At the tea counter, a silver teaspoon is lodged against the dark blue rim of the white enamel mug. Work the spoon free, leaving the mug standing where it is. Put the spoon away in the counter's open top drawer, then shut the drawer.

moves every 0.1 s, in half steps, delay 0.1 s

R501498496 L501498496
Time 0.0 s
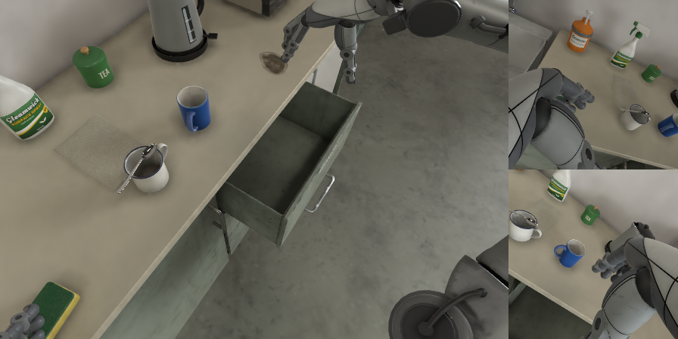C559 R529596358500600500417500555104t509490633i525612635m507613635r489613631e626568304 L450597253537556574593473474104t509510633i525388635m507387635r489387631e403601154

Ri499500500m500498500
Ri497500500m499479498r500489501
Ri494500500m498453484r499455493
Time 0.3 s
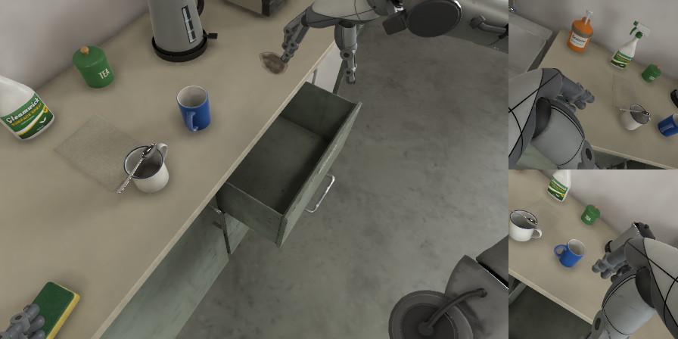C559 R529596358500600500417500555104t509490633i524612635m507611635r489613631e626568304 L450597253537556574593473474104t509510633i525388635m507387635r489387631e403601154

Ri493500499m500442458r499437468
Rm501459454r500447443
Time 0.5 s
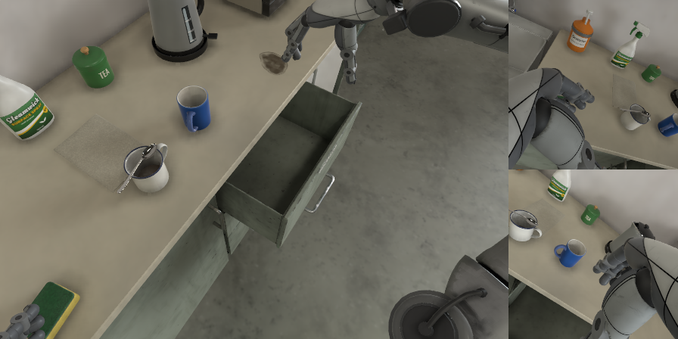C559 R529596358500600500417500555088t509490633i520612635m505576626r488581629e626568304 L450597253537556574593473474104t509510633i525388635m507387635r489387631e403601154

Rm502483468r501476450
Rm501496487r501495477
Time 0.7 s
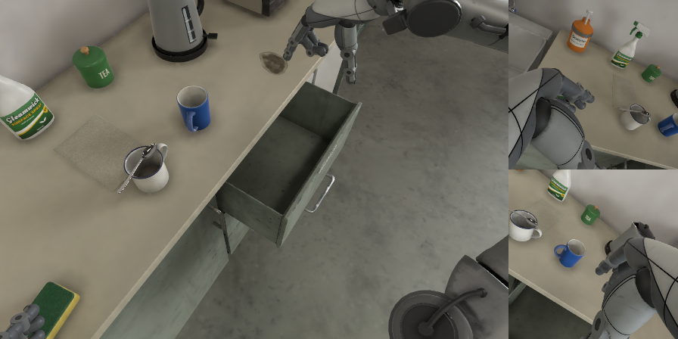C559 R529596358500600500417500555074t509490633i517612634m506549591r488544587e626568304 L450597253537556574593473474104t509510633i525388635m507387635r489387631e403601154

Rm500499493r501500493
Rm500500495r500501497
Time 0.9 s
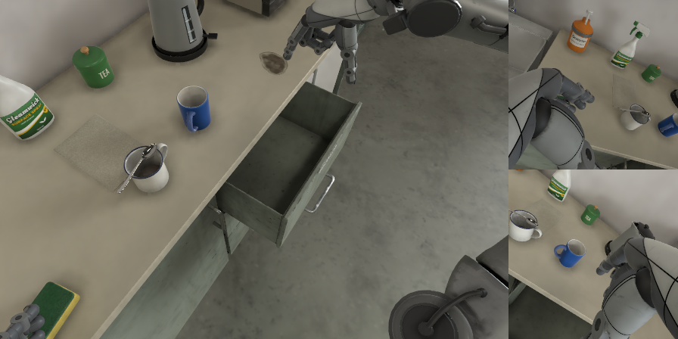C559 R529596358500600500417500555073t509490633i517612634m507547585r489543575e626568304 L450597253537556574593473474104t509510633i525388635m507387635r489387631e403601154

hold
R494500494503496499500t501505501i500491502
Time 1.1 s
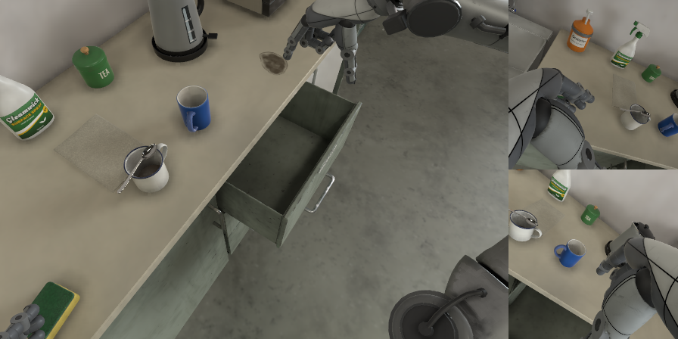C559 R529596358500600500417500555073t509490633i517612634m506547581r489544572e626568304 L450597253537556574593473474104t509510633i525388635m507387635r489387631e403601154

R486506486508488496500t501509501i499488502
R476514479512478496500t502511500i500486501
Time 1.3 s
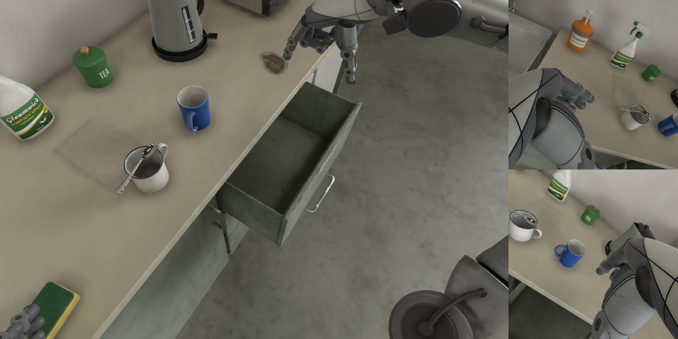C559 R529596358501600501415500553068t509493634i517607635m507547581r489544572e625568305 L450597253537556574593473475104t509510633i525388635m507387635r489387631e403601154

R469518474515472495500t502510500i500488500
R464522470515470493500t502509500i500490500
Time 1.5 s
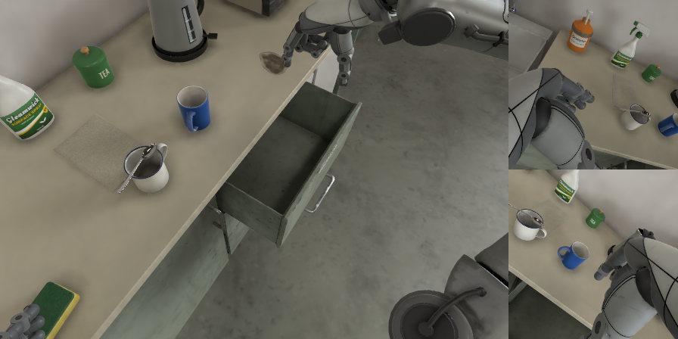C559 R527598356502600505412499548059t510499634i516600636m507547580r489544572e625569305 L450597253537556574593473475104t509510633i525388635m507387635r489387631e403601154

R462522469516470491500t502510500i500491500
R462522469518468492500t502511500i500490500
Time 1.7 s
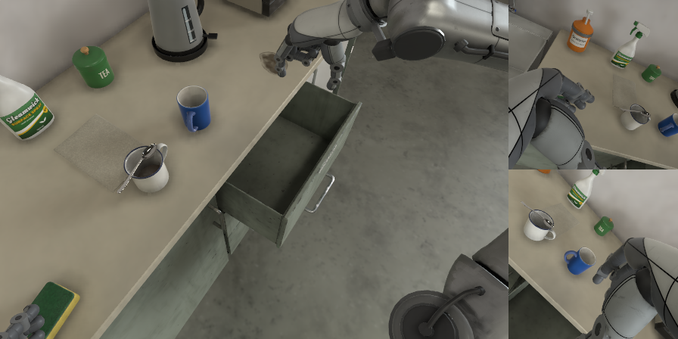C559 R522601353505599512407500536047t511506634i516592636m507547580r489544572e623571309 L450597253537556574593473475104t509510633i525388635m507387635r489387631e403601154

R464522470517468493500t502511500i500489500
R464524470515468493500t502510500i500489500
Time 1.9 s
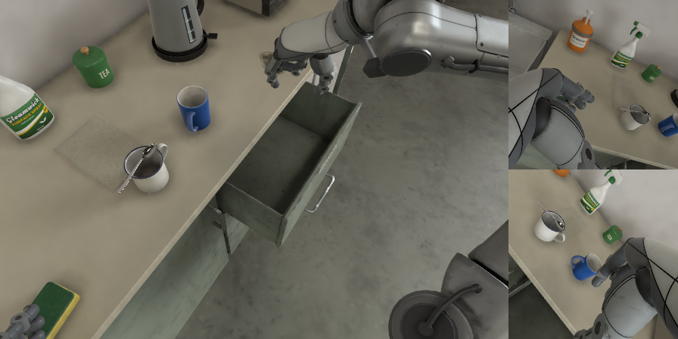C559 R518603351506598519403501524037t512513634i516585636m507547580r489544572e622572312 L450597253537556574593473475104t509510633i525388635m507387635r489387631e403601154

R464522470515468493500t502509500i500495500
R464522470518468492500t501507500i500496500
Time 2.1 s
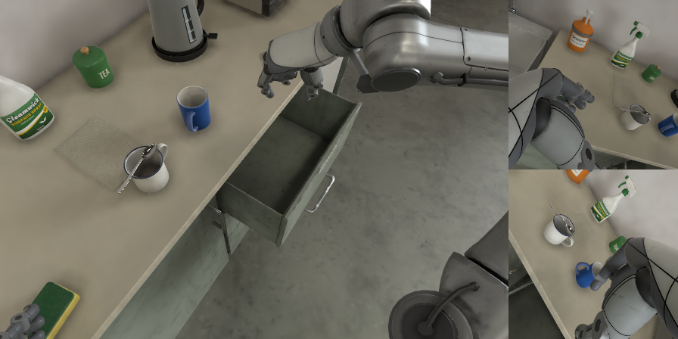C559 R514606348506596526401503513027t513519634i517579636m507547580r489544572e619575316 L450597253537556574593473475104t509510633i525388635m507387635r489387631e403601154

R465524468518468492500t499499500i500494499
R465524468515468493500t500509498i501484496m500500497r500500497
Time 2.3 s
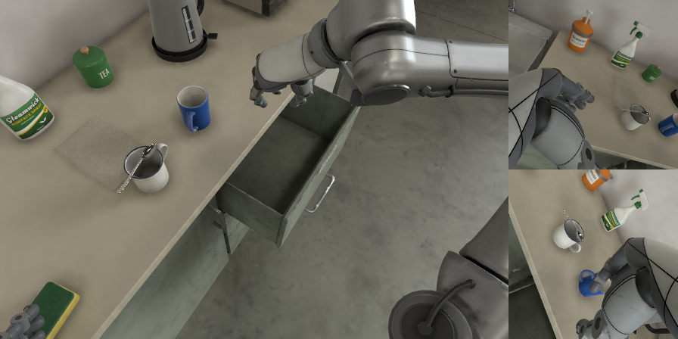C559 R510608345506594533400505502023t514523634i517577636m507547580r489544572e617577320 L450597253537556574593473475104t509510633i525388635m507387635r489387631e403601154

R466522471515468493500t500501500i499500500m500500499r501500500
R466522471518468492500i500502501m500500501
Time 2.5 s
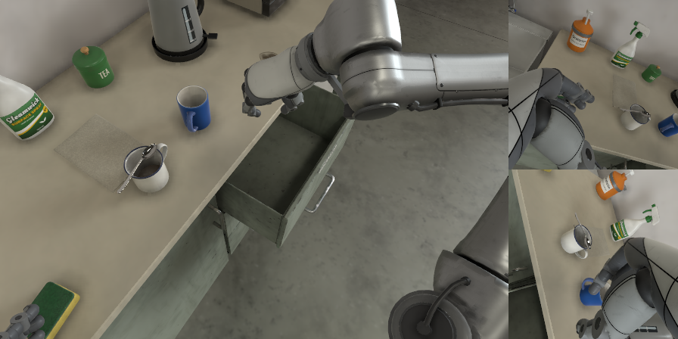C559 R507610343505593537401508493020t514523634i517571634m507547580r489544571e615579322 L450597253537556574593473475104t509510633i525388635m507387635r489387631e403601154

R466524471518468492500t500499501i499508502m500500502
R464522470516468491500
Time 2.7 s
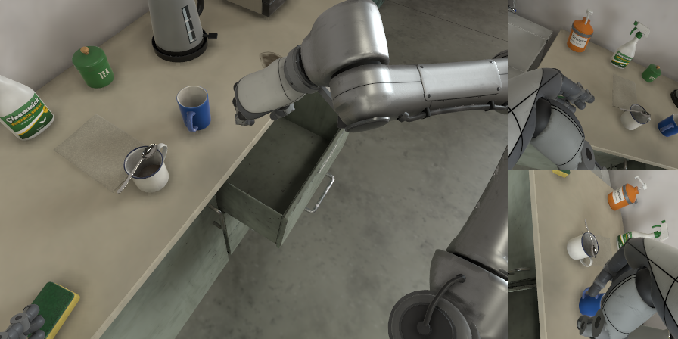C559 R502613340502589545403513480019t514525634i517573635m507547580r490544571e609585329 L450597253537556574593473475104t509510633i525388635m507387635r489387631e403600154

R464522470516470491500
R466524471518470492500
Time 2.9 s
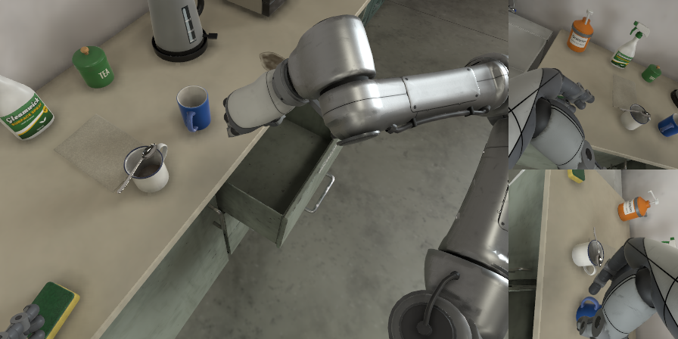C559 R499616338500586550406517469019t514526634i516575636m507547580r490544571e603591335 L450597253537556574593473475104t509510633i525388635m507387635r489387631e403600154

R466524471518468492500
R466522471518468492500
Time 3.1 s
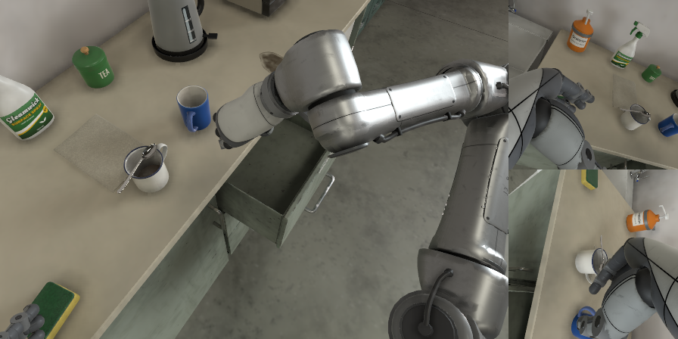C559 R495619335496583556411522461019t514526634i516575636m507547580r490544571e598596338 L450597253537556574593473475104t509510633i525388635m507387635r489387631e403600154

R465522473518468492500
R467522473516468491500
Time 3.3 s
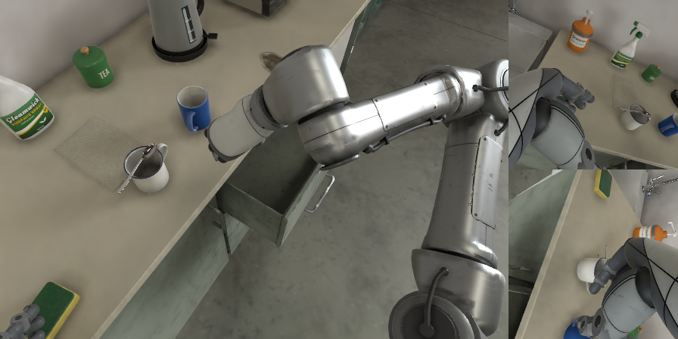C559 R491621333492579561417528452019t514526634i516575636m507547580r490544571e592600342 L450597253537556574593473475104t509510633i525388635m507387635r489387631e403600154

R468522471516468491500
R468522471518470492500
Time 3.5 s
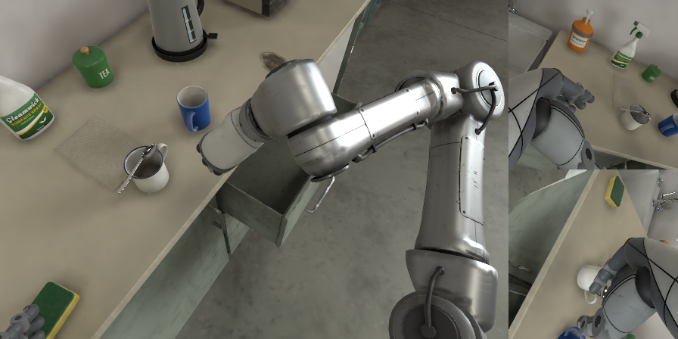C559 R487623330487576564424534444019t514526634i516575636m507547580r490544571e586603344 L450597253537556574593473475104t509510633i525388635m507387635r489387631e403600154

R467522473518470492500
R469522474518468492500
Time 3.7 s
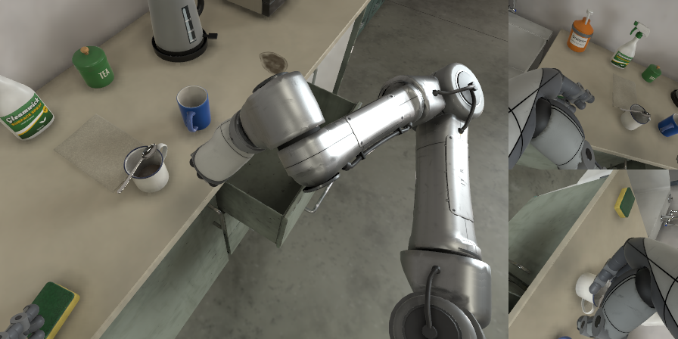C559 R483626328482572567432540439019t515526634i516575636m507547580r490544571e580606346 L450597253537556574593473475104t509510633i525388635m507387635r489387631e403600154

R468522476518468492500
R468522476518470492500
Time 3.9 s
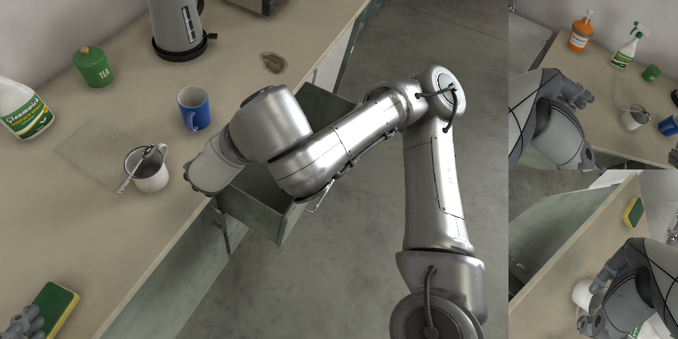C559 R480628325476568569440546434019t515526634i516575636m507547580r490544571e575608347 L450597253537556574593473475104t509510633i525388635m507387635r489387631e403600154

R468522476518470492500
R468520476519468490500
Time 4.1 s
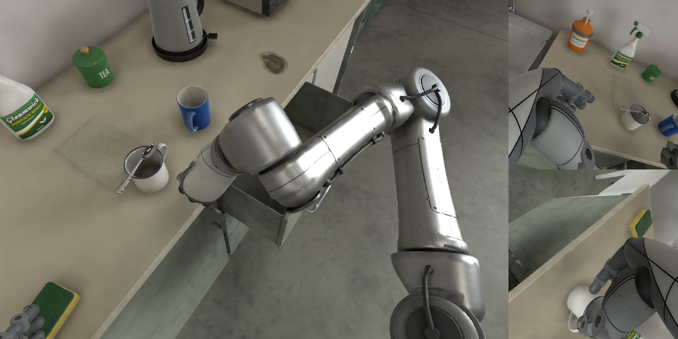C559 R476631323471565571449552431019t515526634i516575636m507547580r490544571e570610348 L450597253537556574593473475104t509510633i525388635m507387635r489387631e403600154

R470520476519468490500
R470520478518470492500
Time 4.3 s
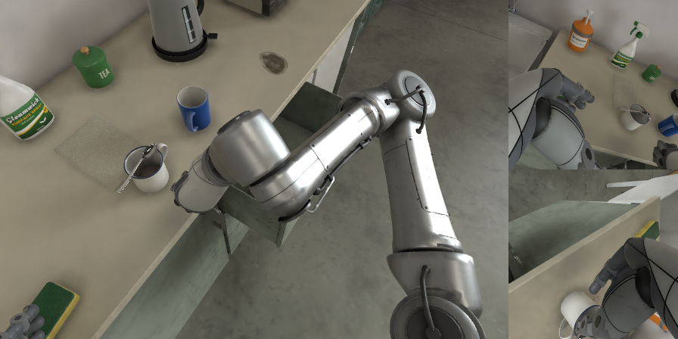C559 R472633321465561571460559430019t515526634i516575636m507547580r490544571e564612348 L450597253537556574593473475104t509510633i525388635m507387635r489387631e403600154

R470520478518470492500
R470520478518470492500
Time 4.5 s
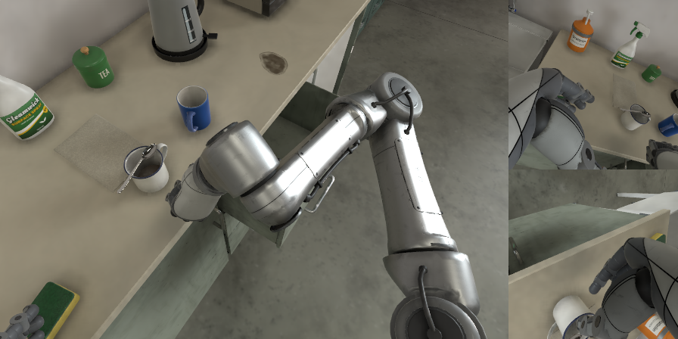C559 R469635319459557571469565430019t515526634i516575636m507547580r490544571e560614348 L450597253537556574593473475104t509510633i525388635m507387635r489387631e403600154

R469520480518470492500
R471518481518468492500
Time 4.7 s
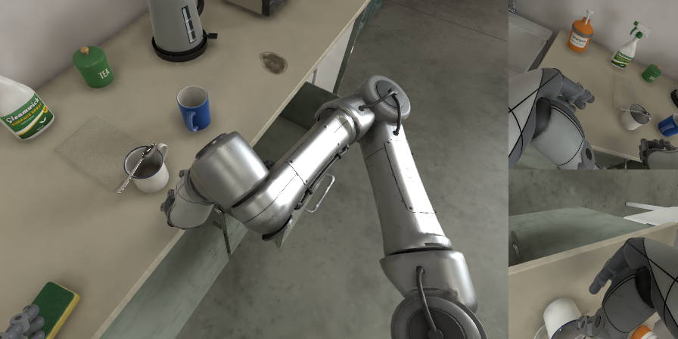C559 R466637317455555570477569431019t515526634i516575636m507547580r490544571e557615348 L450597253537556574593473475104t509510633i525388635m507387635r489387631e403600154

R470518483520468492500
R470520483520470490500
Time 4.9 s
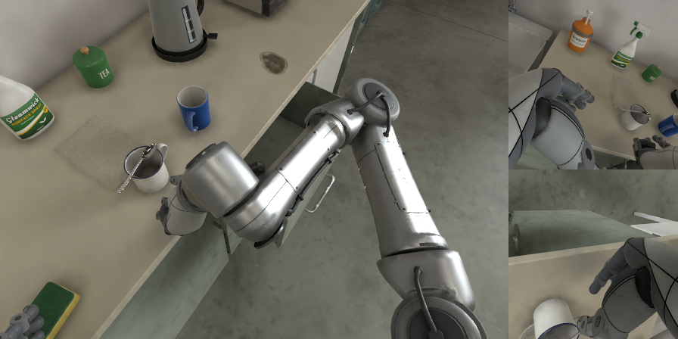C559 R461639315447551568490575435019t515526634i516576636m507547580r490544571e552617347 L450597253537556574593473475104t509510633i525388635m507387635r489387631e403600154

R469520485519470490500
R471518487518470492500
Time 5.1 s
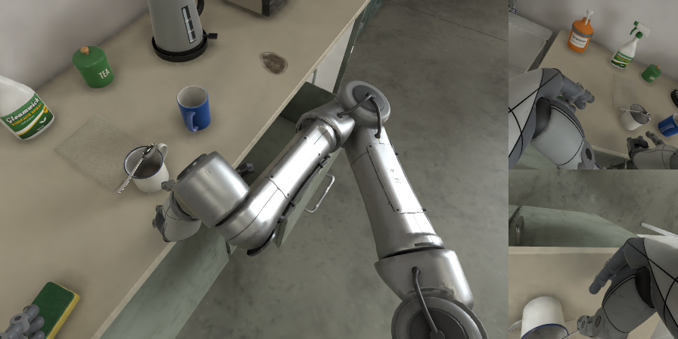C559 R458641313442548565499580440019t515526634i516576636m507547580r490544571e547618347 L450597253537556574593473475104t509510633i525388635m507387635r489387631e403600154

R472516490518470492500
R471516492518470492500
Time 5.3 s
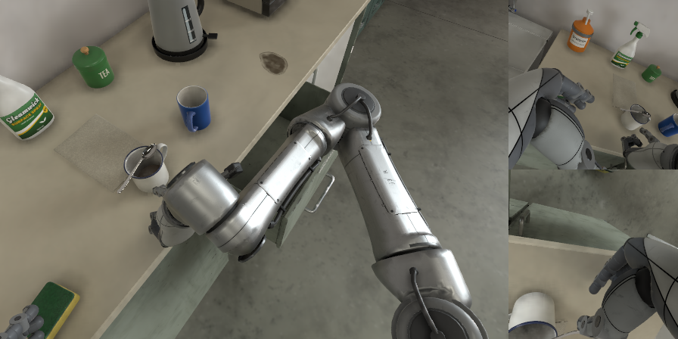C559 R454643312436546561508584446019t515526634i516576636m507547580r490544571e544619346 L450597253537556574593473475104t509510633i525388635m507387635r489387631e403600154

R470516495518468492500
R470516500518468492500
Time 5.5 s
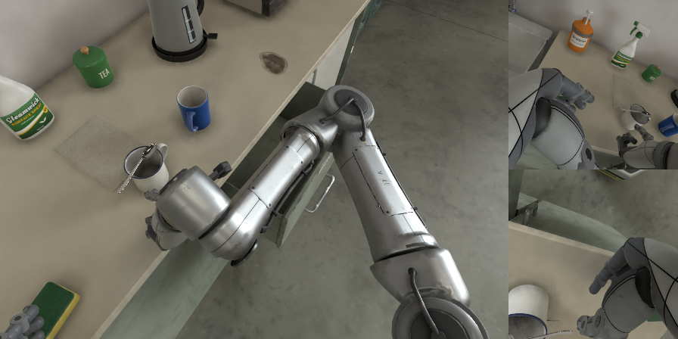C559 R451645312431545557517586453019t515526634i516575636m507547580r490544571e542619346 L450597253537556574593473475104t509510633i525388635m507387635r489387631e403600154

R470514506519470490500
R473512511518470492500
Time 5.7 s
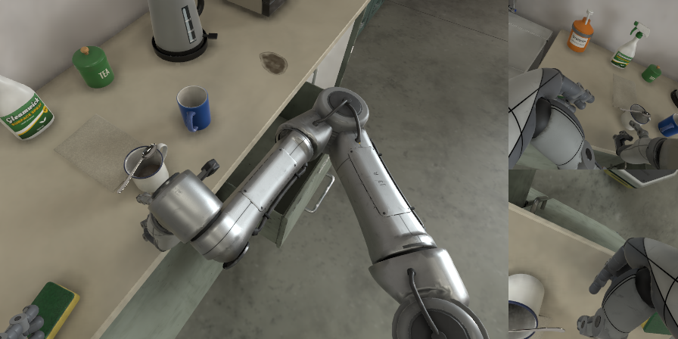C559 R447647312426543551525589461019t514526634i516575636m507547580r490544571e540620345 L450597253537556574593473475104t509510633i525388635m507387635r489387631e403600154

R474510518515472493500
R479508522513476492500
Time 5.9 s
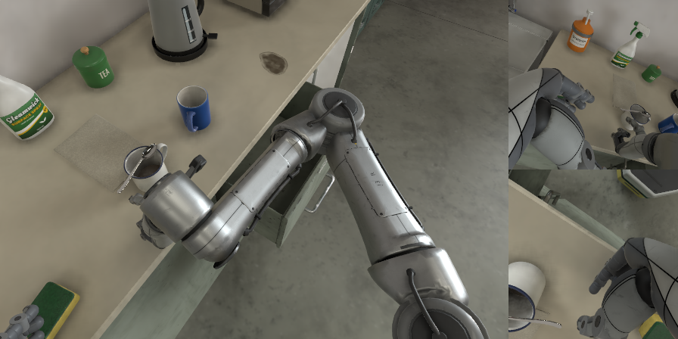C559 R444648313423543547530590468019t515526634i516575636m507547580r490544571e540620345 L450597253537556574593473475104t509510633i525388635m507387635r489387631e403600154

R482506526513480494500
R488502521510486497500
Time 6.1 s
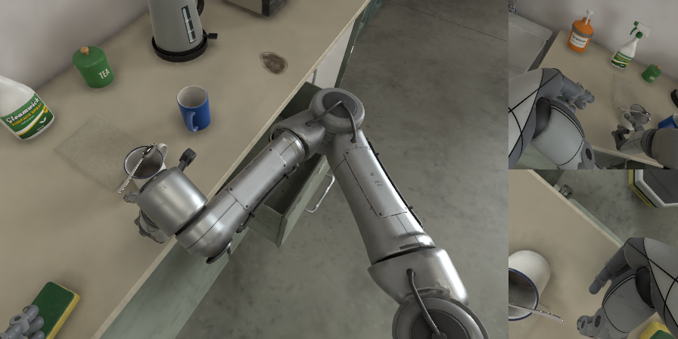C559 R442649315420543542536590475019t515526634i516575636m507547580r490544571e540619345 L450597253537556574593473475104t509510633i525388635m507387635r489387631e403600154

R497500509
hold
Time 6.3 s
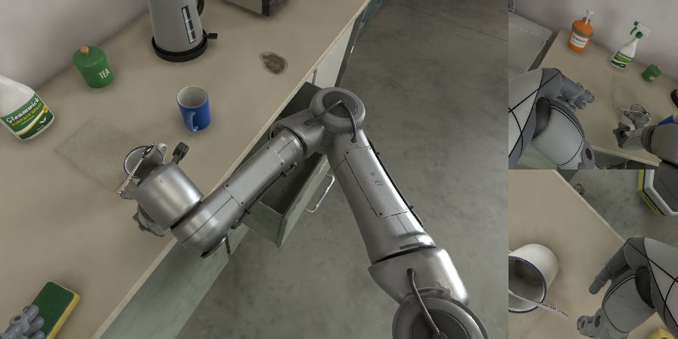C559 R440650318418543539538590481019t515526634i516575636m507547580r490544571e540619345 L450597253537556574593473475104t509510633i525388635m507387635r489387631e403600154

hold
hold
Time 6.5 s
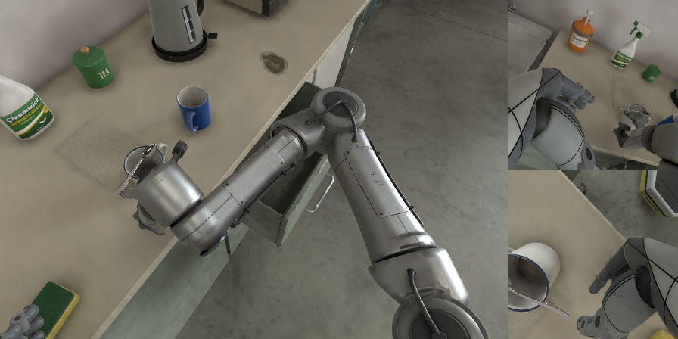C559 R440650318418543539538590481019t514526634i516575636m507547580r490544571e540619346 L450597253537556574593473474104t509510633i525388635m507387635r489387631e403600154

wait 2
R503496497
hold
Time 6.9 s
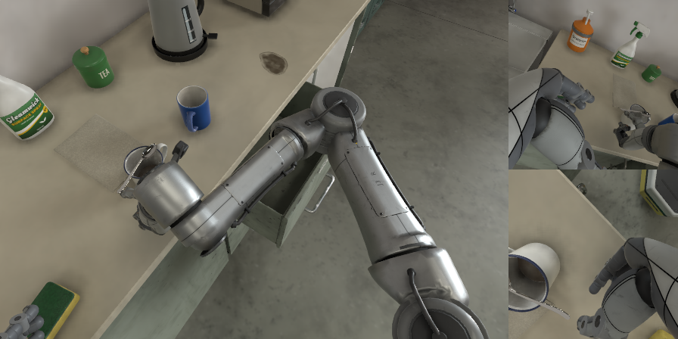C559 R440650318418543539538590481019t515526634i516576636m507547580r490544571e540619346 L450597253537556574593473474104t509510633i525388635m507387635r489387631e403600154

hold
hold
R495498515503504503500t501504500i500496500
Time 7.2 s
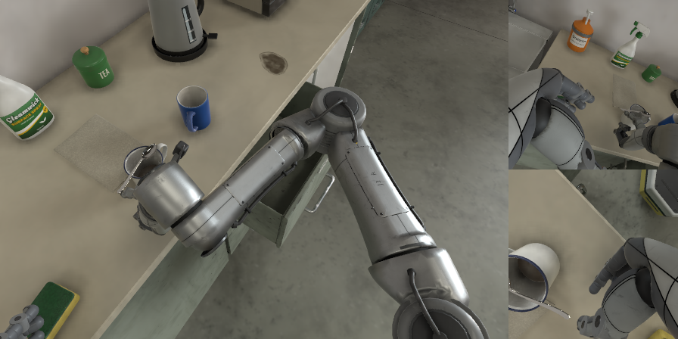C559 R440650317418543539538591481019t515526634i516575636m507547580r490544571e540619346 L450597253537556574593473474104t509510633i525388635m507387635r489387631e403600154

R485498529504506506500t501508499i501492499m500500499r499500499
R478504532504506508500t500501500i500498500m499500500r499500500
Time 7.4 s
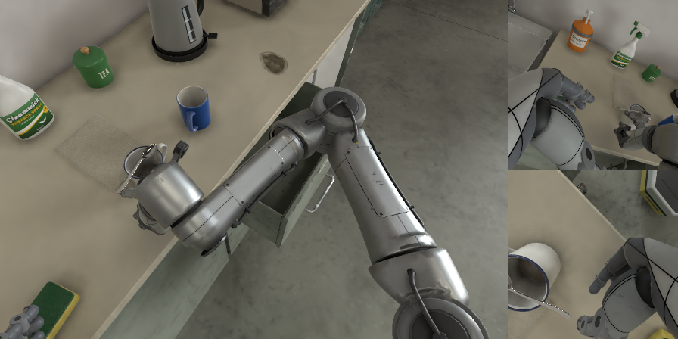C559 R439649320419541541537591481016t515528634i516574636m507547580r490544571e540620346 L450597253537556574593473474104t509510633i525388635m507387635r489387631e403600154

R475510527502504505500t500502499i500496499m500501500
R477512517t500499500i499501500m500500501
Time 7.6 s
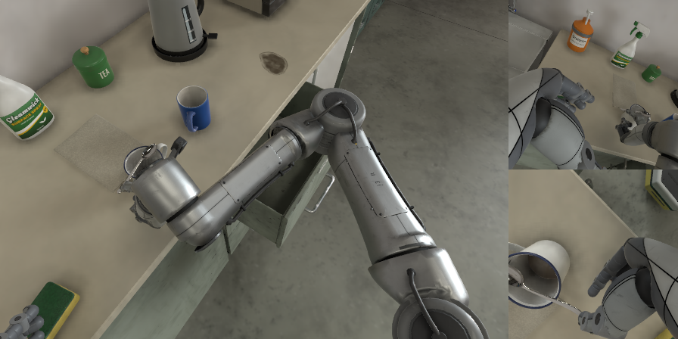C559 R436650323418539543534592482012t515530634i517571635m506547580r489544571e540621345 L450597253537556574593473475104t509510633i525388635m507387635r489387631e403600154

R479510512
R482510508502500501500t500499501
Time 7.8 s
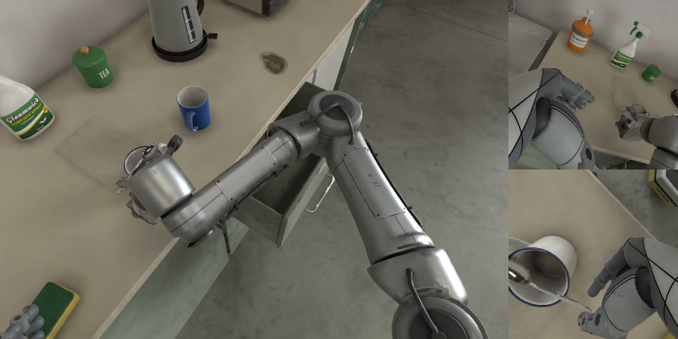C559 R434652325418538543534592482012t515530633i516570635m507547580r489544571e538622345 L450597253537556574593473475104t509510633i525388635m507387635r489387631e403600154

R487508508i500501500
R492504504
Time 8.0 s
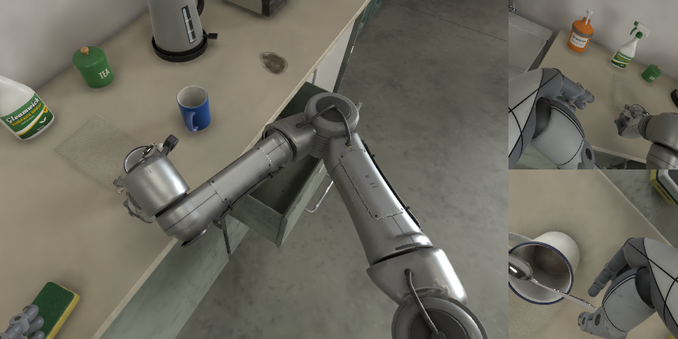C559 R432653326418538543534592482013t515530634i516571635m507547581r489544571e537623345 L450597253537556574593473475104t509510633i525388635m507387635r489387631e403600154

hold
hold
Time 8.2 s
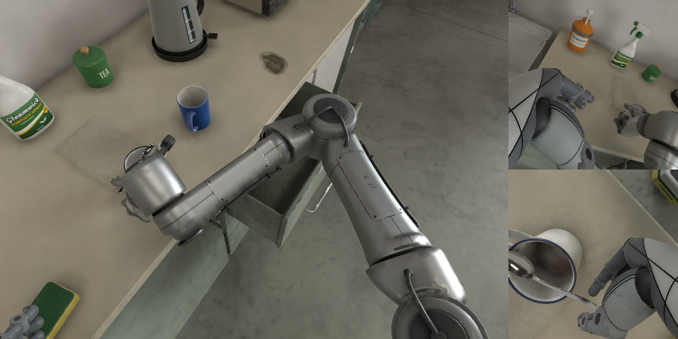C559 R431653327418538544534592482013t515530634i517571635m507547581r489544571e537623345 L450597253537556574593473474104t509510633i525388635m507387635r489387631e403600154

hold
Rt501504500i500498500
R501500496t501505500i500496500
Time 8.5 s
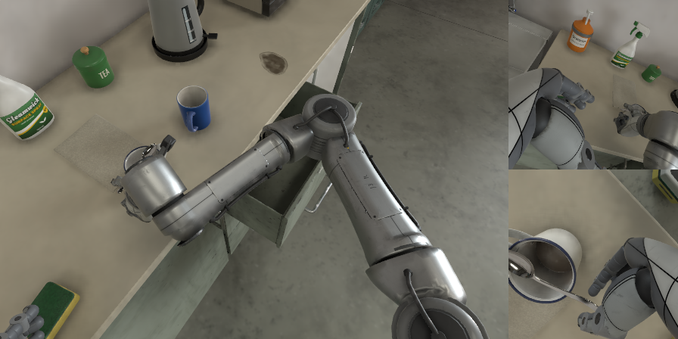C559 R431653327418538544534593482013t515530634i517571635m507547581r489544571e537623345 L450597253537556574593473474104t509510633i525388635m507387635r489387631e403600154

Rt501505500
Rt501505500i500496500
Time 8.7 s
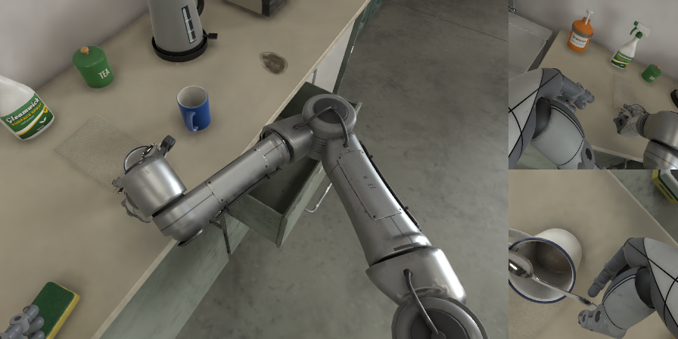C559 R431654326418538544534593482007t516534634i517568635m507547581r489544571e537623345 L450597253537556574593473474104t509510633i525388635m507387635r489387631e403600154

Rt501504500i500496500
Rt501504500i500496500
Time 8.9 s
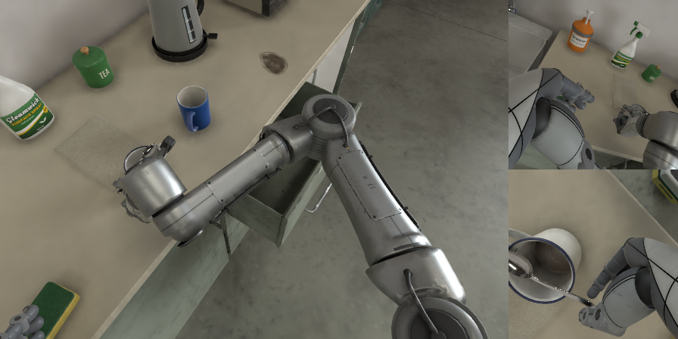C559 R431654326418538544534593482003t516537634i517566635m507547581r489544571e537623345 L450597253537556574593473474104t509510633i525388635m507387635r489387631e403600154

Rt501504500i501496500
Rt501504500i501496500
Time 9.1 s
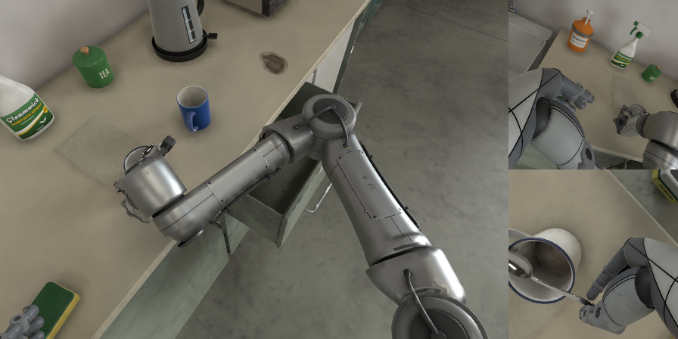C559 R431654326418538544534593482000t517539634i517564635m507547581r489544571e537623345 L450597253537556574593473474104t509510633i525388635m507387635r489387631e403600154

Rt501504500i501496500
Rt501504500i500496500
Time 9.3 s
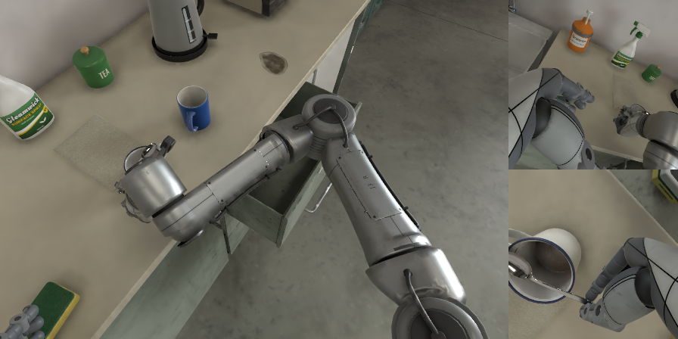C559 R431654326418538544534593482000t517541634i518561635m507547581r489544571e537623345 L450597253537556574593473474104t509510633i525388635m507387635r489387631e403600154

Rt501505500i500496500
Rt500501500i500495500
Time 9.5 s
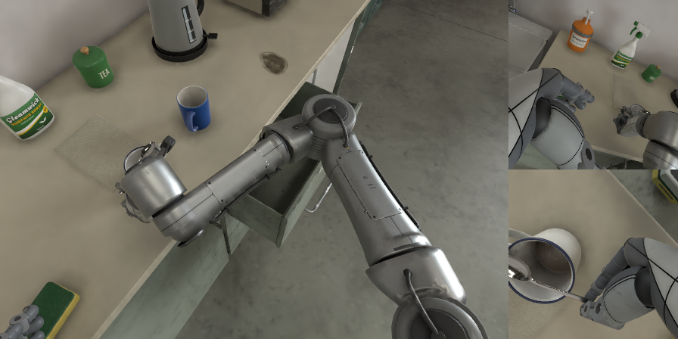C559 R431654326418538544534593482000t517543635i518560636m507547581r489544571e537623345 L450597253537556574593473474104t509510633i525388635m507387635r489387631e403600154

Rt500502499i500498499
Rt501507497i501494497m500500498r500500498
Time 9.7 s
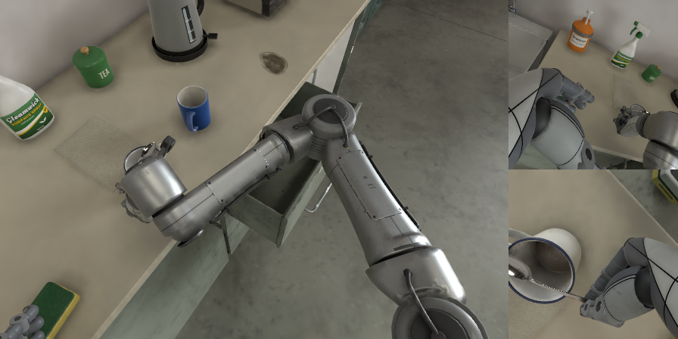C559 R431654326418538544534593482000t517542635i518558636m507547581r489544571e537623345 L450597253537556574593473474104t509510633i525388635m507387635r489387631e403600154

Rt501512496i501492496m500500496r500500497
Rt501511496
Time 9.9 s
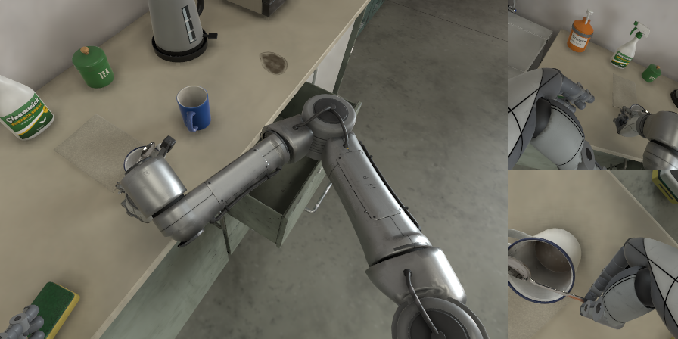C559 R431654326418538544534593482000t517544634i518558635m507547579r489544570e537623345 L450597253537556574593473474104t509510633i525388635m507387635r489387631e403600154

Rt501510497m500500497r500500497
Rt501509497m500500497r500500497
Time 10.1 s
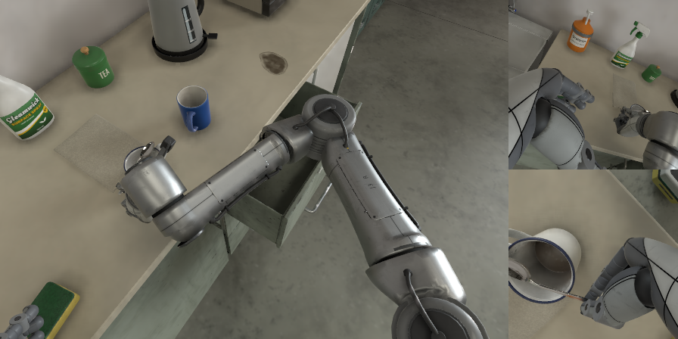C559 R431653326418538544534593482000t517544634i518558635m507547577r489544569e537623345 L450597253537556574593473474104t509510633i525388635m507387635r489387631e403600154

Rt500509497m500500497r500500497
R503496499t501515495i502486495m500500497r500501497
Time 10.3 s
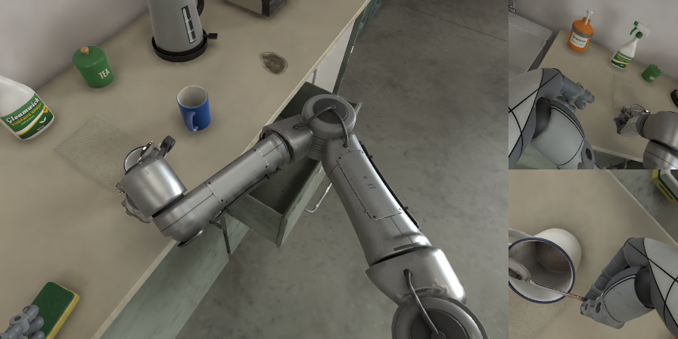C559 R431653326418538544534593482000t517544634i518558635m507547575r489544566e537623345 L450597253537556574593473474104t509510633i525388635m507387635r489387631e403600154

R501494498t502520492i504481492m500500497r500501497
R501488498t502520492m500500497r500501497
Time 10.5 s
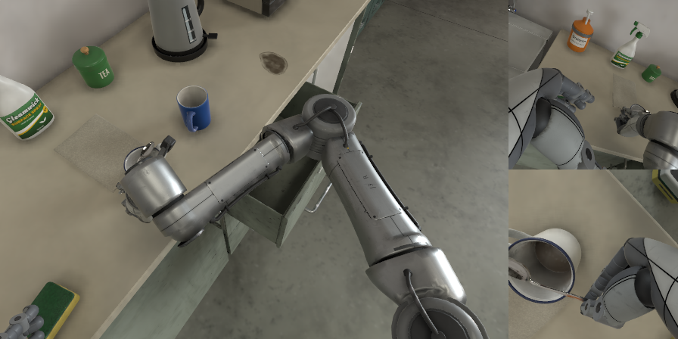C559 R431653326418538544534593482000t518544634i518558635m507547573r489545564e537623345 L450597253537556574593473474104t509510633i525388635m507387635r489387631e403600154

R501480498t502521491i504480491m500500497r500501497
R499468496t502520491m500500497
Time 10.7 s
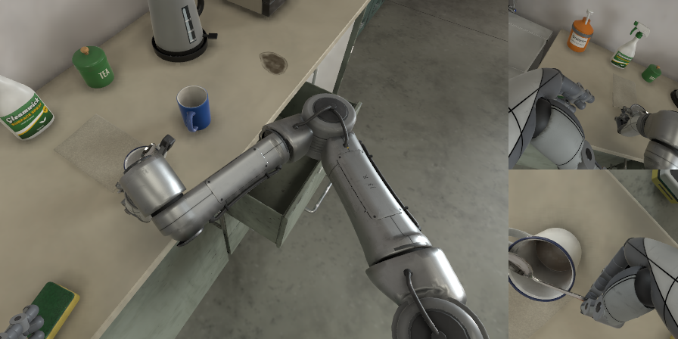C559 R431652326418538544534593482000t518545634i518558635m507547571r489545562e537622345 L450597253537556574593473474104t509510633i525388635m507387635r489387631e403600154

R498458493t502520492m500501497r500501498
R498452493t502520492
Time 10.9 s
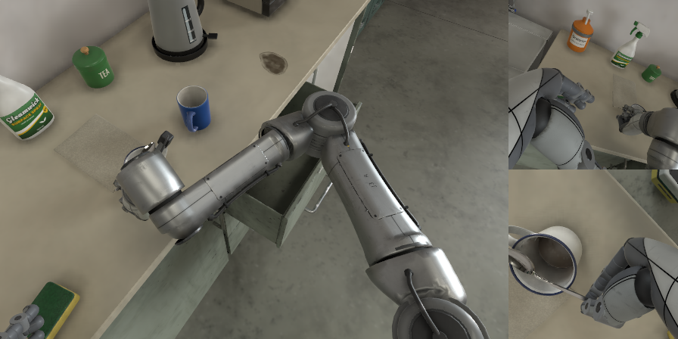C559 R431648326418538543534593482000t518545634i518558635m507548569r489546561e536620344 L450597253537556574593473474104t509510633i525388635m507387635r489387631e403600154

R500452494t502520492
R499464496t502520492
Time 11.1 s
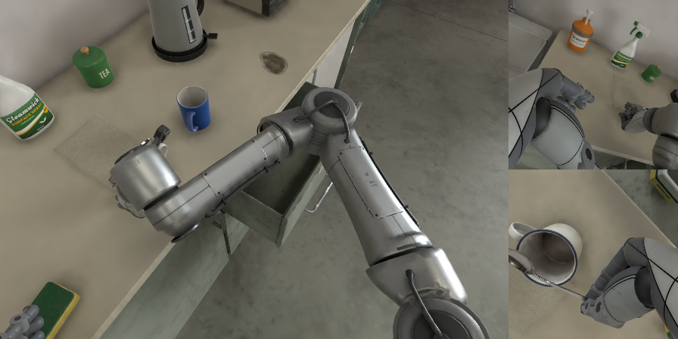C559 R430643325418538543533593482000t518545634i518558635m507548568r489546560e535617344 L450597253537556574593473474104t509510633i525388635m507387635r489387631e403600154

R501480498t502520492
R501494498t502520492
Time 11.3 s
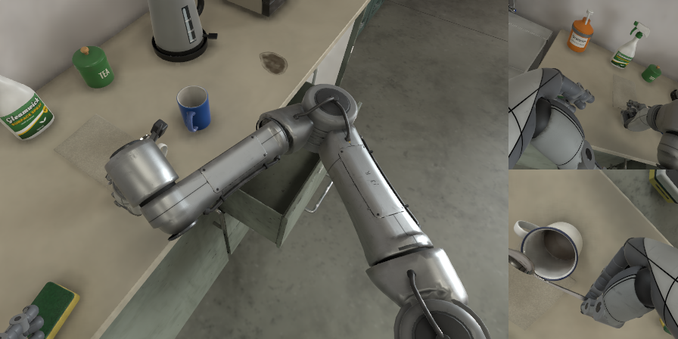C559 R430641325418538543534593482000t518545634i518558635m507548568r489546560e535616344 L450597253537556574593473474104t509510633i525388635m507387635r489387631e403600154

Rt502520492
Rt501520492
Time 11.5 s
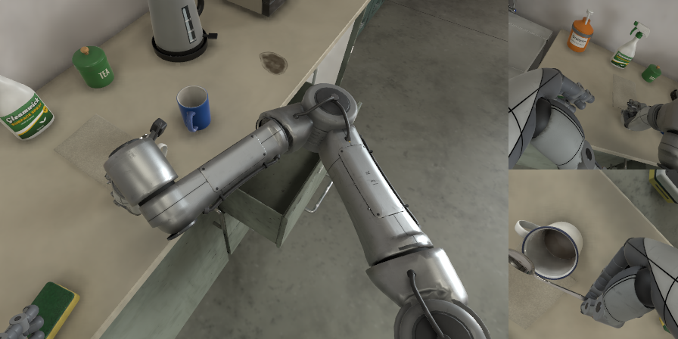C559 R430640325418538544534592482000t518545634i518558635m507548568r489546560e535616344 L450597253537556574593473474104t509510633i525388635m507387635r489387631e403600154

R513498500t501520492
R532500505499502496500t501520492
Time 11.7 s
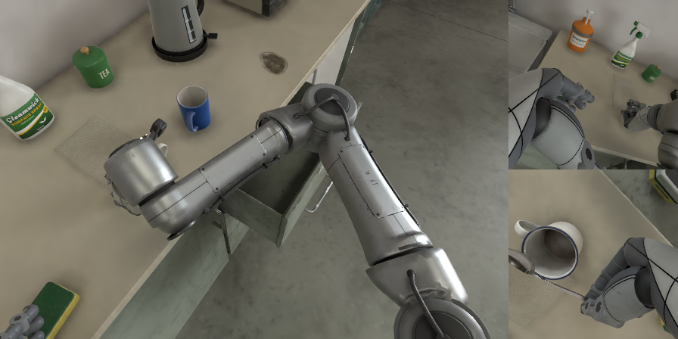C559 R431641325418538544534593482000t518545634i518558635m507548568r489546560e535616344 L450597253537556574593473474104t509510633i525388635m507387635r489387631e403600154

R554504509496504492500t501520492
R572508513495504490500t501520492
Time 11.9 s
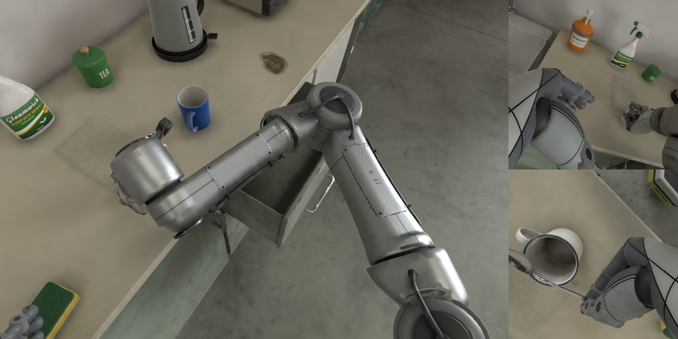C559 R436641326420540544536591481000t518545634i518558635m507548568r489546560e540615345 L450597253537556574593473474104t509510633i525388635m507387635r489387631e403600154

R581512517494506487500t501520492
R587516519495506485500t501520492
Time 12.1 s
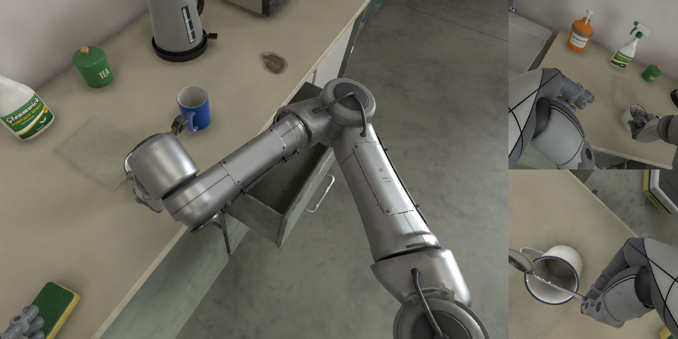C559 R445643328422545545539590478000t518545634i518558635m507548568r489546560e546614347 L450597253537556574593473474104t509510633i525388635m507387635r489387631e403600154

R589520519495506485500t501520492
R589522519495506485500t501520492
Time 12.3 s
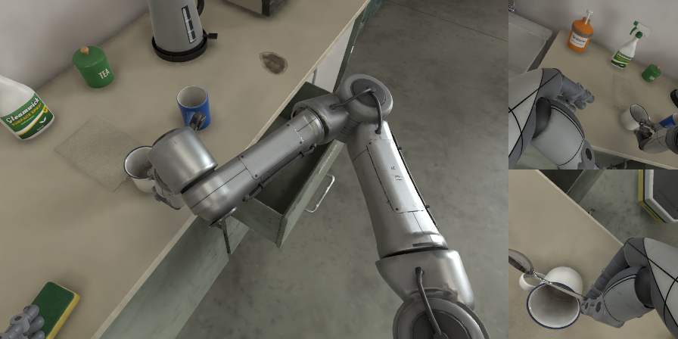C559 R454645330426549545543587476000t518545634i518558635m507548568r489546560e554612348 L450597253537556574593473474104t509510633i525388635m507387635r489387631e403600154

R586524520493506485500t501520492
R585528522493506485500t501520492
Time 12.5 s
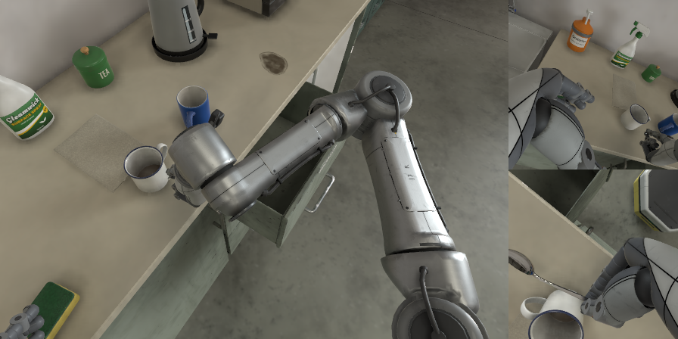C559 R461647332428552546546585474000t518545634i518558635m507548568r489546560e558611348 L450597253537556574593473474104t509510633i525388635m507387635r489387631e403600154

R584532522493506485500t501520492
R583536524491504484500t501520492
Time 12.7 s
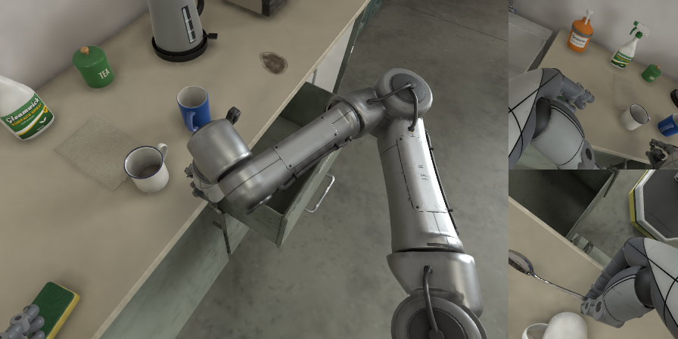C559 R472652335433558546550581470000t518545634i518558635m507548568r489546560e571609347 L450597253537556574593473474104t509510633i525388635m507387635r489387631e403600154

R580538527490504486500t501520492
R577542528490504486500t501520492
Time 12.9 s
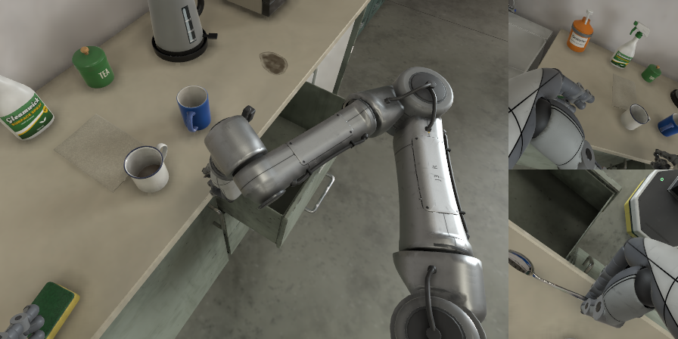C559 R478655337436562545553578468000t518545634i518558635m507548568r489546560e575608347 L450597253537556574593473474104t509510633i525388635m507387635r489387631e403600154

R572548530490502486500t501520492
R567552533490502486500t501520492
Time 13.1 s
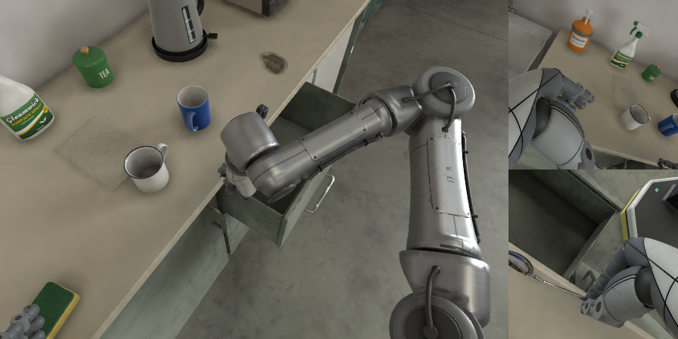C559 R486660340439567543556575464000t518545634i518558635m507548568r489546560e582607345 L450597253537556574593473474104t509510633i525388635m507387635r489387631e403600154

R562556533490502486500t501520492
R558560534490500486500t501520492
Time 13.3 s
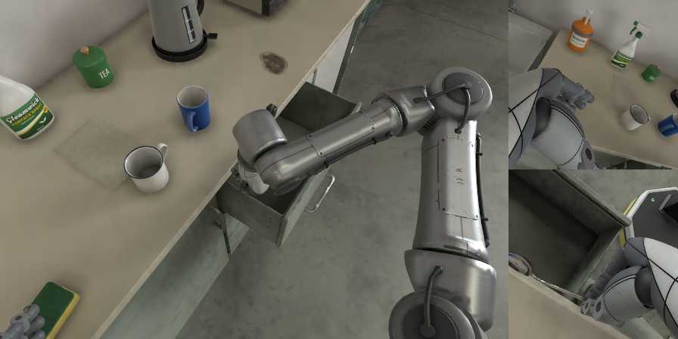C559 R495668345444572540561569461000t518545634i518558635m507548568r489546560e591605343 L450597253537556574593473474104t509510633i525388635m507387635r489387631e403600154

R551564535490498488500t501520492
R547568536490498488500t501520492
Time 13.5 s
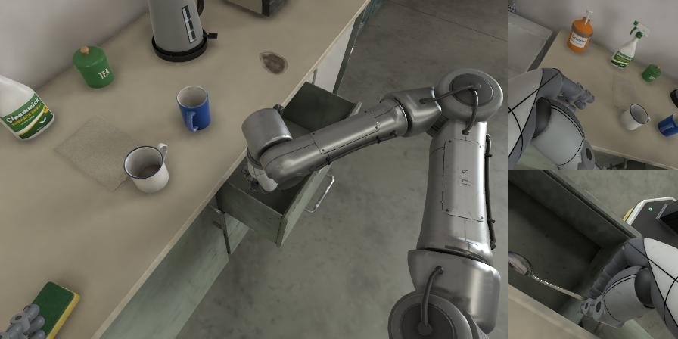C559 R501675349447576537564565458000t518545634i518558635m507548568r489546560e594605342 L450597253537556574593473474104t509510633i525388635m507387635r489387631e403601154

R542572536491498488500t501520492
R538574537491498490500t501520492
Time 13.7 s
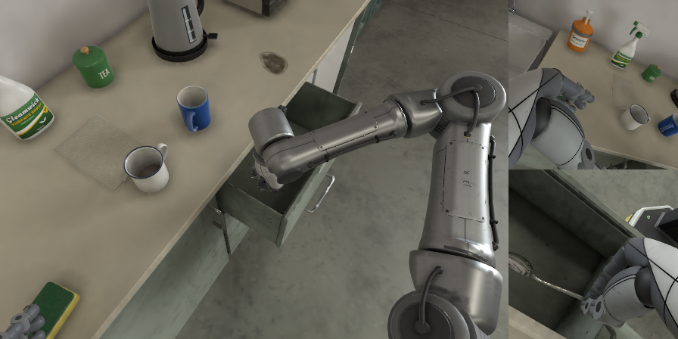C559 R504681352449579534566561457000t518545634i518558635m507548568r489546560e595606342 L450597253537556574593473474104t509510633i525388635m507387635r489387631e403600154

R534574536493496491500t501520492
R531578532493496491500t501520492
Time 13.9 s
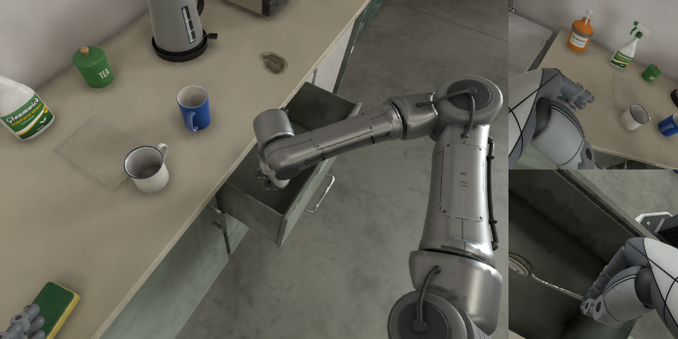C559 R509691357452582530569557455000t518545634i518558635m507548568r489546560e595610342 L450597253537556574593473475104t509510633i525388635m507387635r489387631e403600154

R528580529492496493500t501520492
R528580529494496494500t501520492
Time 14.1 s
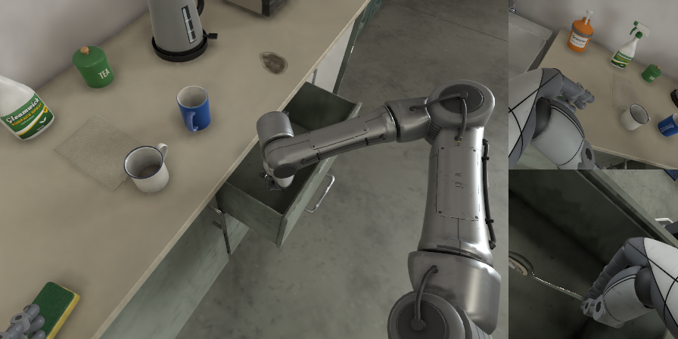C559 R512700360454585526572553455000t518545634i518558635m507548568r489546560e595613343 L450597253537556574593473475104t509510633i525388635m507387635r489387631e403600154

R526580528496496494500t501520492
R525582526496496494500t500520492e480542508
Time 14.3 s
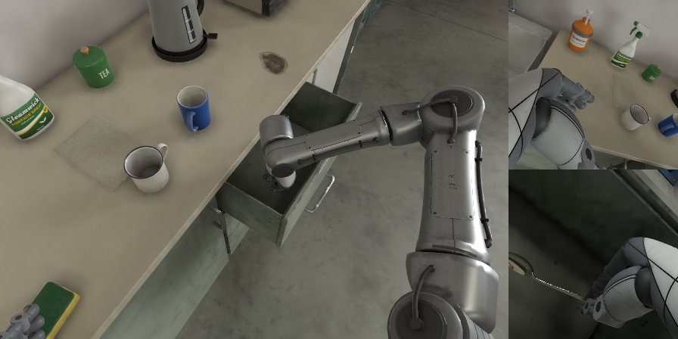C559 R514707363455586524573551455000t518545634i518558635m507548568r489546560e594615343 L450597253537556574593473475104t509510633i525388635m507387635r489387631e403600154

R522580523496496494500t500520492
R518576521498498495500t500520492
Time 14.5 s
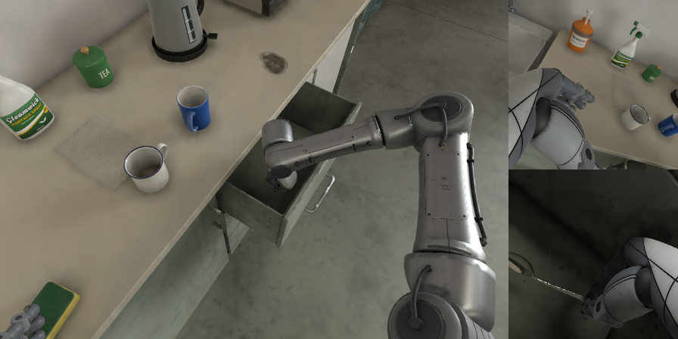C559 R516716366456587521575549455000t518545634i518558635m507548568r489546560e593620343 L450597253537556574593473475104t509510633i525388635m507387635r489387631e403600154

R517568517498498495500t500520492
R513556511t500520492
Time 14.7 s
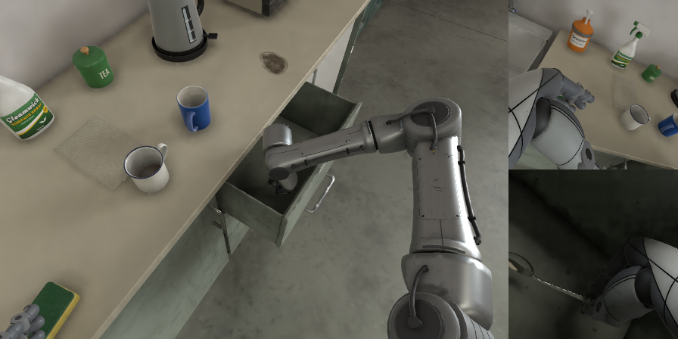C559 R518724368458588520576546455000t518545634i518558635m507548568r489546560e591624344 L450597253537556574593473475104t509510633i525388635m507387635r489387631e403600154

R510544508499498497500t500520492
R507534505t500520492
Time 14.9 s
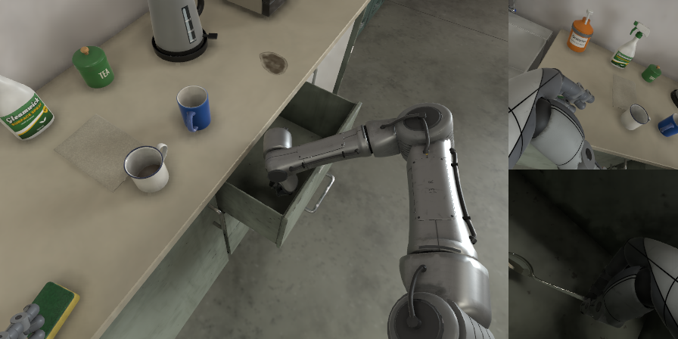C559 R520730369459589518577545455000t518545634i518558635m507548568r489546560e589628344 L450597253537556574593473475104t509510633i525388635m507387635r489387631e403600154

R505526504t500520492
R505524504t500520492
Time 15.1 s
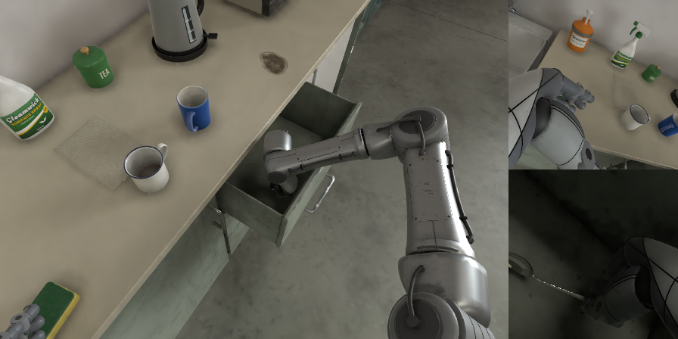C559 R520735370459589518577545455000t518545634i518558635m507548568r489546560e588632344 L450597253537556574593473475104t509510633i525388635m507387635r489387631e403600154

R504518501500500500500t500520492
Rt500520492
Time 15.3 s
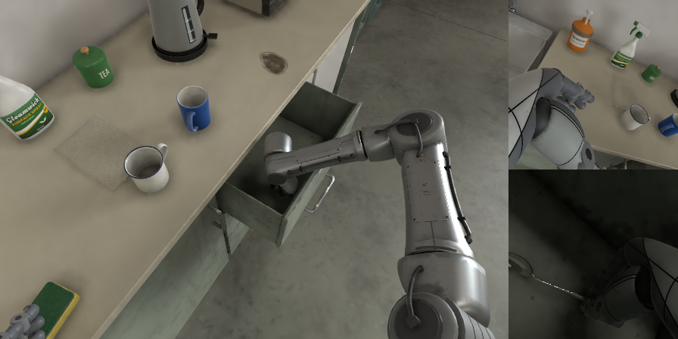C559 R521737371459589518577544455000t518545634i518558635m507548568r489546560e588633344 L450597253537556574593473475104t509510633i525388635m507387635r489387631e403601154

R501498498t500520492
Rt500520492
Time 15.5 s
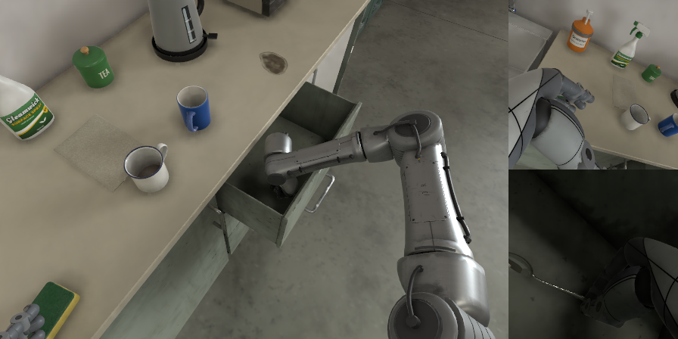C559 R521737371459589518577544455000t518545634i518558635m507548568r489546560e588634344 L450597253537556574593473475104t509510633i525388635m507387635r489387631e403601154

Rt500520492
Rt500520492
Rt500520492
R499496497t500520492
Rt500520492
Rt500520492
R501496498t500520492
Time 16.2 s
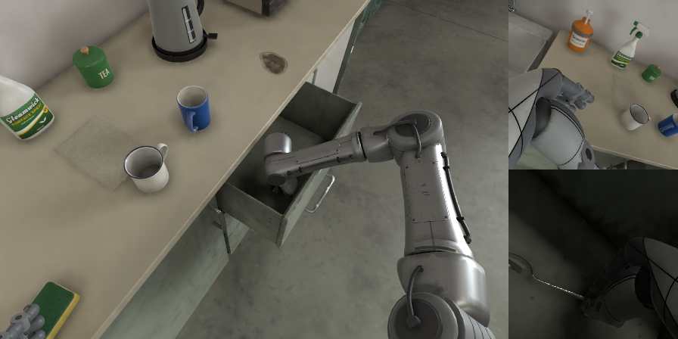C559 R521737371459589518577544455000t518545634i518558635m507548568r489546560e588633344 L450597253537556574593473475104t509510633i525388635m507387635r489387631e403601154

Rt500520492
Rt500515494i503484493
Rt500505498i501495498
Rt500499500i500501500
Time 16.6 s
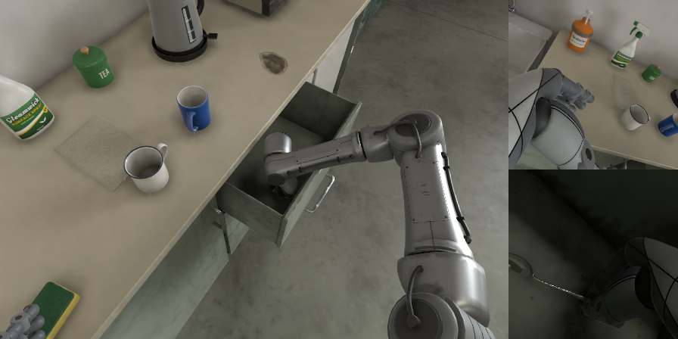C559 R521737371459589518577544455000t517544634i518558635m507548568r489546560e588633344 L450597253537556574593473474104t509510633i525388635m507387635r489387631e403601154

hold
hold
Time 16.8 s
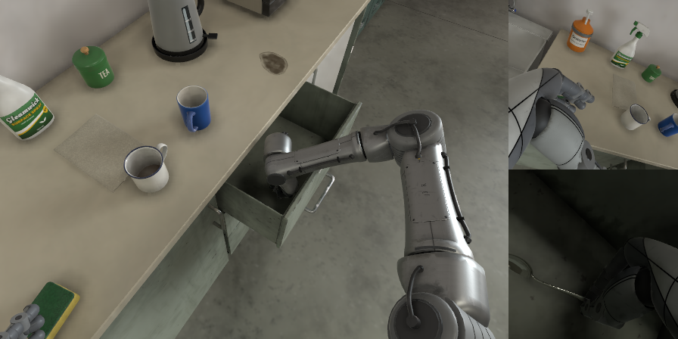C559 R521737371459589518577544455000t517543634i518559635m507548568r489546560e588633344 L450597253537556574593473474104t509510633i525388635m507387635r489387631e403601154

Rt500499500i500501500
Rt500497500i500503500
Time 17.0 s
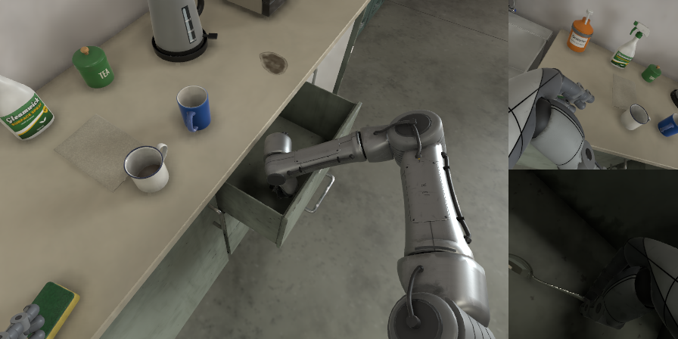C559 R521737371459589518577544455000t517543634i518560635m507548568r489546560e588633344 L450597253537556574593473475104t509510633i525388635m507387635r489387631e403601154

Rt499492500i499507500m500500502r500499503
Rt498489500i498510500m500497505r500498506
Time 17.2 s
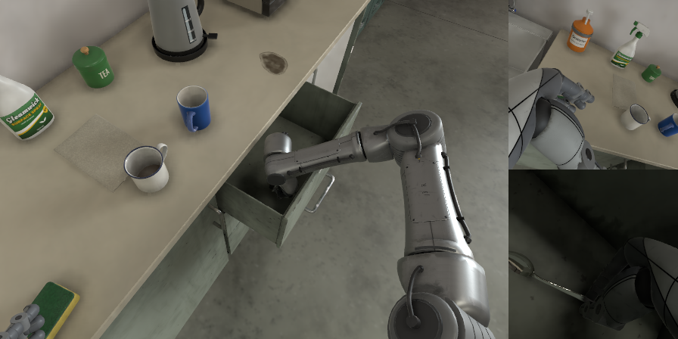C559 R521737371459589518577544455000t517540634i518563635m507548569r489546561e588633344 L450597253537556574593473475104t509510633i525388635m507387635r489387631e403601154

Rt499492500i499508500m500499507r501497507
Ri499504500m500500504r500498507
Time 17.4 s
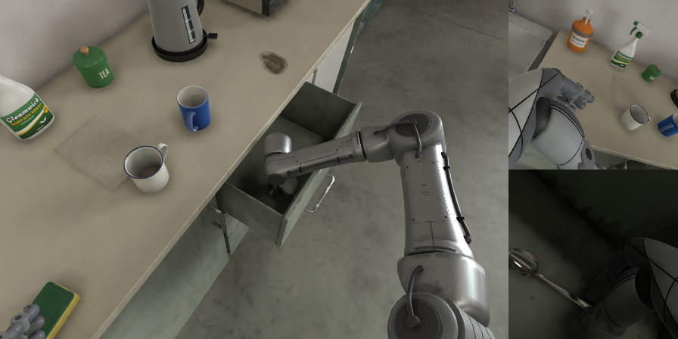C559 R521737371459589518577544455009t516533634i516569635m507546573r489544566e588633344 L450597253537556574593473475104t509510633i525388635m507387635r489387631e403601154

Rm500500502
Ri500499500m500500502r500500503
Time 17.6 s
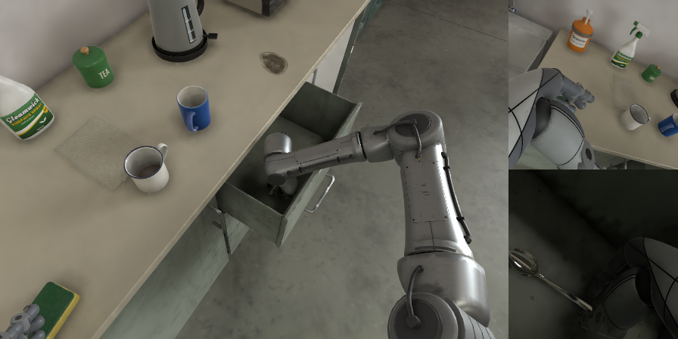C559 R521737371459589518577544455010t516532634i516570635m507547575r489543569e588633344 L450597253537556574593473475104t509510633i525388635m507387635r489387631e403601154

hold
Rm500500502
Rm500500502r500500501
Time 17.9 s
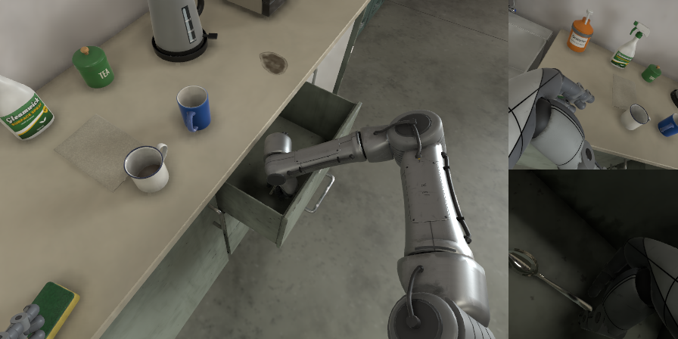C559 R521737371459589518577544455010t515532634i516570635m507546577r489543571e588633344 L450597253537556574593473474104t509510633i525388635m507387635r489387631e403601154

Rm500500502
R500494500t500499500i500501500m500500502
R499476502497504503500m500500502
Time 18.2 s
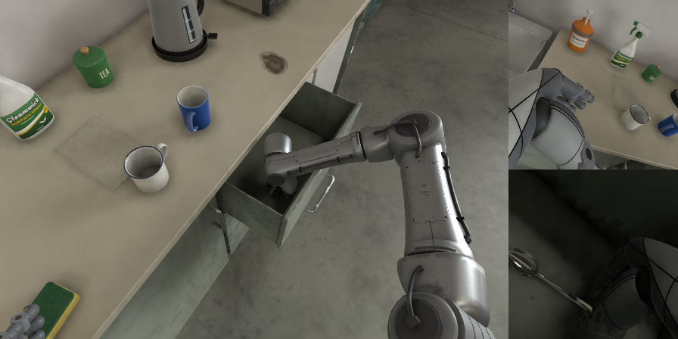C559 R521737371459589518577544455010t515532634i517570636m507546578r489543571e588633344 L450597253537556574593473475104t509510633i525388635m507387635r489387631e403601154

R499452504492508505500m500501502
R499430508486512510500
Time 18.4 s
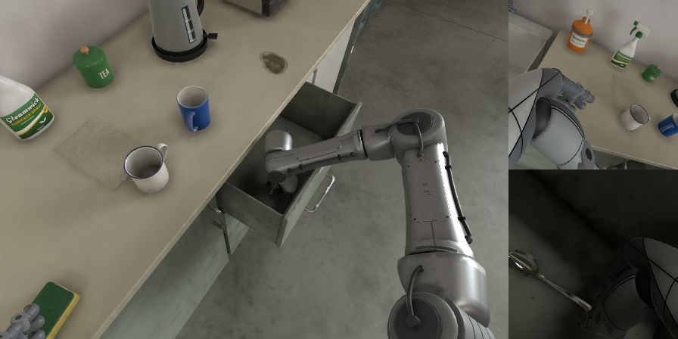C559 R520732371458589517575545452012t515531634i517571636m507547579r489543571e589630344 L450597253537556574593473474104t509510633i525388635m507387635r489387631e403601154

R502416513481518512500
R501412515478520513500
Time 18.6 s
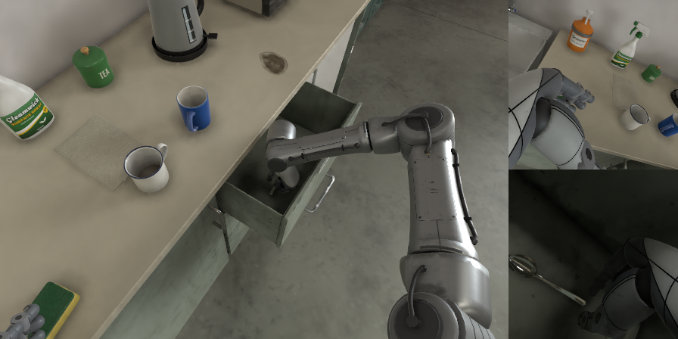C559 R520724373455588514570544444012t515531634i517571636m507547580r489543571e591625344 L450597253537556574593473474104t509510633i525388635m507387635r489387631e403601154

R501414515476520515500
R503418514476518515500
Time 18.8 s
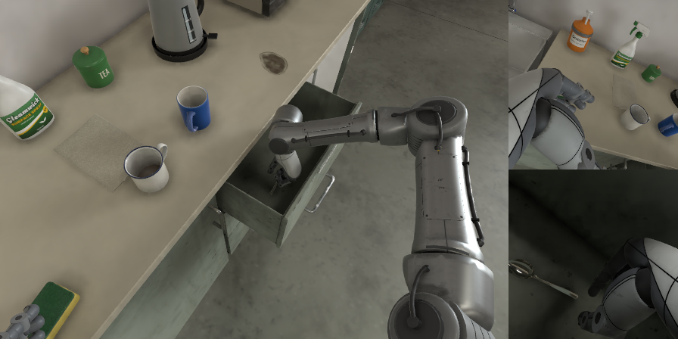C559 R520717374452587511565543438012t515531634i517571636m507547580r489543571e592623344 L450597253537556574593473474104t509510633i525388635m507387635r489387631e403601154

R508420513477518515500
R510424512477518515500e510466495
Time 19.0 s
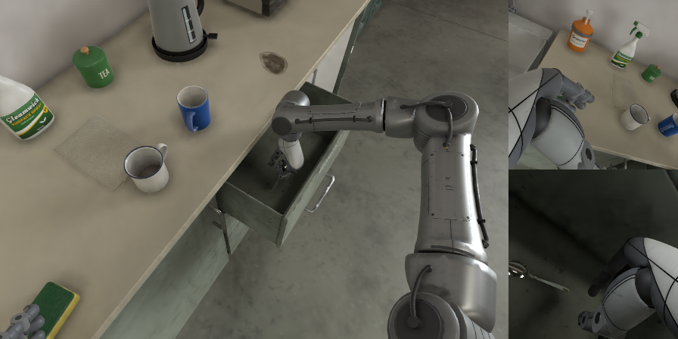C559 R521707375447585506557541428012t515531634i517571636m507547580r489543571e595617343 L450597253537556574593473474104t509510633i525388635m507387635r489387631e403601153

R515428512477518517500
R519430511477518517500
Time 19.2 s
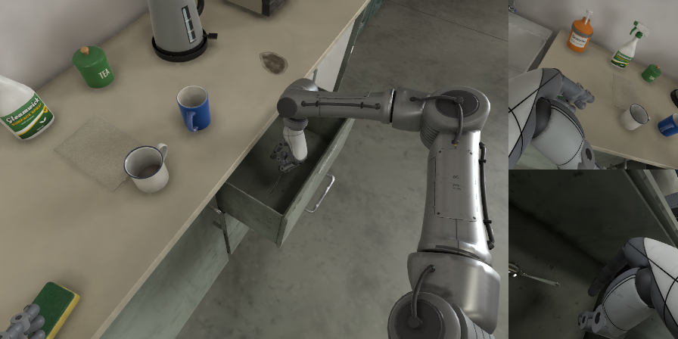C559 R522699377443582503549538422012t515531634i517571636m507547580r489543571e597613342 L450597253537556574593473474104t509510633i525388635m507387635r489387631e403600153

R524434509476518519500
R530438506478516520500e522490491
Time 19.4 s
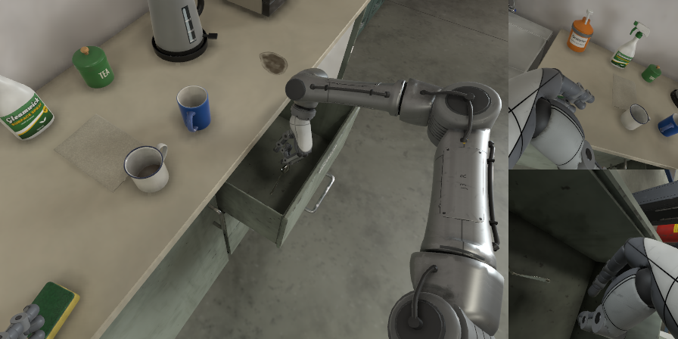C559 R524692378438578501541534415012t515531634i517571636m507547580r489543571e599610341 L450597253537556574593473474104t509510633i525388635m507387635r489387631e403600153

R537442505478516520500e535508485
R542448500478516520500e543520481
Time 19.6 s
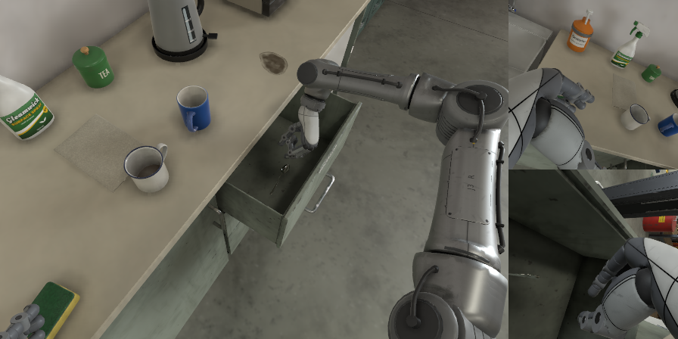C559 R527686378433574499534530411012t515531634i517571636m507547580r489543571e603610339 L450597253537556574593473474104t509510633i525388635m507387635r489387631e403601153

R552452497478516520500e549522477
R560456494480518520500e554518473
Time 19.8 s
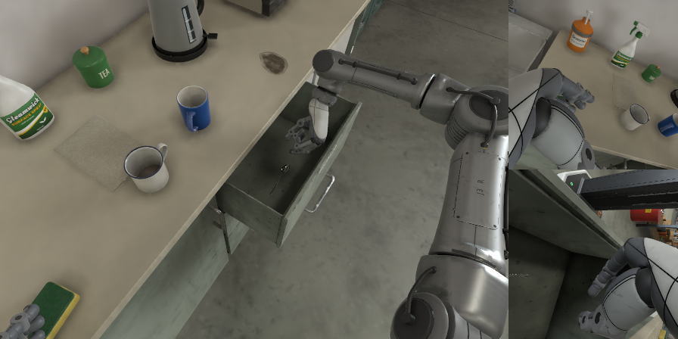C559 R532681378427569498527525407012t515531634i517571636m507547580r489543571e608611337 L450597253537556574593473474104t509510633i525388635m507387635r489387631e403601153

R567460490482520519500e560518470
R570472483484520515500e562512463
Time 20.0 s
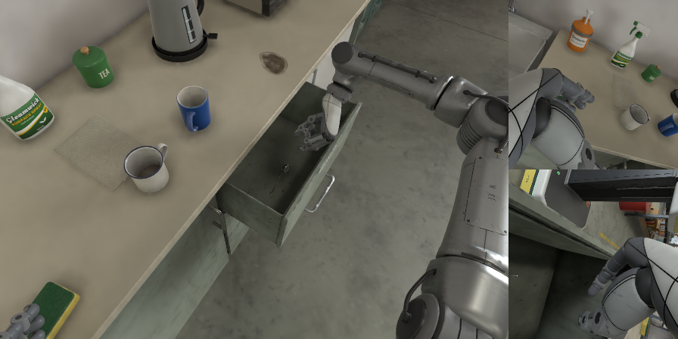C559 R536678378424565498520522404012t515531634i517571636m507547580r489543571e611611335 L450597253537556574593473474104t509510633i525388635m507387635r489387631e403601153

R571480479487520512500e563510461
R571486475488522510500e570520453
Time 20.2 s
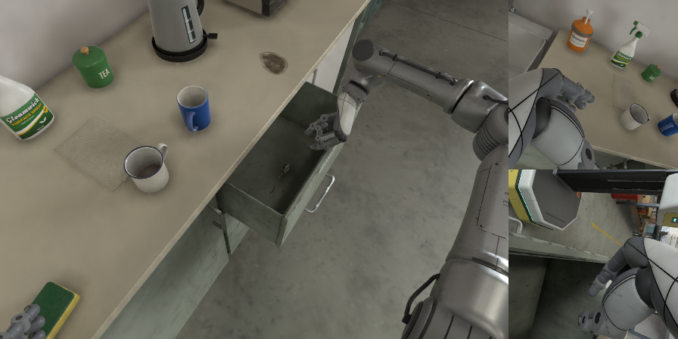C559 R545674376420560502510517402012t515531634i517571636m507547580r489543571e621611329 L450597253537556574593473474104t509510633i525388635m507387635r489387631e403601153

R575500468490528509500e588550438
R582512462490532509500e600584417
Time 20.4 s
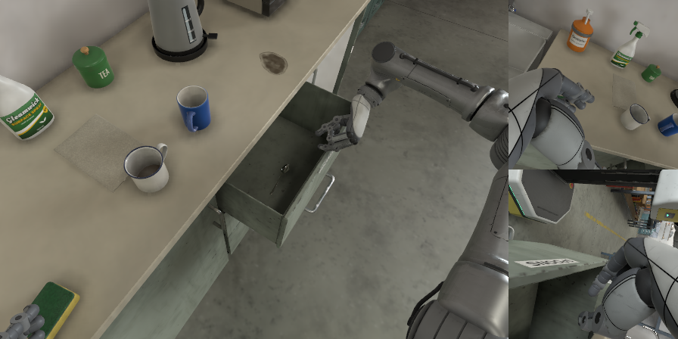C559 R550674375419558506503514401012t515531634i517571636m507547580r489543571e625612326 L450597253537556574593473474104t509510633i525388635m507387635r489387631e403601153

R580528461494536506500e597600403
R569544463496538505500e578598403
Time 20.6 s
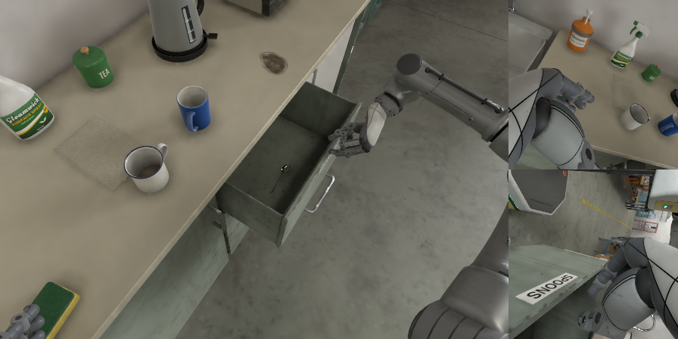C559 R561676370419556517487511401012t515531634i517571636m507547580r489543571e641626312 L450597253537556574593473474104t509510633i525388635m507387635r489387631e403601153

R550558467499538504500e557600408
R538568471501538504500e539606410
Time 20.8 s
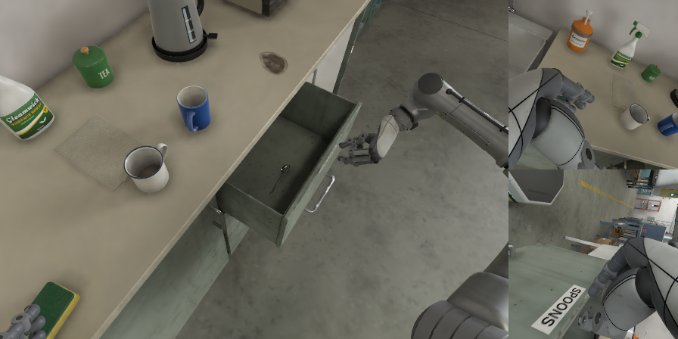C559 R567683368421555528473510404012t515531634i517571636m507547580r489543571e648636302 L450597253537556574593473474104t509510633i525388635m507387635r489387631e403601153

R523574478501536504500e522608415
R510576484501536504500e509592427
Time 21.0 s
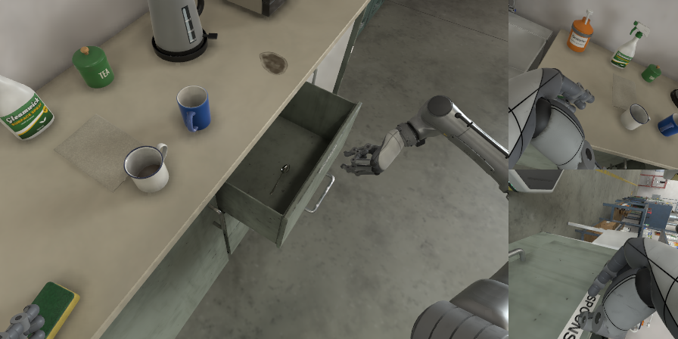C559 R569691366425554538460509409012t515531634i517571636m507547580r489543571e650647293 L450597253537556574593473474104t509510633i525388635m507387635r489387631e403601153

R491572497502532505500e500564453
R474562508503526503500e491546478
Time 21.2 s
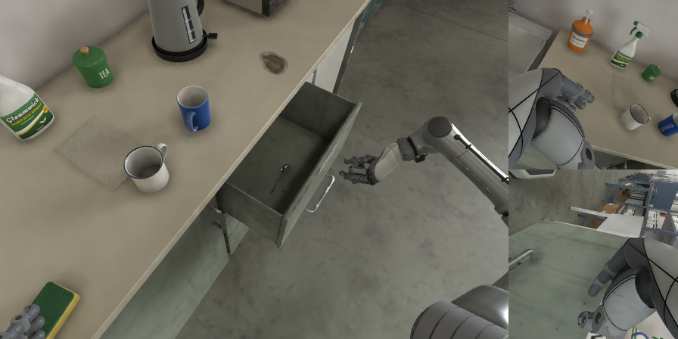C559 R569698366429552547449509414012t515531634i517571636m507547580r489543571e651655287 L450597253537556574593473474104t509510633i525388635m507387635r489387631e403601153

R464542517502516501500e485528505
R460520524500508500500
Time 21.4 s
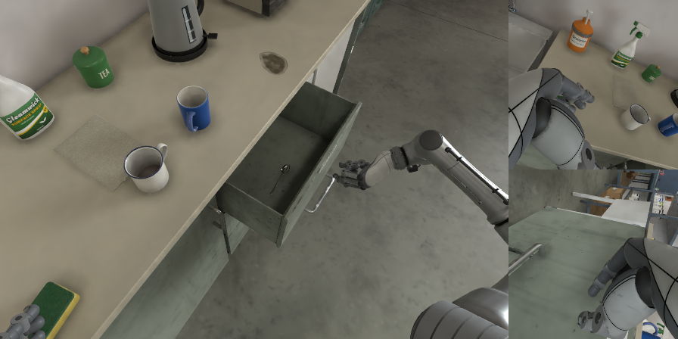C559 R565704368432551552444509418012t515531634i517571636m507547580r489543571e649658287 L450597253537556574593473475104t509510633i525388635m507387635r489387631e403601153

R459506526
R459498526
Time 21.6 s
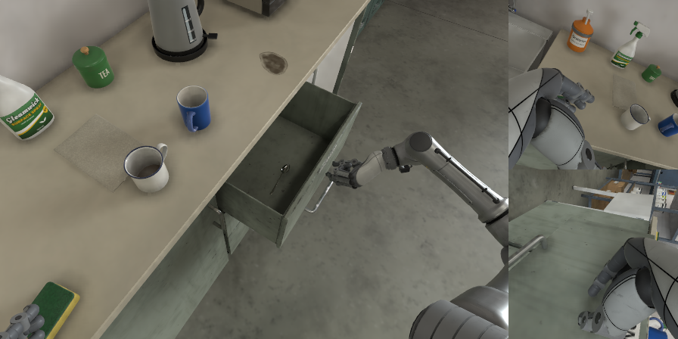C559 R561705371432552552443508418012t515531634i517571635m507547580r489543571e647660291 L450597253537556574593473475104t509510633i525388635m507387635r489387631e403601153

R452496532e474502544
R439496540t500499500i499500500e464504553
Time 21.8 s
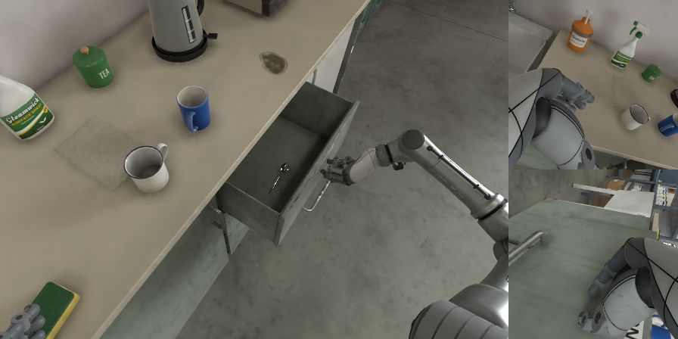C559 R557705374432552553443508418012t515531634i517571635m507547580r489543571e644660295 L451597253537556574593473474104t509510633i525388635m507387635r489387631e403601154

R428496546e455504560
R422496551e447506566
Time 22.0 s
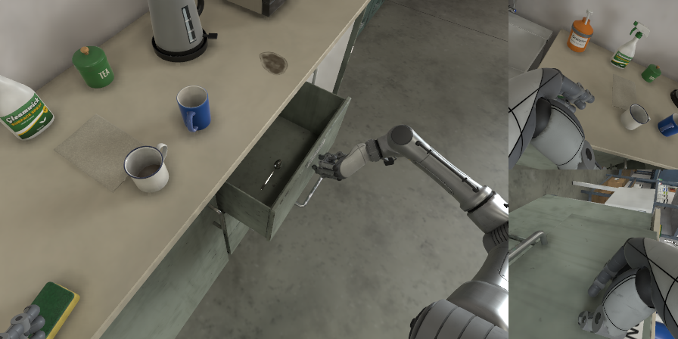C559 R551705377432552553443508418012t515531634i517571635m507547580r489543571e642660298 L450597253537556574593473475104t509510633i525388635m507387635r489387631e403601153

R420496552e443506564
R422496551e440508561
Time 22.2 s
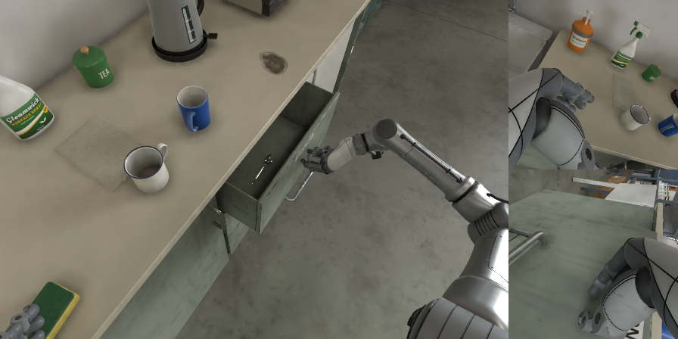C559 R541705384432552552443508418012t515531634i516570635m507547580r489543571e633661308 L450597253537556574593473475104t509510633i525388635m507387635r489387631e403601153

R422496551e437508558
R423496549e433506557
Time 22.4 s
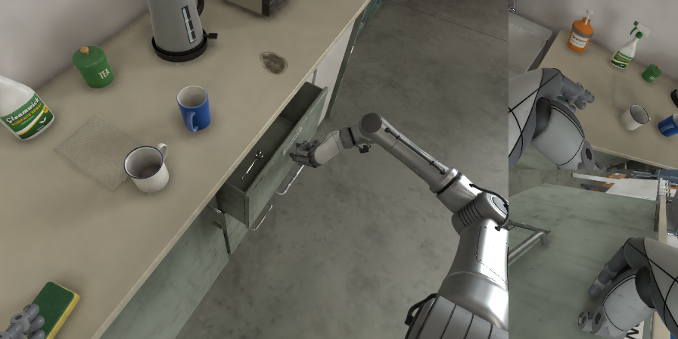C559 R532705390432552552443508418012t515531634i516570635m507547580r489543571e627662314 L450597253537556574593473475104t509510633i525388635m507387635r489387631e403601153

R428496546
R436496541
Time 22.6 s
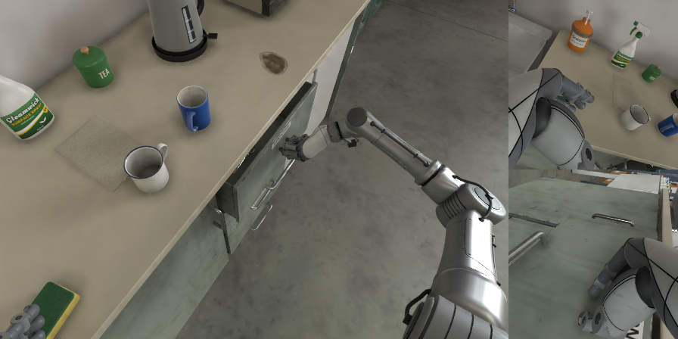C559 R526705394432552552443509418012t515531634i516570635m507547580r489543571e623663317 L450597253537556574593473475104t509510633i525388635m507387635r489387631e403601153

R448496532
R460496524
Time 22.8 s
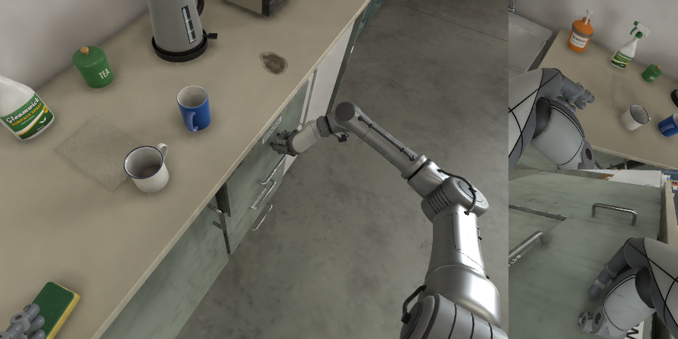C559 R519705399432552552443509418012t515531634i516570635m507547580r489543571e613664323 L450597253537556574593473475104t509510633i525388635m507387635r489387631e403601153

R479496512
R493496502
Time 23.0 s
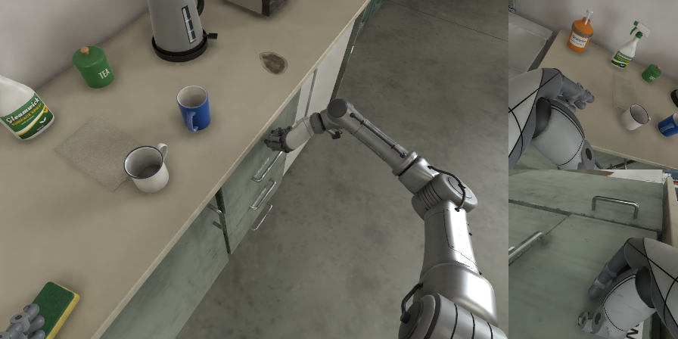C559 R516705401432552552443509418012t515530634i516571635m507547580r489543571e611664324 L450597253537556574593473475104t509510633i525388635m507387635r489387631e403601153

hold
hold
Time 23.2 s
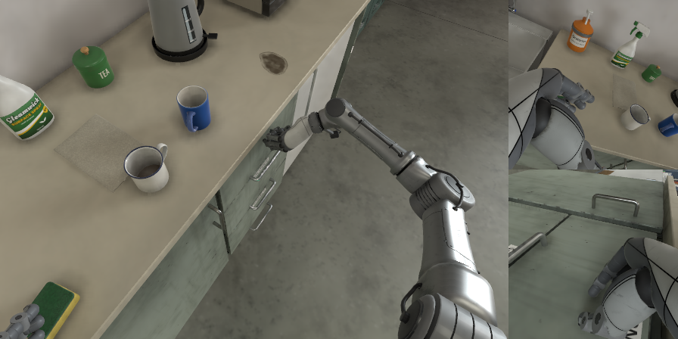C559 R516705401432552553443509418012t515530634i516571635m507547580r489543571e611664324 L450597253537556574593473475104t509510633i525388635m507387635r489387631e403601153

hold
hold
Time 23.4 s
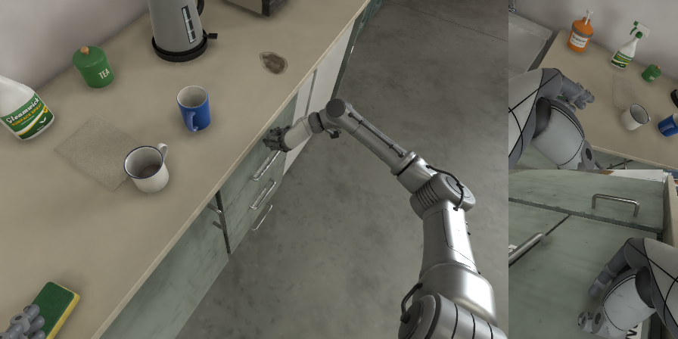C559 R516705401432552553443509418012t515530634i516571635m507547580r489543571e611664324 L450597253537556574593473475104t509510633i525388635m507387635r489387631e403601153

hold
R503498497
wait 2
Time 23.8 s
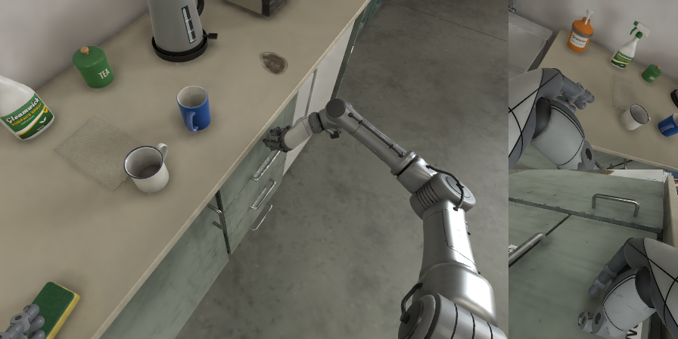C559 R516705401432552553443509418012t515530634i516571635m507547580r489543571e611664324 L450597253537556574593473475104t509510633i525388635m507387635r489387631e403601153

hold
R498496499
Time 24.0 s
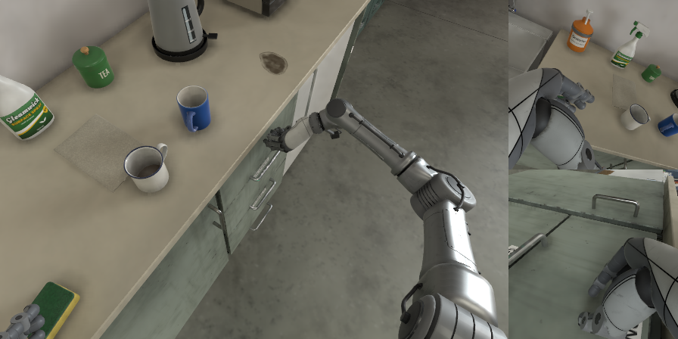C559 R516705401432552553443509418012t515530634i516571635m507547580r489543571e611664324 L450597253537556574593473474104t509510633i525388635m507387635r489387631e403601153

R495496502
R492498504
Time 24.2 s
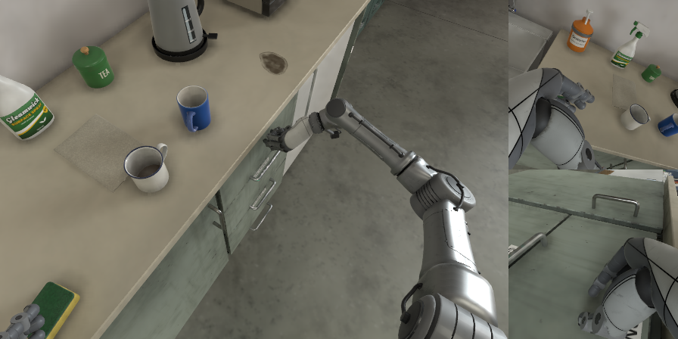C559 R516705401432552553443509418012t515530634i516571635m507547580r489543571e610664325 L450597253537556574593473474104t509510633i525388635m507387635r489387631e403601153

R490498505
R490496505
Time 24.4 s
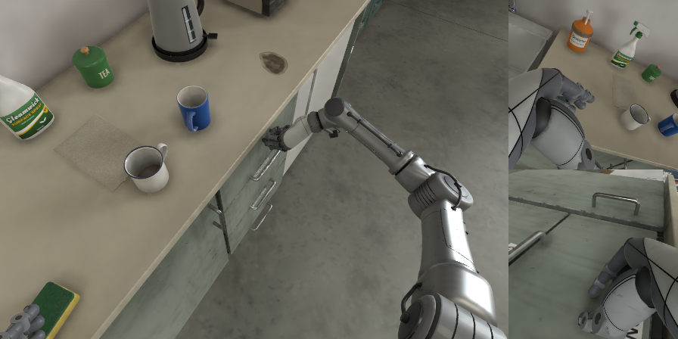C559 R515705401432552552443509418012t515530634i516570635m507547580r489543571e609665325 L450597253537556574593473474104t509510633i525388635m507387635r489387631e403601153

R501498498
hold
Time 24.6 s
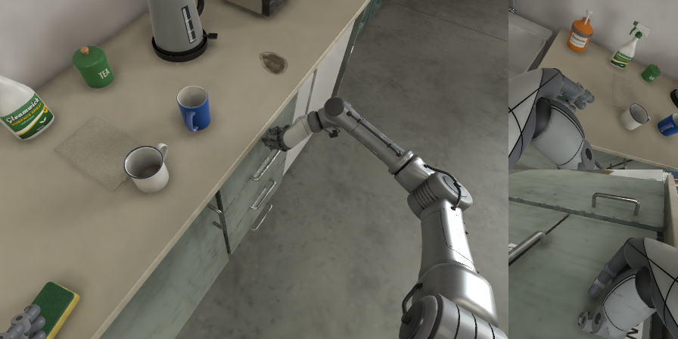C559 R515705401432552553443509418012t515531634i516571635m507547580r489543571e609665325 L451597253537556574593473474104t509510633i525388635m507387635r489387631e403601153

hold
L501498496
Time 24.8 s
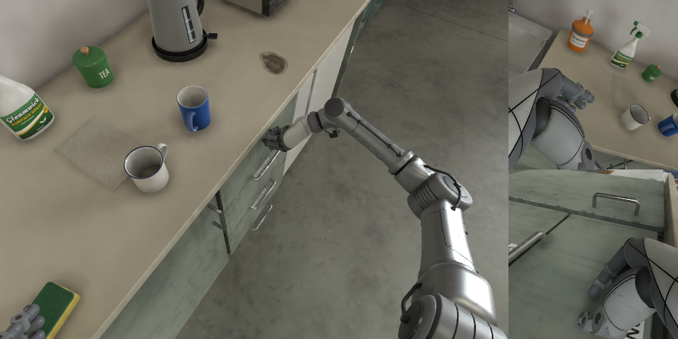C559 R515705401432552553443509418012t515530634i516570635m507547580r489543571e609665325 L450597253537556574593473475104t509510633i525388635m507387635r489387631e403601153

hold
R499496497
hold
R507494492
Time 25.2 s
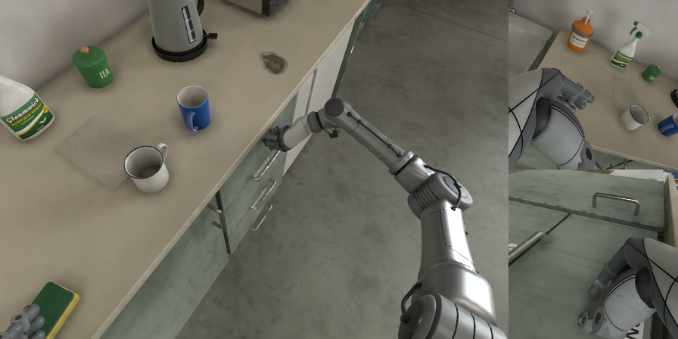C559 R515705401432552553443509418012t515530634i516570635m507547580r489543571e610665325 L450597253537556574593473475104t509510633i525388635m507387635r489387631e403601153

R521492484
R542490473
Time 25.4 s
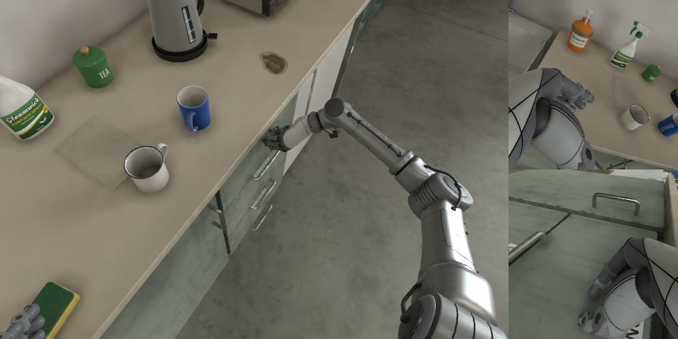C559 R516705400432552553443509418012t515530634i516571635m507547580r489543571e612664324 L450597253537556574593473474104t509510633i525388635m507387635r489387631e403601153

R559486460
R571484451e569486457
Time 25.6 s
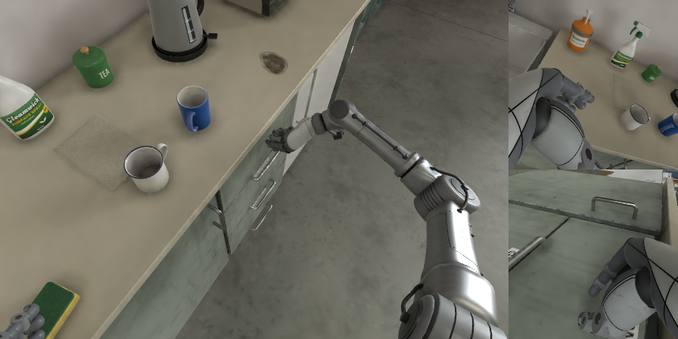C559 R521704398433552553443509419012t515530634i516571635m507547580r489543571e618664320 L450597253537556574593473474104t509510633i525388635m507387635r489387631e403601153

R577484447e571484451
R573486450e564486451
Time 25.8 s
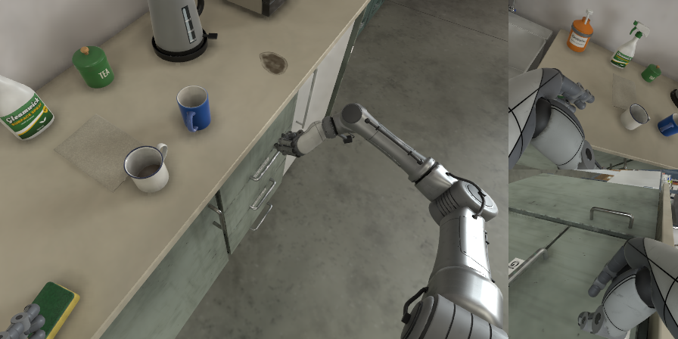C559 R529702392433552553443509419012t515530634i516571635m507547580r489543571e626662315 L450597253537556574593473474104t509510633i525388635m507387635r489387631e403601153

R565488455e553490453
R552490463e539492463
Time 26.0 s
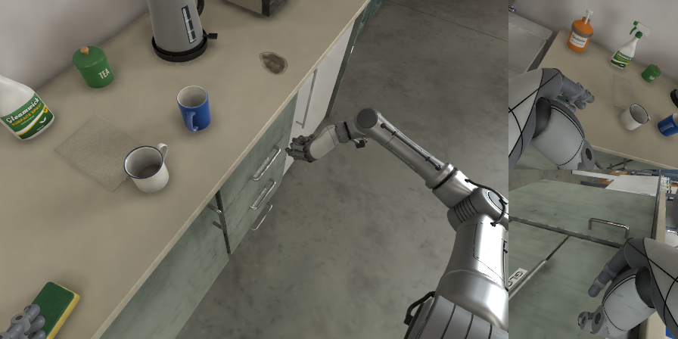C559 R536701387433551553443509419012t515530634i516571635m507547580r489543571e632660310 L450597253537556574593473474104t509510633i525388635m507387635r489387631e403601153

R537492473e527494472
R521494482
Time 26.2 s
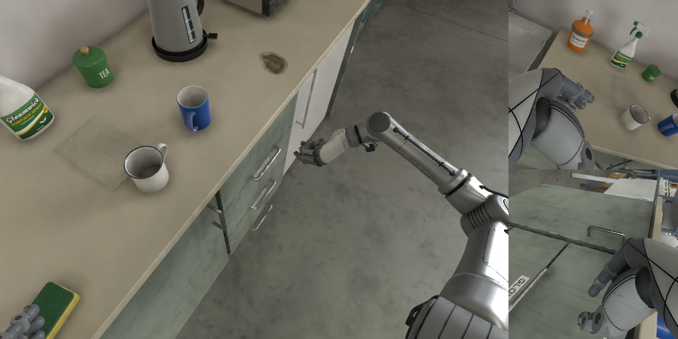C559 R541700384433552553443509419012t515530634i516571635m507547580r489543571e636659306 L450597253537556574593473474104t509510633i525388635m507387635r489387631e403601153

hold
hold
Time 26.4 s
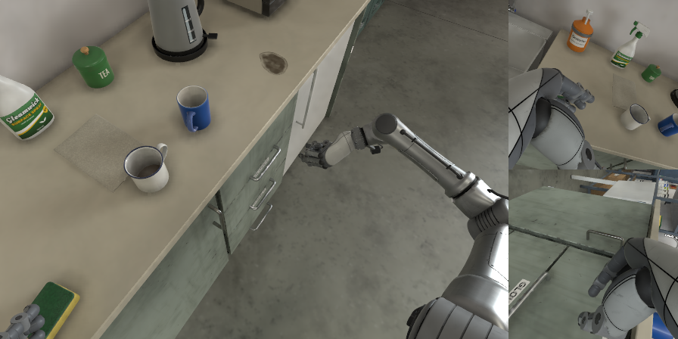C559 R543700383433552553443509418012t515530634i516571635m507547580r489543571e636659306 L450597253537556574593473474104t509510633i525388635m507387635r489387631e403601153

hold
R501498498
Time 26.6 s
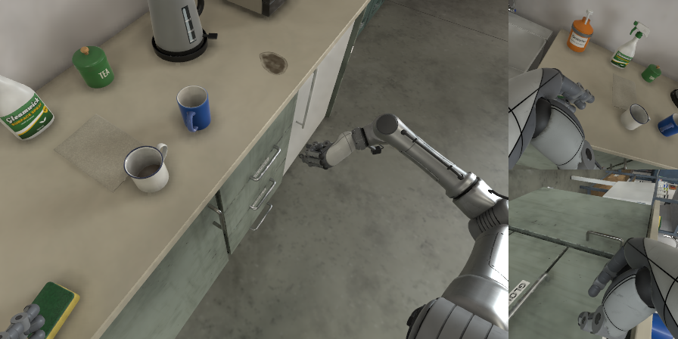C559 R543700383432552553443509418012t515530634i516571635m507547580r489543571e636659306 L450597253537556574593473474104t509510633i525388635m507387635r489387631e403601153

hold
hold
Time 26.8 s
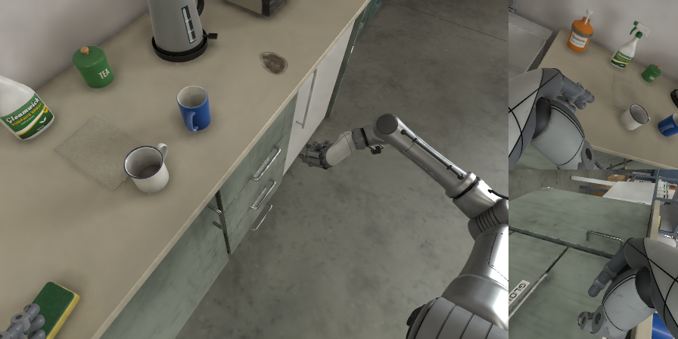C559 R543700383432552553443509418012t515530634i516571635m507547580r489543571e636659306 L450597253537556574593473474104t509510633i525388635m507387635r489387631e403601153

R501496498
hold
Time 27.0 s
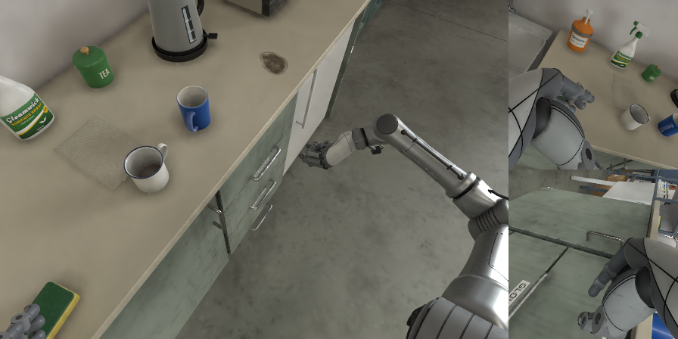C559 R543700383432552553443509418012t515530634i516571635m507547580r489543571e636659306 L450597253537556574593473474104t509510633i525388635m507387635r489387631e403601153

hold
hold
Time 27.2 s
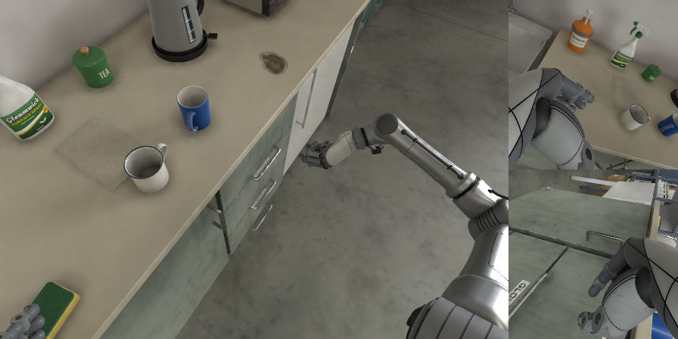C559 R543700383432552553443509418012t515530634i516571635m507547580r489543571e636659306 L450597253537556574593473474104t509510633i525388635m507387635r489387631e403601153

hold
hold
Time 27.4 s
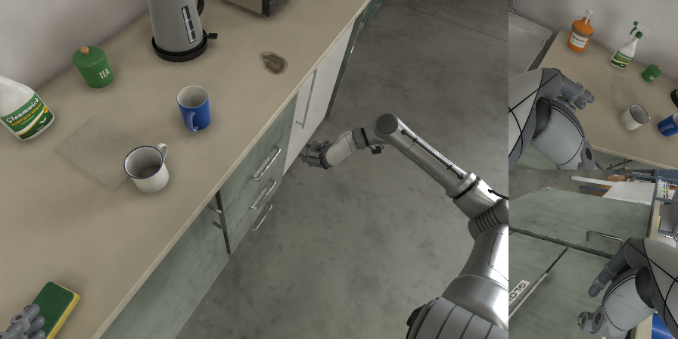C559 R543700383432552553443509418012t515530634i516571635m507547580r489543571e636659306 L450597253537556574593473475104t509510633i525388635m507387635r489387631e403601153

done
